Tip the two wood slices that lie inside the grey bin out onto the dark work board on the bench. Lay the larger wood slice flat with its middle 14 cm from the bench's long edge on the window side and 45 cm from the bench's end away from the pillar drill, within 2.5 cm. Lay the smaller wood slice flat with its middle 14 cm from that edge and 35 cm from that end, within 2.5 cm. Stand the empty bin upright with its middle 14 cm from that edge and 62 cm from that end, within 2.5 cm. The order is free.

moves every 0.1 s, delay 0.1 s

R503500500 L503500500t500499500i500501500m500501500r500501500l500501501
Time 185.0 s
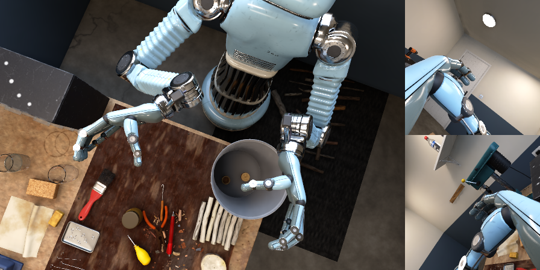C584 R447642251490495401401496510108t516523626i525655627m507655627r489656622l472656603e451696321 L532640219408506460465539585108t516477626i525345627m507345627r489344622l472344603e605719271

R497496501 L503504497499501498500t500492502i500512500m500512500r500512500l500508503
R491488506 L504507494498503495500t500490502i500512500l500509503
R484478513 L506509492497506491500t500490500i500512500m500512500r500512500l500512501
R478471518e478490532 L508511491495508488500t500488500i500512500m500512500r500512500l500511499
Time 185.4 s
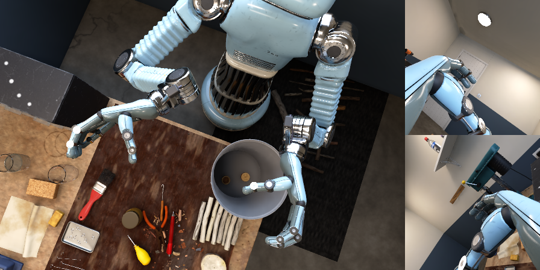C584 R443638253490495401401496510108t516523626i525655627m507655627r489656622l472656603e449695322 L532642218408510463471543585097t516469628i525356627m506356627r489355622l472353607e609719271

R475469522e478489535 L510513492494508487500t500490500i500512500m500512500r500512500l500511499
R475468525e480491535 L513514494494508486500t500492499i500512500m500512500r500512500l500511499
R477469529e482493535 L515514498494508486500t500494499i500512500m500512500r500512500l500512500
R480470532e484494535 L517514502494509486500t500495499i500510500m500510500r500510500l500505500
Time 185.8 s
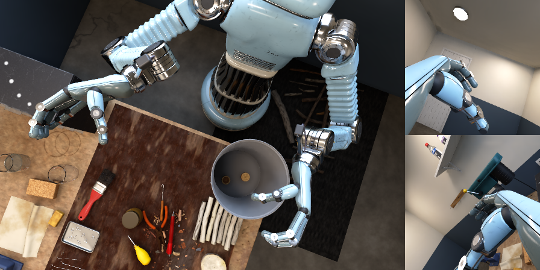C584 R431624264491495401401496510108t516523626i525655627m507655627r489656622l472656603e442687329 L536647216407527473492555583071t516458628i525372627m506371627r489371622l473369606e629713272

R483471534e487495533 L517513505494509486500t500490500i500505500m500505500r500505500l500505500
R486471536e489496531 L517513507494508486500t500489500i500503500m500503500r500502500
R489472536e491496528 L518514510494508485500t500495500i500501500m500501500r500501500
R493474536e493497524 L518514512495509485500t500498500i500504500m500503500
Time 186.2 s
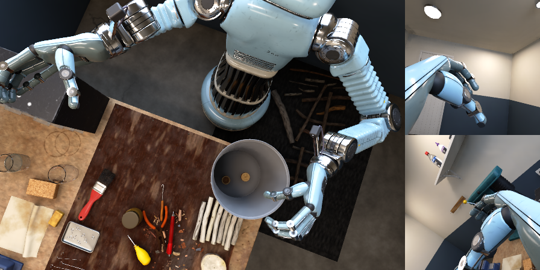C584 R423611280490495401401496510108t516523626i525655627m507655627r489656622l472656603e437678337 L542653220412544482515562577052t516448628i525379627m506379627r489378622l473376606e651700279

R497478530e495498520 L518514514495509486500t500495500i500501500m500501500
R499483521 L517514515494508486500i500499500
R501490511 L516513515494508486500t500499500i500499500
L516512517495508486500t500497500i500503500m500501500
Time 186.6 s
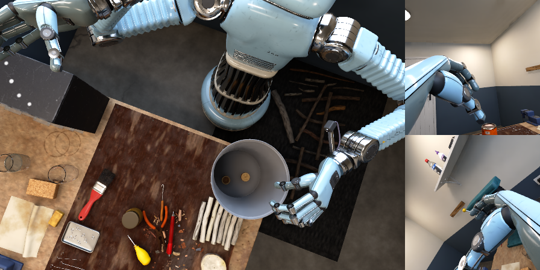C584 R420603293490495401401496510108t516523626i525655627m507655627r489656622l472656603e434671343 L549659227422561487539563567047t516443628i525380627m506380627r489379622l473376606e667679289

R503499498 L516511517495508487500t500499500i500499500m500499500
L515509515495507489500i500499500
L513507513496506490500m500499500
R504499497 L512505510496505492500
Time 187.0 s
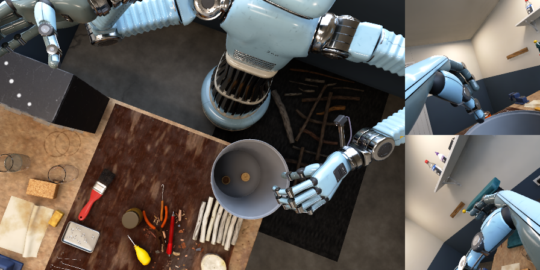C584 R420603294490495401401496510108t516523626i525655627m507655627r489656622l472656603e434671343 L553664234433574490557559557046t516443628i525380627m506380627r489379622l473376606e672657298

L510503508497505493500
L508502507498504494500
L505503507499504494500
L504504507498504493500
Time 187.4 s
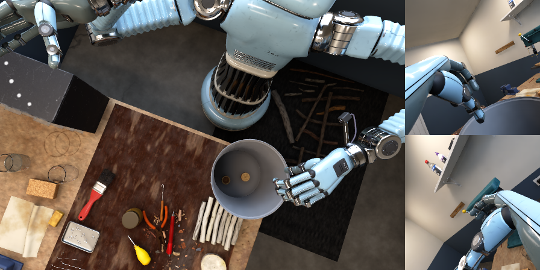C584 R420603294490495401401496511108t516523626i525655627m507655627r489656622l472656603e434670343 L555667237440579490565556551046t516443628i525380627m506380627r489379622l473376606e672645302

L503508506498505493500
L505512504498505492500
L508513503497504492500
L509513503497504492500
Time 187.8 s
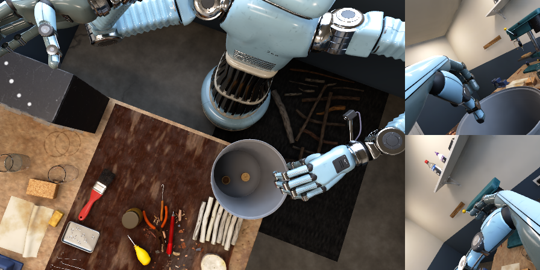C584 R420603293490495401401496511108t516523626i525655627m507655627r489656622l472656603e434670343 L557669241450586491576549544046t516443628i525380627m506380627r489379622l473376606e671642304

L511515506496506489500
R503499498 L512517507495507487500
L511516505496505489500
L510512503498504492500
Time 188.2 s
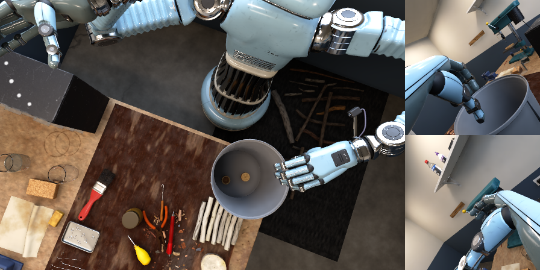C584 R420603294490495401401496511108t516523626i525655627m507655627r489656622l472656603e434670343 L560673246462592489586539533046t516443628i525380627m506380627r489379622l473376606e673643306

hold
hold
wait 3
R504499497
R506499496 L506506497
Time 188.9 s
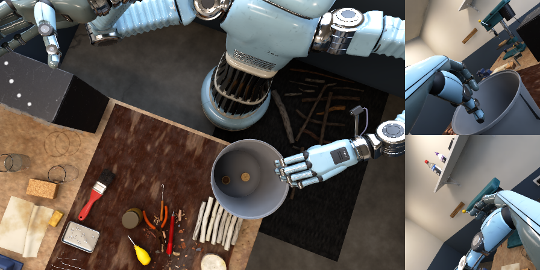C584 R420603294490495401401496511108t516523626i525655627m507655627r489656622l472656603e434670343 L561675247466594489588535531046t516443628i525380627m506380627r489379622l473376606e673642307

hold
R505498497 L506505496500500499500
hold
L506505496
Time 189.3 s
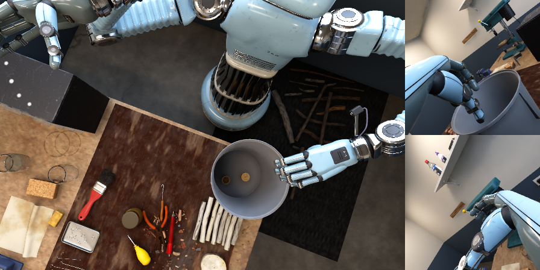C584 R421602293490495401401496511108t516523626i525655627m507655627r489656622l472656603e434670343 L561675247467594489588535531046t516443628i525380627m506380627r489379622l473376606e673642307

hold
hold
L505502496499500500500
L504499495498500502500
L503497494498500503500
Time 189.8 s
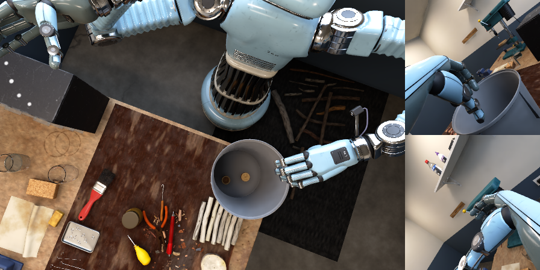C584 R421602293490495401401496511108t516523626i525655627m507655627r489656622l472656603e434670343 L562675247467594489588535531046t516443628i525380627m506380627r489379622l473376606e673643307

L503494493498499505500
L503490491496498506500
L503487489495498508500
L504485486494497509500
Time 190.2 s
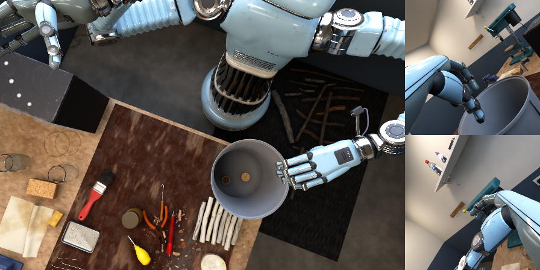C584 R421602293490495401401496511108t516523626i525655627m507655627r489656622l472656603e434670343 L560671245460591485585542530046t516443628i525380627m506380627r489379622l473376606e673644307

L506484483494494509500e495493492
L507482482494493509500e495489493
L509483481494491509500e495493492
L511484479495490508500
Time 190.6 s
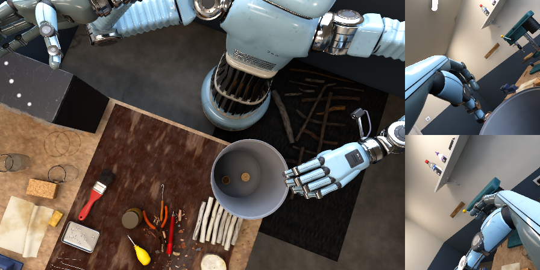C584 R421602293490495401401496511108t516523626i525655627m507655627r489656622l472656603e434670343 L561659239448581472575558531046t516443628i525380627m506380627r489379622l473376606e675647308

L514489477496489506500
L516492476497488504500
L518497477499487502500e497499491
L519503480501488500500e497501491
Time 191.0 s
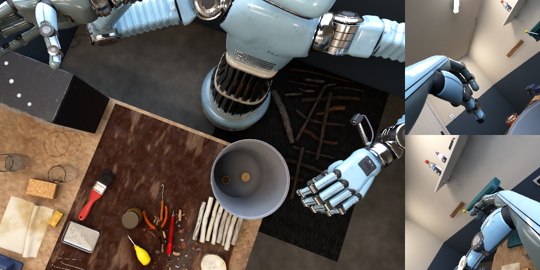C584 R421602293490495401401496511108t516523626i525655627m507655627r489656622l472656603e434670343 L565653231447574460565567537046t516443628i525380627m506380627r489379622l473376606e675651309

L519514483504489496500e498504491
L516518489506493495500e498509490
L513519495507496493500e499514489
L509521501508500492500e498516487
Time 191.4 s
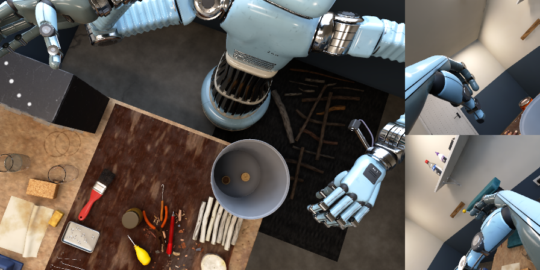C584 R421602293490495401401496511108t516523626i525655627m507655627r489656622l472656603e434670343 L573658222457577454559563551046t516443628i525380627m506380627r489379622l473376606e676653309

L506522506509504491500e497516485
L503523510509507491500e496514484
L500521514507509493500e495506486
L497517517506511494500e495497487
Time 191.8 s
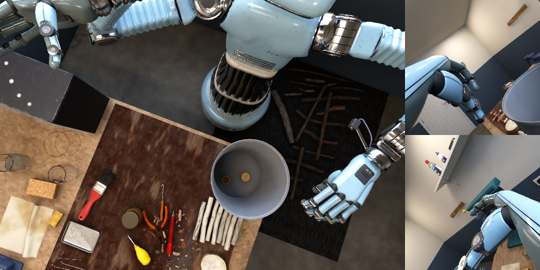C584 R421602293490495401401496511108t516523626i525655627m507655627r489656622l472656603e434670343 L574667224465586464566550556046t516443628i525380627m506380627r489379622l473376606e676662307

L495514519506513495500e495493486
L495511519505513496500e495487487
L495508518504512497500
L495506518503511498500
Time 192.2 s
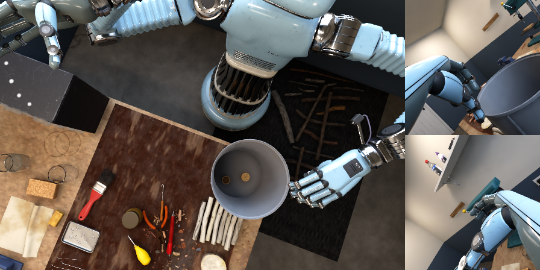C584 R421602293490495401401496511108t516523626i525655627m507655627r489656622l472656603e434670343 L569675235468592479581538545046t516443628i525380627m506380627r489379622l473376606e675668305

L496504515502510499500e496480489
L498503512501508500500e497478491
L499501508501506500500
L501500504501503500500
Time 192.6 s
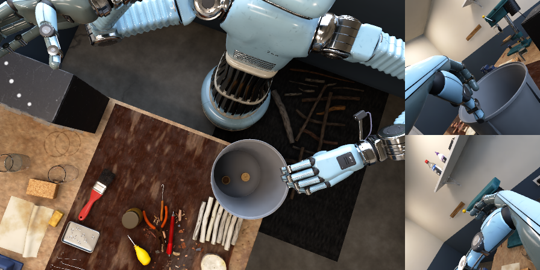C584 R421602293490495401401497511108t516523626i525655627m507655627r489656622l472656603e434670343 L566676243467593487587536533046t516443628i525380627m506380627r489379622l473376606e675670303

hold
L503501498
L503501498500500500500
hold
L503501498t500497499i500505500m500505500r500505500l500505500
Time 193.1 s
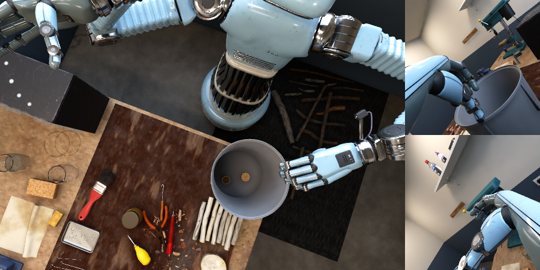C584 R421602293490495401401496511108t516523626i525655627m507655627r489656622l472656603e434670343 L565677245466593488588536530046t516443628i525380627m506380627r489379622l473376606e675670303

L504510497t500496499
L504522497t500496499i500505500m500505500r500505500l500505500
L503532497t500495499i500505500m500505500r500505500l500505500
L502538497t500495499i500505500m500505500r500505500l500505500e499486494
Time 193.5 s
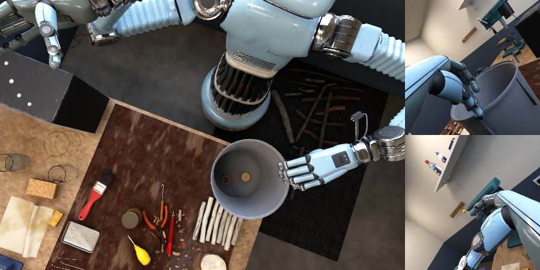C584 R421602293490495401401496511108t516523626i525655627m507655627r489656622l472656603e434670343 L565681244466593488588536530037t516438627i525385627m506385627r489384622l473381606e675672303

L502540496t500495499i500505500m500505500r500505500l500505500e498487492
L502539496t500495502i500505500m500505500r500505500l500505500e497490490
L503531497t500496500i500505500m500505500r500505500l500505500e497487489
L504525498t500495499i500505500m500505500r500505500l500500501e497485488
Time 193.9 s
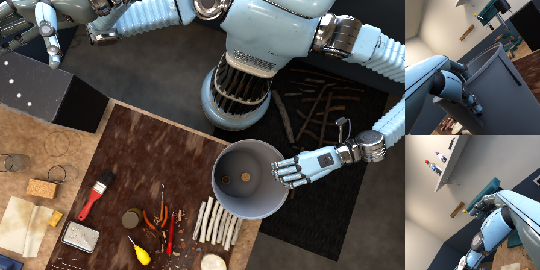C584 R421602293490495401401496511108t516523626i525655627m507655627r489656622l472656603e434670343 L564699244466593488588536530021t517430628i525392627m506392627r489391622l473388606e674678305

L504514498i500505500m500505500r500505500l500498500e499480488
Li500505500m500505500r500505500e499476487
L505502498i500505500m500505500r500505500
Li500505500m500505500r500505500
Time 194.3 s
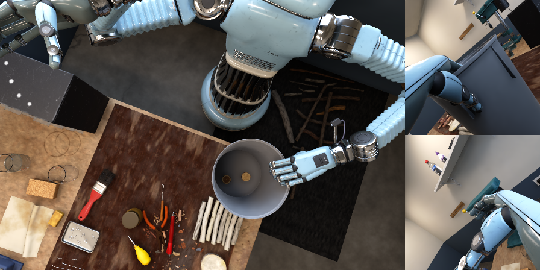C584 R421602293490495401401496511108t516523626i525655627m507655627r489656622l472656603e434670343 L564704244466593488588536530010t517424627i525398627m506398627r489397623l473386606e674681305

Lt499496500i500505500m500505500r500501500
Lt499496500i500505500m500505500r500499500
Lt500498500i500504500m500505500
Lt500507502i500501500m500500499r500500499
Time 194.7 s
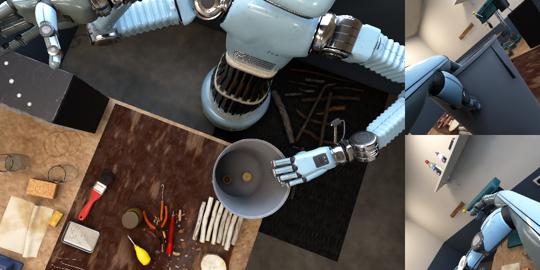C584 R421602293490495401401496511108t516523626i525655627m507655627r489656622l472656603e434670343 L564704244466593488588536530002t516422627i525404628m506403628r489398623l473386606e674681305

L504502498t500501500i499502499m500501499
Lt501493497i499506497m500503498r500502500l500501500
Lt501486495i498509497m500505499r500502500
Lm500504499
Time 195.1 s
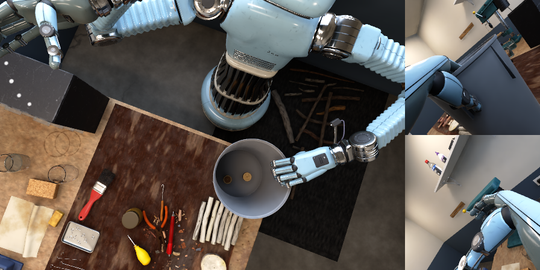C584 R421602293490495401401496511108t516523626i525655627m507655627r489656622l472656603e434670343 L564704244466593488588536530000t516423626i525407626m506405627r489399622l473387606e674681305

Lt501489495i498509498m500507499r500502500l499501501
Lt501493496i499507498m500506499
Lm499505499l500501500
Lt501491496r500501500
Lr500501500
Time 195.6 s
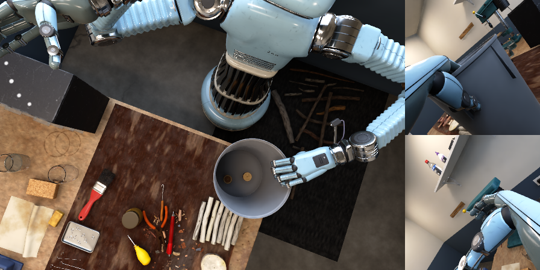C584 R421602293490495401401496511108t516523626i525655627m507655627r489656622l472656603e434670343 L564704244466593488588536530000t516423626i524409627m507407627r489401622l472388606e674681305

Ll500501500
Lt501491497r500501500
Le498488488
Le496503490
Le494509490
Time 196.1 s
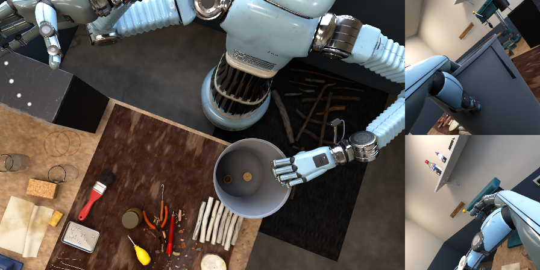C584 R421602293490495401401496511108t516523626i525655627m507655627r489656622l472656603e434670343 L564704244466593488588536530000t516424626i524409627m506407627r489402622l473389606e674683305

Le492516491
Le489520490
L501498498501500499500e490513486
L497487498502497497500e496488476
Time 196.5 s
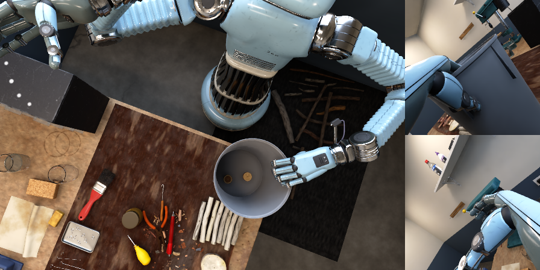C584 R421602293490495401401496511108t516523626i525655627m507655627r489656622l472656603e434670343 L564704244466593488588536530000t516424626i524409627m506407627r489402622l473389606e670695306

L492475498503494495500t502491496r500501500
L486466499504492492500t502490495i499506498m500504498
L483463499505490490500t502487495i499507498m500504498r500502499e491434447
L485469498505489491500t502486494m500505498e482442449
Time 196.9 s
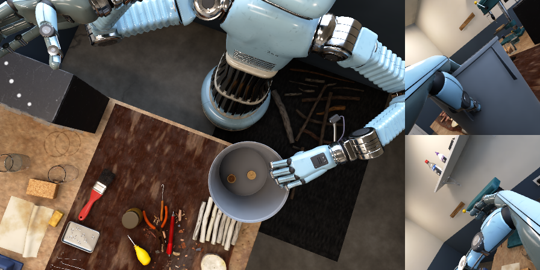C584 R421602293490495401401496511108t516523626i525655627m507655627r489656622l472656603e434670343 L559695243476597490589526538000t516425626i524409626m506408627r489402622l473389606e670685297

L489476496505489492500e476457452
L491480495505489492500t502485494i498508497l500501500e468469450
L489481495505489492500e459477446
L486483497506488492500e448484442
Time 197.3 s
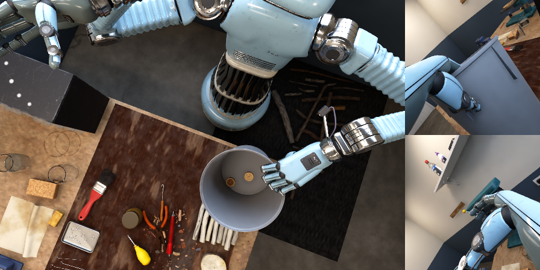C584 R421602293489495401401496511108t516523626i525655627m507655627r489656622l472656603e434670343 L552683242492600496583508554000t516424626i525410627m507408627r489403622l473389606e663666280

L483484499507488492500e438486441
L481485500508488492500
L480487500508488492500
R504499498 L480489500508489492500
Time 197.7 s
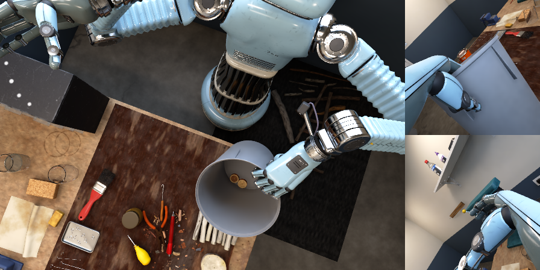C584 R421602293489495401401497511108t516523626i525655627m507655627r489656622l472656603e434670343 L545677242507599508571489569000t516424626i525410627m507408627r489403622l473389606e645658262

L481491501509489492500
L482493501510488493500e437470479
Re501517506 L482496501510488494500e444465487
L482497502510488494500e446465492
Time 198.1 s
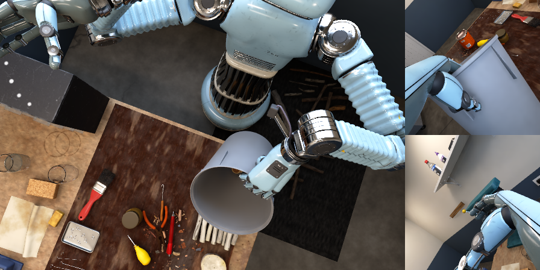C584 R421603293489495401401497511108t516523626i525655627m507655627r489656622l472656603e434670343 L536673243517595525554470578000t516424626i526410627m507408627r489403622l473389606e625650252

L482499502511488495500e448466496
L482499501511488496500e450469499
L483500501512488496500e449478499
L483502502512487497500e451480501
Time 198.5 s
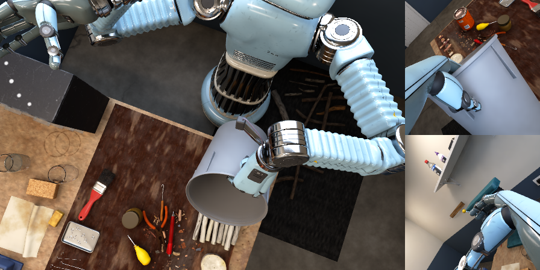C584 R421603293489495401401497511108t516523626i525655627m507655627r489656622l472656603e434670343 L528672245519587545535451580000t516423626i526410627m507408627r489403622l473389606e612638251

L483503502512487497500e452485502
L483503502512488498500e453494501
L483504502513488500500e455498501
L483505502513488500500
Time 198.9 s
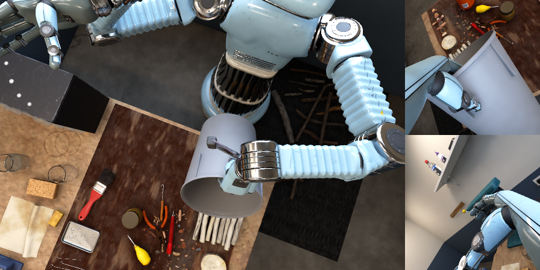C584 R421603293489495401401497511108t516523626i525655627m507655627r489656622l472656603e434670343 L519672247512576564517435574000t516423626i526410627m507408627r489403621l473390606e599634251

L484506503513488500500t502487495m499506498l500501500
L483508503513488501500
L483510503513488502500
L483512502513487503500
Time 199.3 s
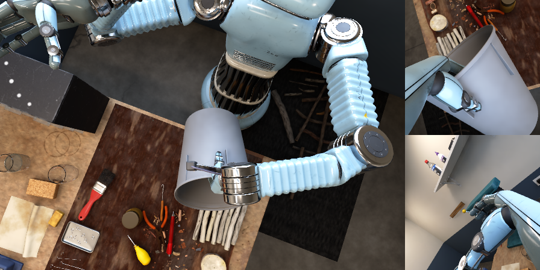C584 R421603293489495401401497511108t516523626i525655627m507655627r489656622l472656603e434670343 L510674249499561579504421561000t516424626i525410627m506408626r489404621l473390606e590636250

L482514502513487504500
L482516503514488504500
L482516503513488505500
L481517502513488506500
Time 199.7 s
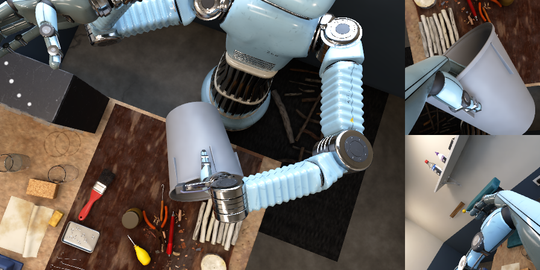C584 R421603293490495401401496511108t516523626i525655627m507655627r489656622l472656603e434670343 L500679251480543588497410544000t516424626i525410627m506408626r489404621l473390606e584643249

L481518501513488506500
L480518500513488506500
L478517500513488507500
L478516499512488508500i497509497r500501500
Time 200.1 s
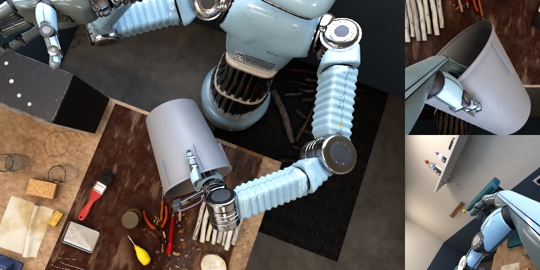C584 R421603293490495401401497511108t516523626i525655627m507655627r489656622l472656603e434670343 L490686251461524589498403525000t516424626i526409627m506408626r489404621l473390606e581653248

L478514498511488509500
L480511498510489508500
L486508499507492506500
L492505500505495504500
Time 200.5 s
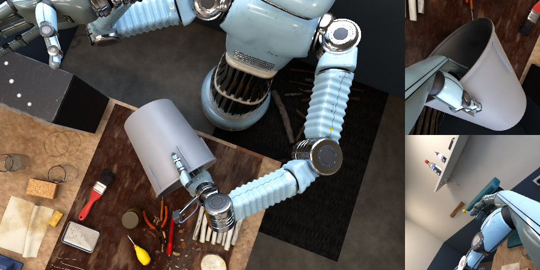C584 R421603293490495401401497511108t516523626i525655627m507655627r489656622l472656603e434670343 L479691250445504583506401509000t516425626i525409627m506408626r489405621l473390606e579662249

hold
L501500500
hold
L502500500501500502500
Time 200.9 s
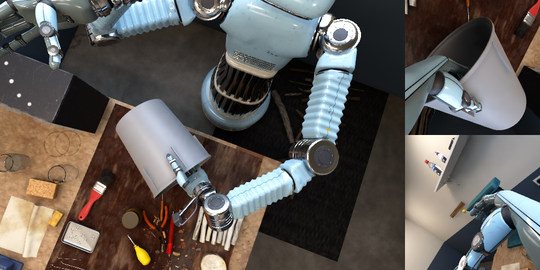C584 R421603293490495401401496511108t516523626i525655627m507655627r489656622l472656603e434670343 L476692250441499581508401505000t516425627i525409627m506408626r489405621l473390606e579665249

hold
hold
hold
hold
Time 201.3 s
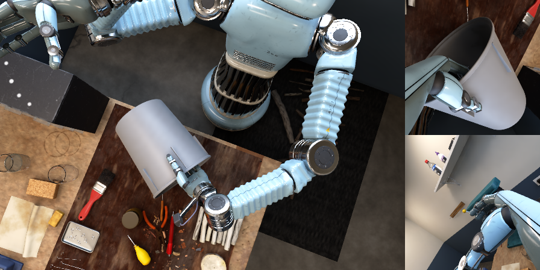C584 R421603293490495401401496511108t516523626i525655627m507655627r489656622l472656603e434670343 L476692250441499581509401505000t516425627i525409627m506408626r489405621l473390606e579665249

L502499502
hold
hold
Li497510496m500505498r500501500
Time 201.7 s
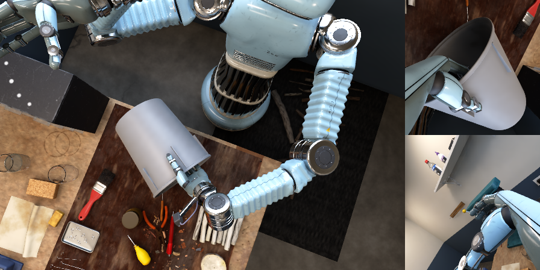C584 R421603293490495401401496511108t516523626i525655627m507655627r489656622l472656603e434670343 L476692250441499581509401505000t516425627i525409627m506408626r489405621l473390606e579665249

hold
L505501497
L522505474500500500500
L537510453499500499500
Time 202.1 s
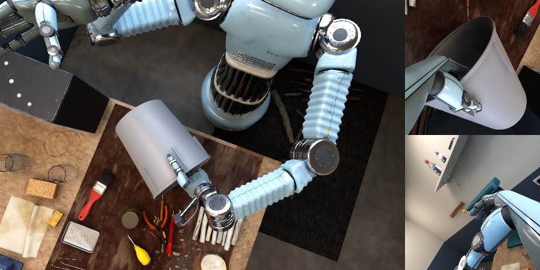C584 R421603293490495401401497511108t516523626i525655627m507655627r489656622l472656603e434670343 L477692248441499581509401505000t516425626i526409627m506408626r489406621l473390606e579665249

L513509486499500499500
L475504537
L463499552t501485493i497510497m500506499r500501500
L476500536
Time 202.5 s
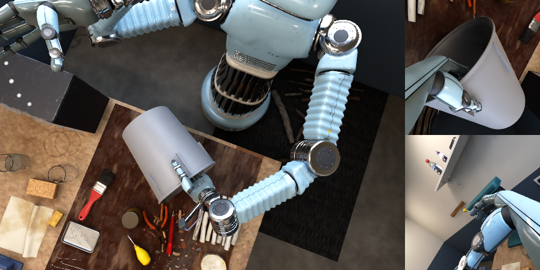C584 R421603293490495401401496510108t516523626i525655627m507655627r489656622l472656603e434670342 L477695249441502581507401507000t517424626i526409627m506407626r489406621l473390606e580666249

R506499497 L491503516502500503500
R507498494 L500506504505499504500
R505498495 L502504501507499506500
L501500501509500507500
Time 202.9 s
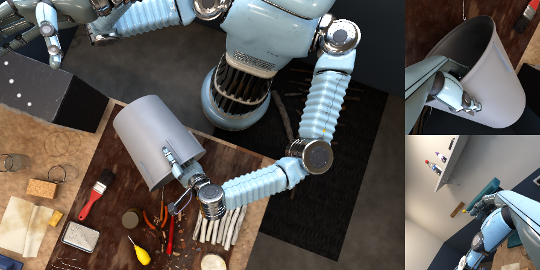C584 R421602293490495401401496511108t516523626i525655627m507655627r489656622l472656603e434670343 L472697255441497580510401504000t517424626i526409627m507407626r489406621l473390606e577669249

R504499498 L501498501510500508500e484506505
R504499498 L501499502510500508500
L501500502509500507500
L501501502507500506500
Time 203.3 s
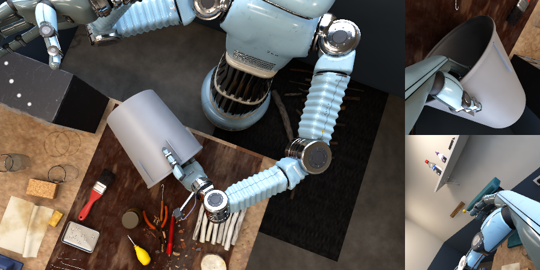C584 R421602293490495401401496511108t516523626i525655627m507655627r489656622l472656603e434670343 L472695256442480579520403491000t517424626i526409626m507407626r489406621l473390606e579673250

R504499498 L501500502506500505500
L501500502505500504500
L500500503504500503500
L499500504504500503500
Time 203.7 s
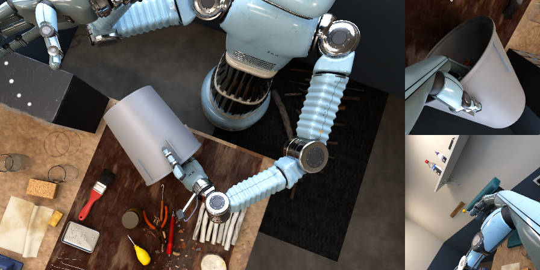C584 R421603293490495401401496511108t516523626i525655627m507655627r489656622l472656603e434670343 L471695256443471577526405483000t517424626i526409627m507407626r489406621l473390606e579678250

L499500504504500503500
L499500504503500503500
L499500504503500503500
L499500505503500502500
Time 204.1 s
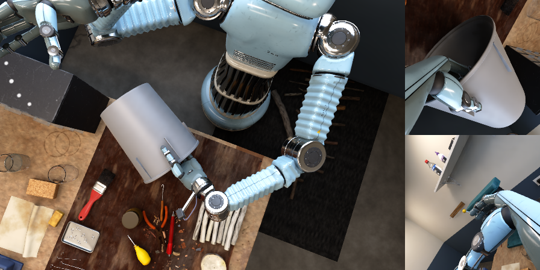C584 R421603293490495401401496511108t516523626i525655627m507655627r489656622l472656603e434670343 L470695258444467576528406480000t517424626i526409627m507407626r489406621l473390606e578680251

L500500504503500502500
L500500503503500503500
L500500503
L500500503502500502500
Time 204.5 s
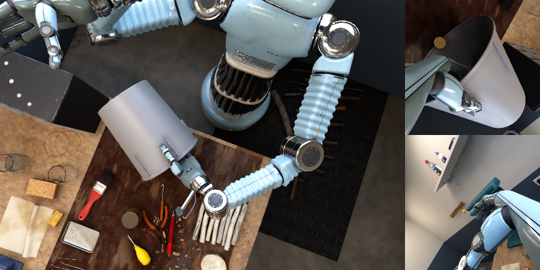C584 R421603293490495401401496511108t516523626i525655627m507655627r489656622l472656603e434670343 L469695259445463575530407477000t517424626i526409626m507407626r489406621l473390606e578681252

hold
R504499498
hold
hold
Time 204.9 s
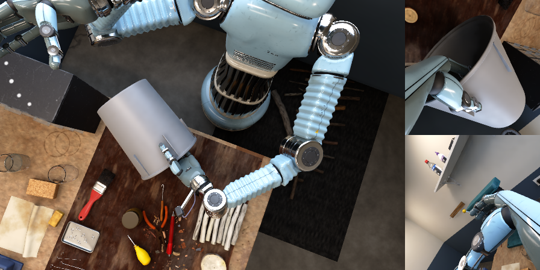C584 R421603293490495401401496511108t516523626i525655627m507655627r489656622l472656603e434670343 L469695260445463575531408476000t517424626i526409626m507407626r489406621l473390606e577682252

L497490507
L493482512499500499500
L498480507494500496500
L506485497489500492500
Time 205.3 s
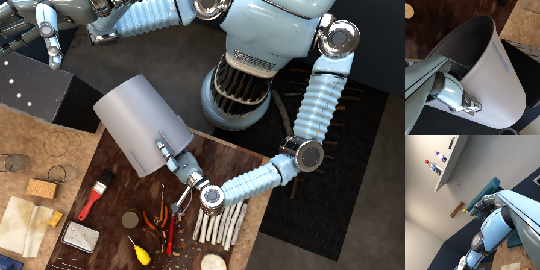C584 R421603293490495401401496511108t516523626i525655627m507655627r489656622l472656603e434670343 L466690263445466576528406479000t517424626i526409626m507407626r489406621l473390606e577680251

L510490493486502490500
L511494496486505490500
L512496503487508491500
L513496508488510492500
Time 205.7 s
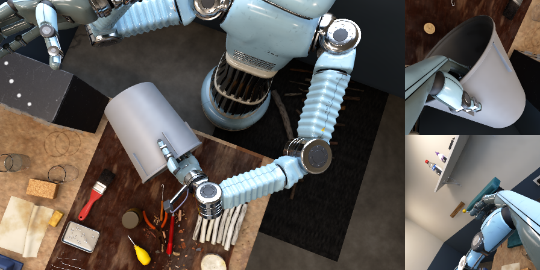C584 R421603293490495401401496511108t516523626i525655627m507655627r489656622l472656603e434670343 L470687261445492583513401499000t517424626i526409627m507407627r489406621l473390606e576667250

L513493511488511493500
L512489511488511493500
L511486511488511493500
L509483511487511494500
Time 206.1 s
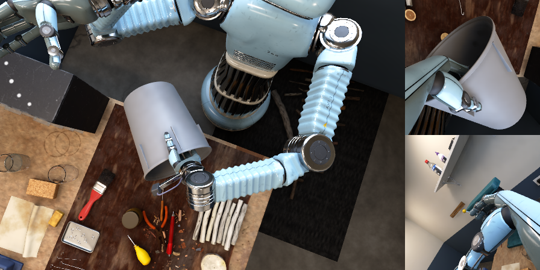C584 R421603293490495401401496511108t516523626i525655627m507655627r489656622l472656603e434670343 L475685266460516590501402518000t517424626i526409627m507407627r489406621l473390606e572657251

L508483510487512495500
L507484510487512495500
L505486508486511496500t502486494m499506497r500502500
L503487508486511497500
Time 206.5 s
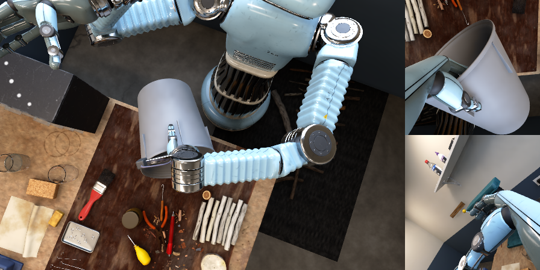C584 R421603293490495401401496511108t516523626i525655627m507655627r489656622l472656603e434670343 L479679270478538590498408539000t517424626i526409627m507408627r489405622l473390606e567645254

L502488507487512497500
L501489506486512497500
L499491506486512498500e469477527
L498492506486512500500e469479526
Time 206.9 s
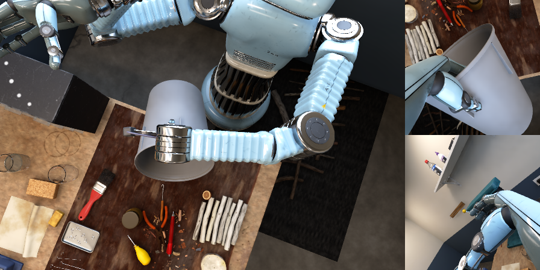C584 R421603293490495401401496511108t516523626i525655627m507655627r489656622l472656603e434670343 L479674272496558581502419558000t517424626i526409627m506408626r489406622l473390606e562636259

L497493505486511501500
L496494504486511501500
L494495504485512501500
L493496504485512502500
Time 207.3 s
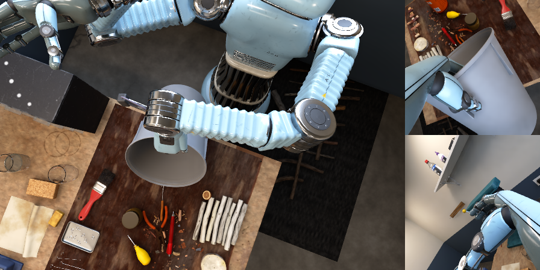C584 R421603293490495401401496511108t516523626i525655627m507655627r489656622l472656603e434670343 L477672274510575566514433573000t517423626i526409627m506408626r489406622l473390606e559629264

L492497504486511504500
L492497503486511505500
L491498503486512505500
L490499504487512506500
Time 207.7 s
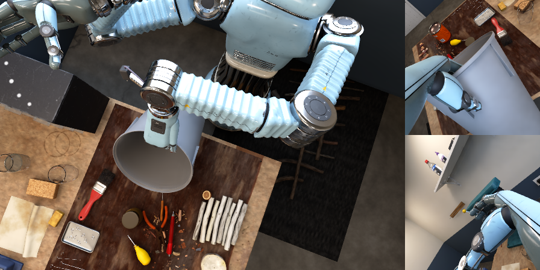C584 R421603293490495401401496511108t516523626i525655627m507655627r489656622l472656603e434670343 L473672274515588545531452582000t517423626i526409627m506408626r489405622l473390606e558625267

L489501504487512507500
L489503504487512507500
L489504504488511508500
L488506505488511509500t501487495m500506498r500503499
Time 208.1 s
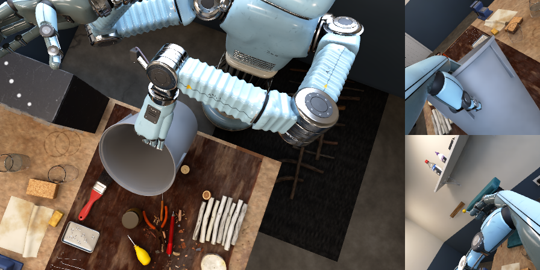C584 R421603293490495401401496511108t516523626i525655627m507655627r489656622l472656603e434670343 L466673275513596524550473582000t517423626i526409627m506408626r489406622l473390606e558624267

L488508505488512509500
L487511505488512510500e479504512
L487514506489511510500
L487516507489512510500
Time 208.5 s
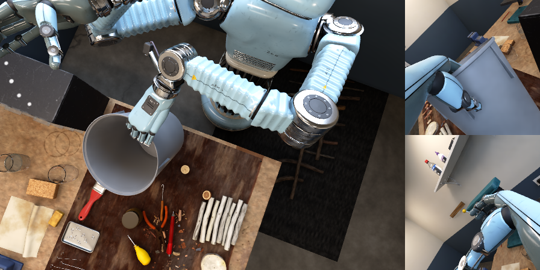C584 R421603293490495401401496511108t516523626i525655627m507655627r489656622l472656603e434670343 L459677277502600504567495574000t517423626i526409627m507408627r489406622l473390606e559624266

L486520508489512511500
L486523509489511511500
L487527510489511510500
L489529510490511510500
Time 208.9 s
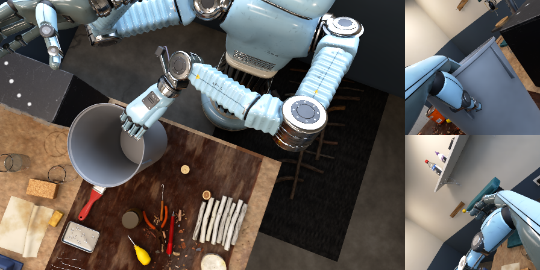C584 R421603293490495401401496511108t516523626i525655627m507655627r489656622l472656603e434670343 L453685279489599491577514562000t517423626i526409627m507409627r489406622l473390606e556630265

L495530510492510509500e474527509
L501528510494507508500e477523509
L505524509496505507500
L506520507497504505500
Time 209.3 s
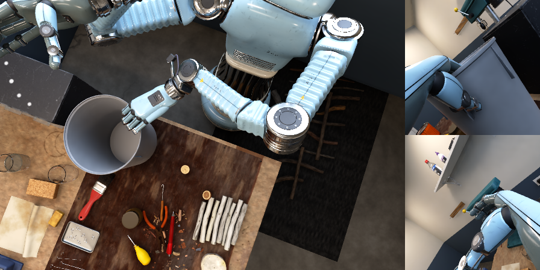C584 R421603293490495401401496511108t516523626i525655627m507655627r489656622l472656603e434670343 L449699284474595481582532547000t517424626i526409627m507409627r489406622l473390606e553639264

L505511503498502503500
L503503501
Lr500504498
hold
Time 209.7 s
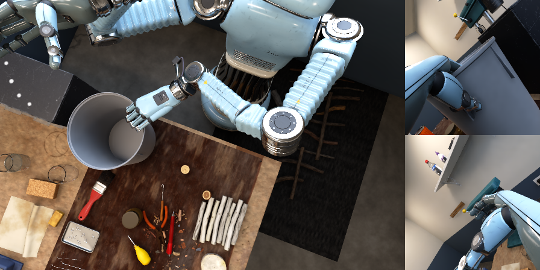C584 R421602293490495401401496511108t516523626i525655627m507655627r489656622l472656603e434670343 L449703286470593480583535544000t517424626i526409627m507409627r489406622l473390606e552645263

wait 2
L502502499499500500500t500493497i498505498m499503498r500502499
L502504498t499500500i500501500m500501500r500501500
L502504499t500502500i500498500m500498500r500498500l500498500
L501503499t500504500i501496500m500495500r500495500l500495500
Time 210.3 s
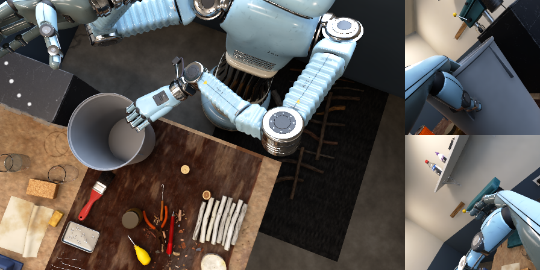C584 R421602293490495401401496511108t516523626i525655627m507655627r489656622l472656603e434670343 L449704286471594480583535544000t517425626i526409628m506409627r489406622l473390606e552645262

Lt500511500i500485499m500489499r500483500l500490500
L502500499t500525500i499469498m500476500r500478501l500480500
L502499499t500523502i499472500m500472501r500474500l500480500
L502497500t500514502i498481500l500490500
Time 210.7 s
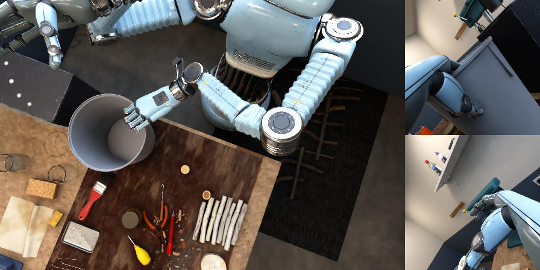C584 R421603293490495401401496511108t516523626i525655627m507655627r489656622l472656603e434670343 L449704285471593480583536544027t517437627i527392627m507395627r489390623l473378607e552645263

L502496500t499503499i499494500m500489499l499501500
L502494499t499497498m500496499
L503485499t500496498
L504473500e490482513
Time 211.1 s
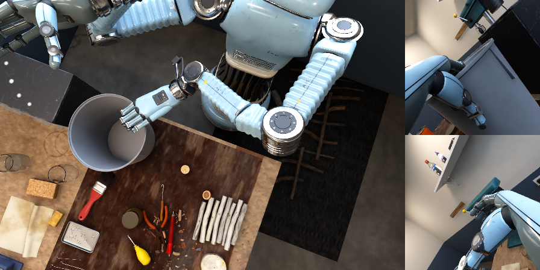C584 R421603293490495401401496511108t516523626i525655627m507655627r489656622l472656603e434670343 L449702285471593480583536544061t516451628i525374627m507374627r489374623l472370606e553644262

L504461501e492472515
L506454501e496470514
L515458500503497500500e500474511
L525466497507494499500e503479508
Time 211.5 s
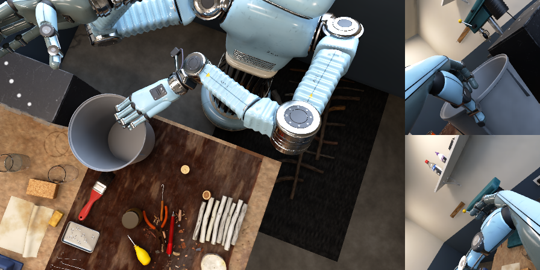C584 R421603293490495401401496511108t516523626i525655627m507655627r489656622l472656603e434670343 L450686286470593480583536544058t516448628i525374627m507374627r489373622l472370606e557633263

L533481494510491499500e503488504
L539495492512488499500e502495501
L539509487512488499500e502502498
L535520480511489499500
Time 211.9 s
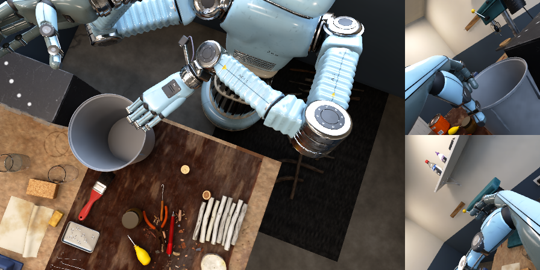C584 R421602293490495401401496510108t516523626i525655627m507655627r489656622l472656603e434670343 L461676285473595487577529556058t516448628i525374627m507374627r489373622l472370606e567626261

L525533474508491499500
L515542471505493500500
L510546470504495500500e489530493
Re500517507 L510546469503495500500e489529495
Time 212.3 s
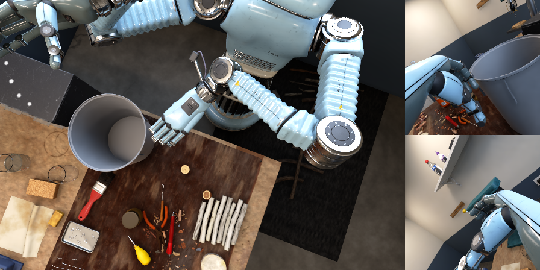C584 R421602293490495401401496510108t516523626i525655627m507655627r489656622l472656603e434670343 L474689275474597498567520571058t516448628i525374627m507374627r489373622l472370606e575635254

L511546469503495501500e490529496
L511546470503495501500
L510544470502495501500
L510545471502495500500
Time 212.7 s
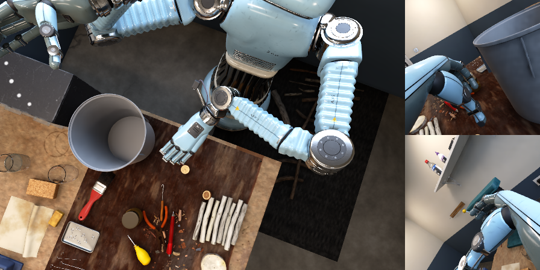C584 R421602293490495401401496511108t516523626i525655627m507655627r489656622l472656603e434670343 L478709262474597501562516577058t516448628i525374627m507374627r489373622l472370606e580648250

L510545471503495501500e491530500
L511545470503495501500e491528501
L511544471503496501500e491528502
L510541473503496501500e490527503
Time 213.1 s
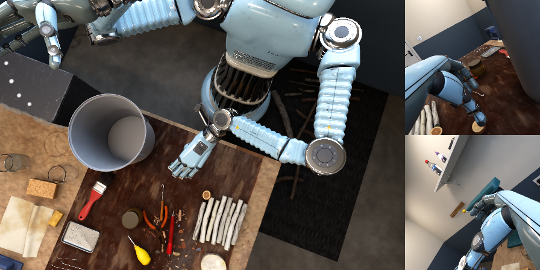C584 R421603293490495401401496511108t516523626i525655627m507655627r489656622l472656603e434670343 L482728249474596503556513582058t516448628i525374627m507374627r489373622l472370606e584661248

L507532478502496501500e487522504
L505522485501497501500
L503511492
hold
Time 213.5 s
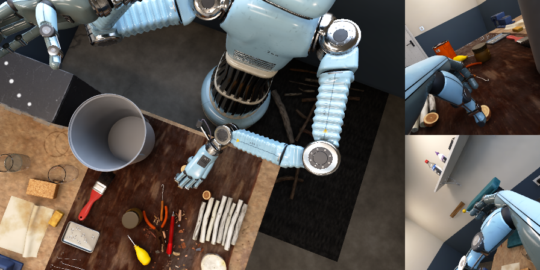C584 R421602293490495401401497511108t516523626i525655627m507655627r489656622l472656603e434670343 L485743240473596505552510585058t516448628i525374627m507374627r489373622l472370606e587671248

hold
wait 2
L502501500
L501503500500500498500t500499500i500501500r500504500l500504500
L500507499500500495500t500497500i500503500m500501500
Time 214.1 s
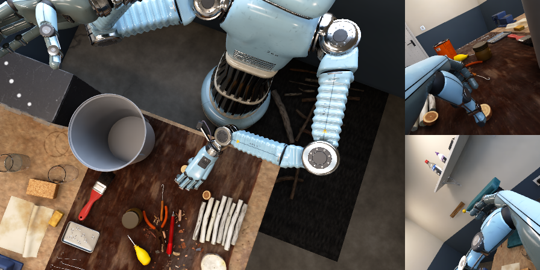C584 R421603293490495401401496511108t516523626i525655627m507655627r489656622l472656603e434670343 L485743239472596505552511585058t516448628i525374627m507374627r489373622l472370606e587671248

L499511500499499493500t500499500i500501500r500503500
L498514500498499491500t500496500i500503500m500502500
L499516500499499492500t500499500i500501500m500501500
L500516499499500495500t500496500i500503500m500501500e471504508
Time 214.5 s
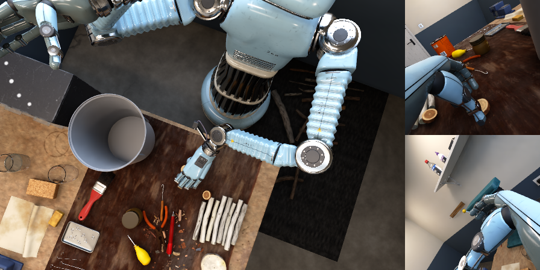C584 R421603293490495401401497511108t516523626i525655627m507655627r489656622l472656603e434670343 L484748240482598503552506585054t516446628i525376627m507375627r489377622l472374606e581671249

L501513499t500499500i500501500
L501506500t500497500i500503500m500502500
Lt500501500i500499500m500502500
Li500499500m500502500
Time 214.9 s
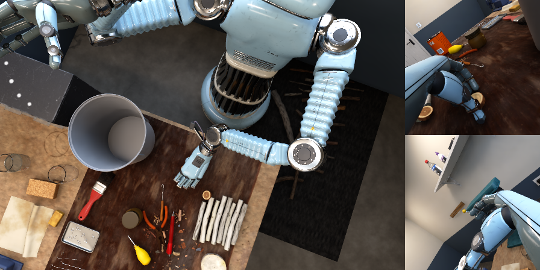C584 R421602293490495401401496511108t516523626i525655627m507655627r489656622l472656603e434670343 L484752240487599503552505585050t516443628i525379627m507376627r489377622l472374606e578672250

hold
Lt500496499i500505500m500505500r500505500l500505500
hold
Lt500495499i500505500m500505500r500505500l500505500
Lt500495499i500505500m500505500r500505500l500505500
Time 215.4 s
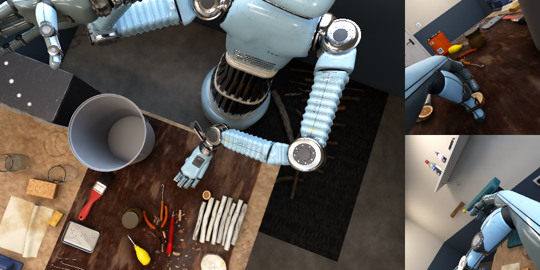C584 R421602293490495401401496511108t516523626i525655627m507655627r489656622l472656603e434670343 L484752240487599503552505585045t517442627i525380627m507380627r489380622l472377606e578672250

Lt499495499i500505500m500505500r500505500l500505500
Lt499495499i500505500m500505500r500505500l500505500
Lt500499500i500500501m500505500r500505500l500505500
Lt500498500i500501500m500501500
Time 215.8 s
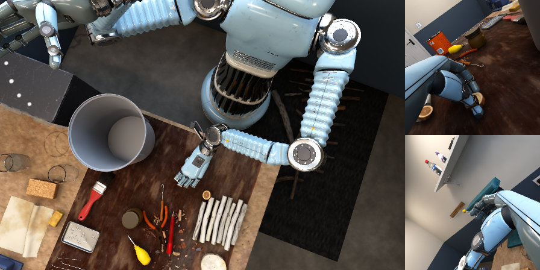C584 R421603293490495401401496511108t516523626i525655627m507655627r489656622l472656603e434670343 L484752240487599502552505585032t516434626i525386627m507385627r489386622l472383606e578673250

Lt501495500i499503500
Lt500492499i499505499m500501500
hold
Lt500493499i500506499m500504500r500502500l500502500
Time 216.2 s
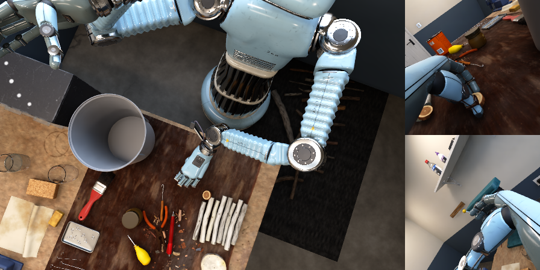C584 R421602293490495401401496511108t516523626i525655627m507655627r489656622l472656603e434670343 L484752240487599502552505585031t516433627i525386628m507385627r489390623l472387606e578673250

Lt501493499
hold
hold
L501492499
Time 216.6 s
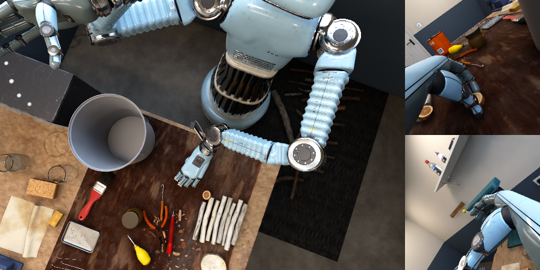C584 R421603293490495401401496511108t516523626i525655627m507655627r489656622l472656603e434670343 L484752240487599502552505585030t516433626i525387627m507386627r489392623l472389606e578673250

L503483500
L510481506
L517486513e492488501
L515500511
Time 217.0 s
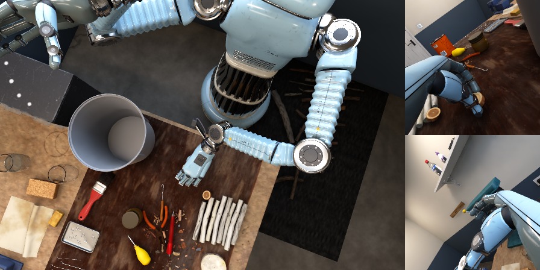C584 R421603293490495401401496511108t516523626i525655627m507655627r489656622l472656603e434670343 L487746242487599502552505585030t516432626i525387627m507385627r489392623l472389606e581669249

L510514507
L505520503
L503517500
L502509500
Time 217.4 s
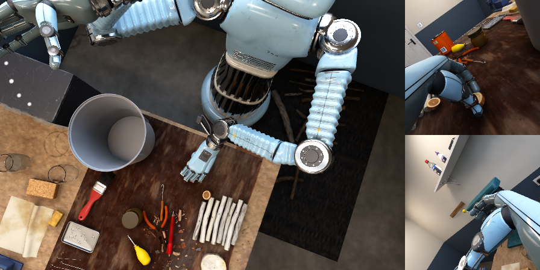C584 R421603293490495401401496511108t516523626i525655627m507655627r489656622l472656603e434670343 L490751244487599502552505585030t516432626i525387627m507385627r489392623l472389606e582671248

hold
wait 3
L501501499
L501501498
hold
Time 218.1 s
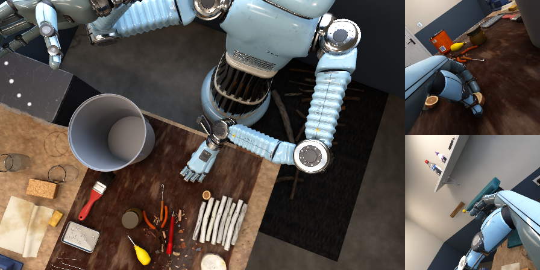C584 R421603293490495401401496511108t516523626i525655627m507655627r489656622l472656603e434670343 L490752244487599502552505585030t516432626i525387627m507385627r489392623l472389606e582672249

L501501499
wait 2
L502502500t501497500i499503500m500502500
L502503500t499500500i500501500m500501500
Lt500502500i500498500m500498500r500498500l500498500
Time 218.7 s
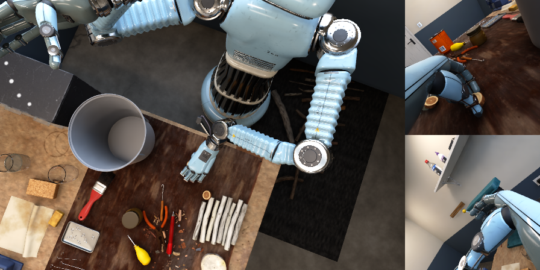C584 R421603293490495401401496511108t516523626i525655627m507655627r489656622l472656603e434670343 L490752244487599502552505585030t516432626i525387627m507385627r489392623l472389606e582673249

L501500499t500504500i500496500m500495500r500495500l500495500
L501498499t500509501i500492500m500491500r500488500l500489500
L501495499m500493500l500490500
L502486499t500505501i500498500m500499500e484486502
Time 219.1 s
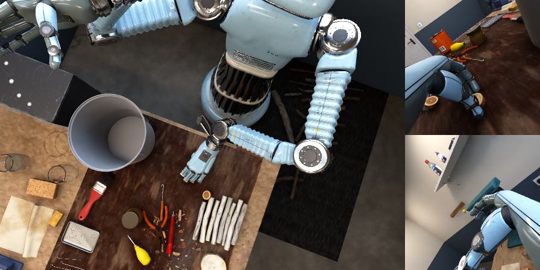C584 R421603293490495401401496511108t516523626i525655627m507655627r489656622l472656603e434670343 L490752244487599502552505585040t516437627i525382628m507380627r489386623l473383606e582672249

L503478497500501499500t500501500m500503500
L505481491498506496500
L508489486496512493500
L510495482495515492500
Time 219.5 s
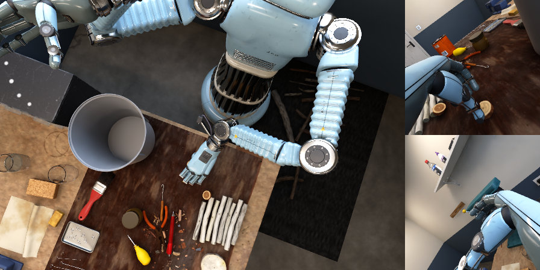C584 R421602293490495401401496511108t516523626i525655627m507655627r489656622l472656603e434670343 L491744243490599502556505583046t516442628i525380628m507380627r489380623l473377606e584665248

L509497481495515493500
L509498482495515493500
L510498483495515492500e487479503
L510499482495514492500
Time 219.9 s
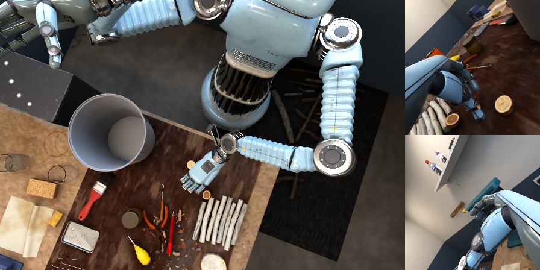C584 R421603293490495401401496511108t516523626i525655627m507655627r489656622l472656603e434670343 L494742236500600496572503570046t516442627i525380628m507380627r489380623l473377606e590657247

L509500482495514492500
L509501482495515492500
L510501483495515493500
L510502483495514493500
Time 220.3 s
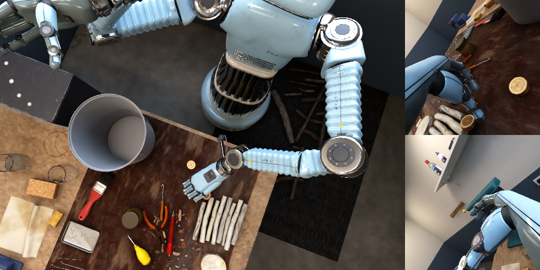C584 R421603293490495401401496511108t516523626i525655627m507655627r489656622l472656603e434670343 L498742228511599487586498551046t516442627i525380628m507380627r489380623l473377606e591650247

L510503483495514492500
L509503484495514493500
L509502485496513494500
L508503488497510494500
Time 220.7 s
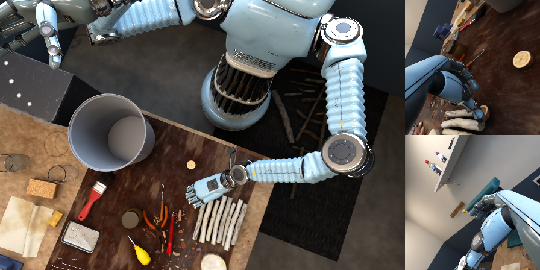C584 R421603293490495401401496511108t516523626i525655627m507655627r489656622l472656603e434670343 L502742220518595476595490531046t516442627i525380628m507380627r489380623l473377606e590645248

L505502492497507496500
hold
L502501499
L502501500500500500500
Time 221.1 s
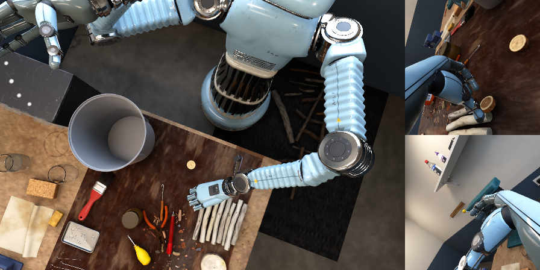C584 R421603293490495401401497511108t516523626i525655627m507655627r489656622l472656603e434670343 L505743215521593468597484518046t516442627i525380628m507380627r489380623l473377606e588642249

hold
L501503500
L502510500
L502516500
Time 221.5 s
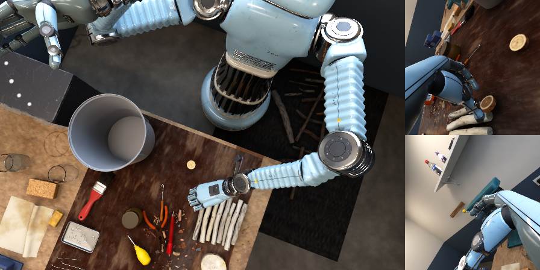C584 R421603293490495401401496511108t516523626i525655627m507655627r489656622l472656603e434670343 L505743215521592468597484518046t516442627i525380628m507380627r489380623l473377606e588643249

L502518499
L501517499
L501511500
hold
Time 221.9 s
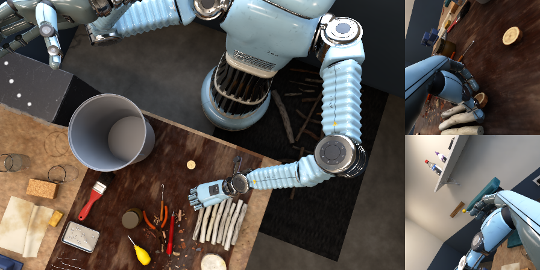C584 R421603293490495401401496511108t516523626i525655627m507655627r489656622l472656603e434670343 L505750214521592469597484518046t516442627i525380628m507380627r489380623l473377606e588649248

L502502500
hold
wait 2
Lt500495500i500505500m500505500r500505500l500505500
hold
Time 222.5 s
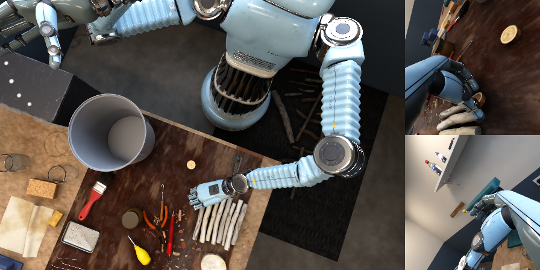C584 R421603293490495401401496511108t516523626i525655627m507655627r489656622l472656603e434670343 L505750214521592468597484518045t516442627i525380627m507380627r489380623l473377606e588650248

Li500505500m500505500r500505500l500505500
Lt500497499i500505500m500505500r500505500l500505500
Lt500497499i500505500m500505500r500505500l500505500
Lt500497499i500505500m500505500r500505500l500505500
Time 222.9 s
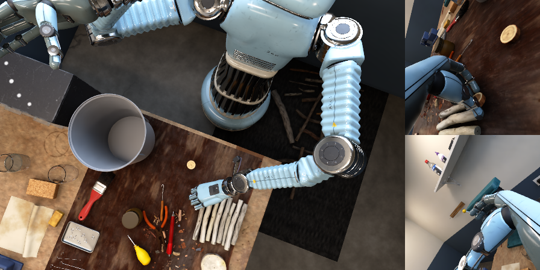C584 R421603293490495401401496511108t516523626i525655627m507655627r489656622l472656603e434670343 L505750214521592468597484518033t516437627i525387628m507387627r489387623l473385606e588650248

Lt500501500i500499500m500505500r500505500l500505500
Lt500498500i499502500m500500499r500504500
Lt500496500
hold
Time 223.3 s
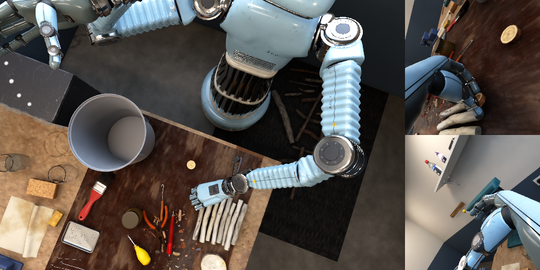C584 R421603293490495401401496511108t516523626i525655627m507655627r489656622l472656603e434670343 L505750214521592468597484518031t516436627i525388628m507390627r489393623l473390606e588650248

Lm500501500l500501500
Li500503499
hold
hold
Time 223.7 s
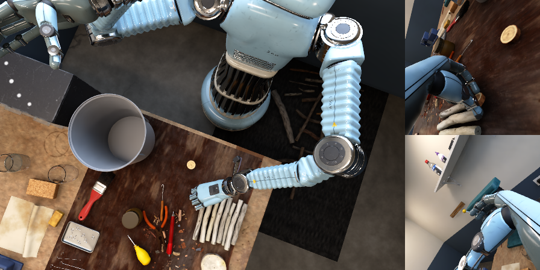C584 R421603293490495401401496511108t516523626i525655627m507655627r489656622l472656603e434670343 L505750214521592468597484518030t516435627i525389627m507389627r489393623l473391606e588650248

L500496506t501494499i500505500m500504500r500503500l500503500
L497492513501499501500
L490493516503495504500t501494499i500504500m500505499r500503500
L484497516504492506500t501493499e477502503
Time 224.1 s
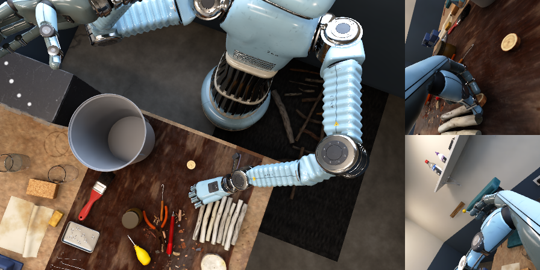C584 R421602293490495401401496511108t516523626i525655627m507655627r489656622l472656603e434670343 L504748218520593470597485520027t516434627i525391628m507389628r489396623l473394606e588648248

L480499515505491508500i499505499m499505499e477508502
L478499515505490509500t500492499m499506499e478512502
L478500516505490509500
L478500517505490509500
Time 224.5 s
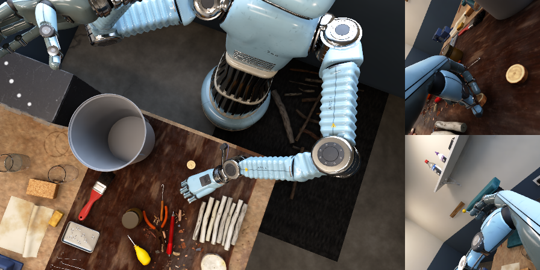C584 R421602293490495401401496511108t516523626i525655627m507655627r489656622l472656603e434670343 L494746225513597479594495533027t516433626i525391628m506389628r489397623l473394606e587652248

L478501521504490509500
L477500524504490509500e471519505
L476501528503491509500e467520507
L476502530503491509500e465523509
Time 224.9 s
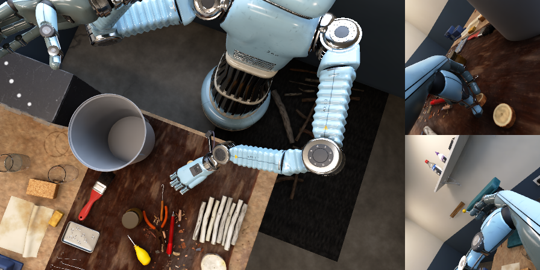C584 R421603293490495401401496511108t516523626i525655627m507655627r489656622l472656603e434670343 L483746235503599487588504548026t516433627i525390628m506389628r489397623l473394606e584661248

L476502531503491509500e464525511
L477502530502491509500e461525514
L479504527502492508500e461524516
L482506523502493507500e463523518
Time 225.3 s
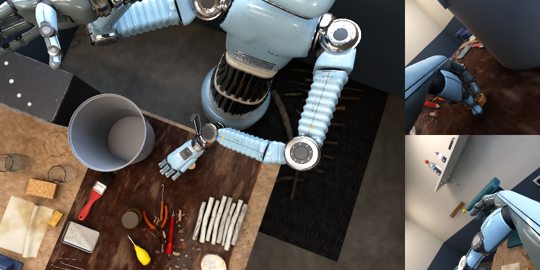C584 R421603293490495401401497511108t516523626i525655627m507655627r489656622l472656603e434670343 L471747249491599490579513560026t516433627i525390628m506389628r489397623l473394606e575671250

L490511514
L497513505500499501500
L501509500
Lt500495499i500504499m500505498
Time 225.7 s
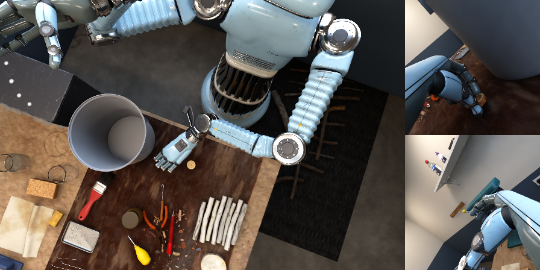C584 R421603293490495401401496511108t516523626i525655627m507655627r489656622l472656603e434670343 L466751254487599491575516564026t516433627i525390628m506389628r489397623l473394606e569678254

hold
hold
L502502499t500496499i500503499m500504499
Lt500499500i500501500m500501500
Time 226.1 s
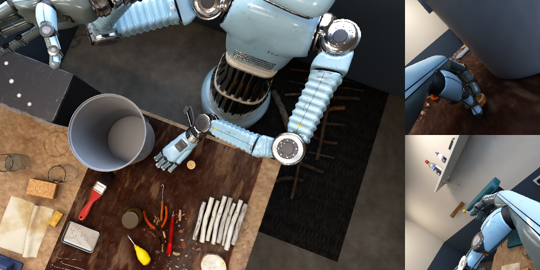C584 R421603293490495401401496511108t516523626i525655627m507655627r489656622l472656603e434670343 L466751254487599491575516564027t515433626i525391628m506390628r489397623l473394606e569679254

Lt500501500i500499500m500499500r500499500l500499500
Lt500503500i500496500m500496500r500496500l500496500
L502500499t500505501i500494500m500494500r500494500l500494500
L502497499t501516501i500482500m500484500r500479500l501483500
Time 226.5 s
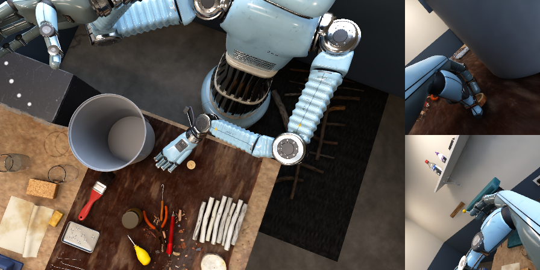C584 R421603293490495401401496511108t516523626i525655627m507655627r489656622l472656603e434670343 L467751254487599491575516564030t515435626i525388627m506387628r489394623l473391606e569679254

L504487500t501524500i499474499m500480501r500469500l500468500
L509479500500499501500t501525501i499472499m500474500r500471501l499463499
L521476495501498502500t500524500i499478500m500474500r500471500l499471495e503484496
L533477490501498504500t500516500m500481498r500480499l499484494e515483492
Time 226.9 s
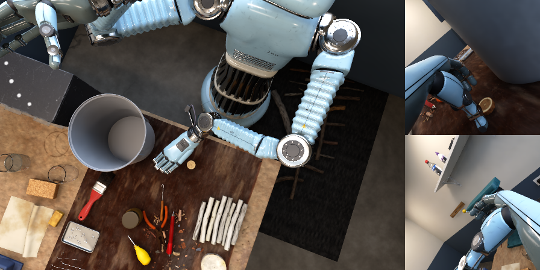C584 R421603293490495401401496511108t516523626i525655627m507655627r489656622l472656603e434670343 L469744254486599491574516565085t517460628i525358627m506360629r489361624l472352606e571676252

L541480486502498505500t500513498i500490500m500489498l500497499e525487491
L545484485502497505500t500509498l500500501e528491493
L546485484502496505500e529491495
L546485484502496505500e531490497
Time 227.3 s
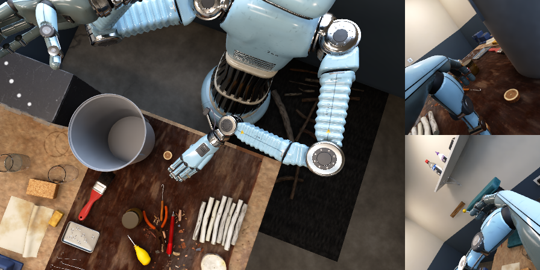C584 R421603293490495401401496510108t516523626i525655627m507655627r489656622l472656603e434670343 L486735248479597492570520568108t516476627i525345627m506345627r489345623l472345603e589670247

L545484484502497505500t500501499e531490500
L545484484502497505500e532489502
L544486485502496505500e529490504
L541487486501497504500e525491506
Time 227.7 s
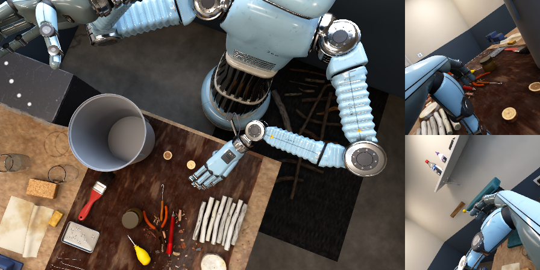C584 R421603293490495401401496510108t516523626i525655627m507655627r489656622l472656603e434670343 L505727242472596493565524572108t517476627i525345627m506345627r489344623l472344603e612665248

L532490489501498503500e517490504
L522494492501498503500
L512498495
hold
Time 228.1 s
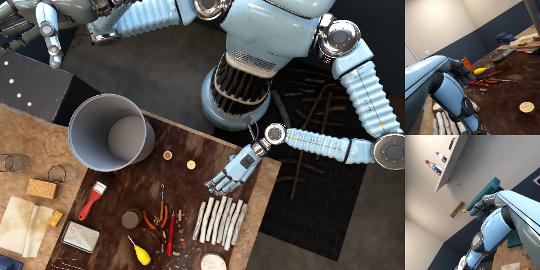C584 R421602293490495401401496510108t516523626i525655627m507655627r489656622l472656603e434670343 L516723238468595493562526574108t517475627i525345627m506345627r489344623l472344603e628661252

hold
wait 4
L502501498
hold
hold
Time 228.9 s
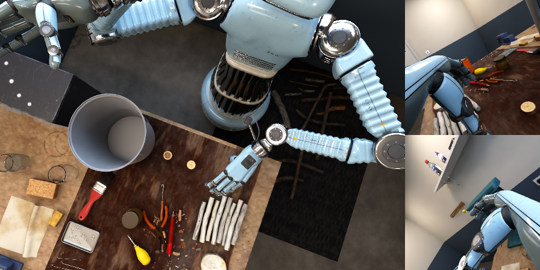C584 R421603293490495401401496511108t516523626i525655627m507655627r489656622l472656603e434670343 L517723238468594493561526575108t517475627i525345627m506345627r489344623l472344603e629661253

hold
L501502499
hold
hold
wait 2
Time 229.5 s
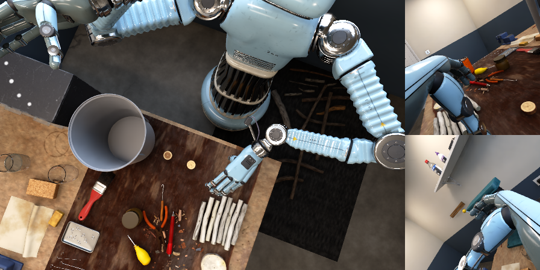C584 R421603293490495401401496511108t516523626i525655627m507655627r489656622l472656603e434670343 L517723238468594493561526575108t517475627i525345627m506345627r489344623l472344603e629661253

hold
hold
hold
hold
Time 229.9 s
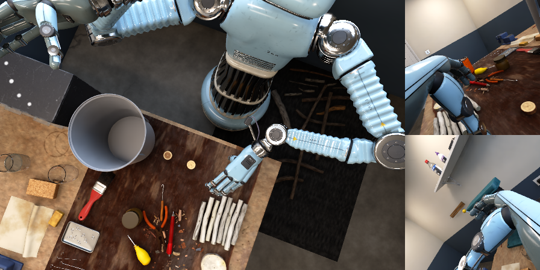C584 R421603293490495401401496511108t516523626i525655627m507655627r489656622l472656603e434670343 L517723238468594493561526575108t517475627i525345627m506345627r489344623l472344603e629661253

hold
hold
hold
hold
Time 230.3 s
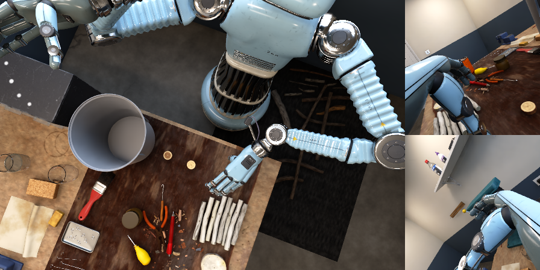C584 R421603293490495401401496511108t516523626i525655627m507655627r489656622l472656603e434670343 L517723238468594493561526575108t517475627i525345627m506345627r489344623l472344603e629661253

done
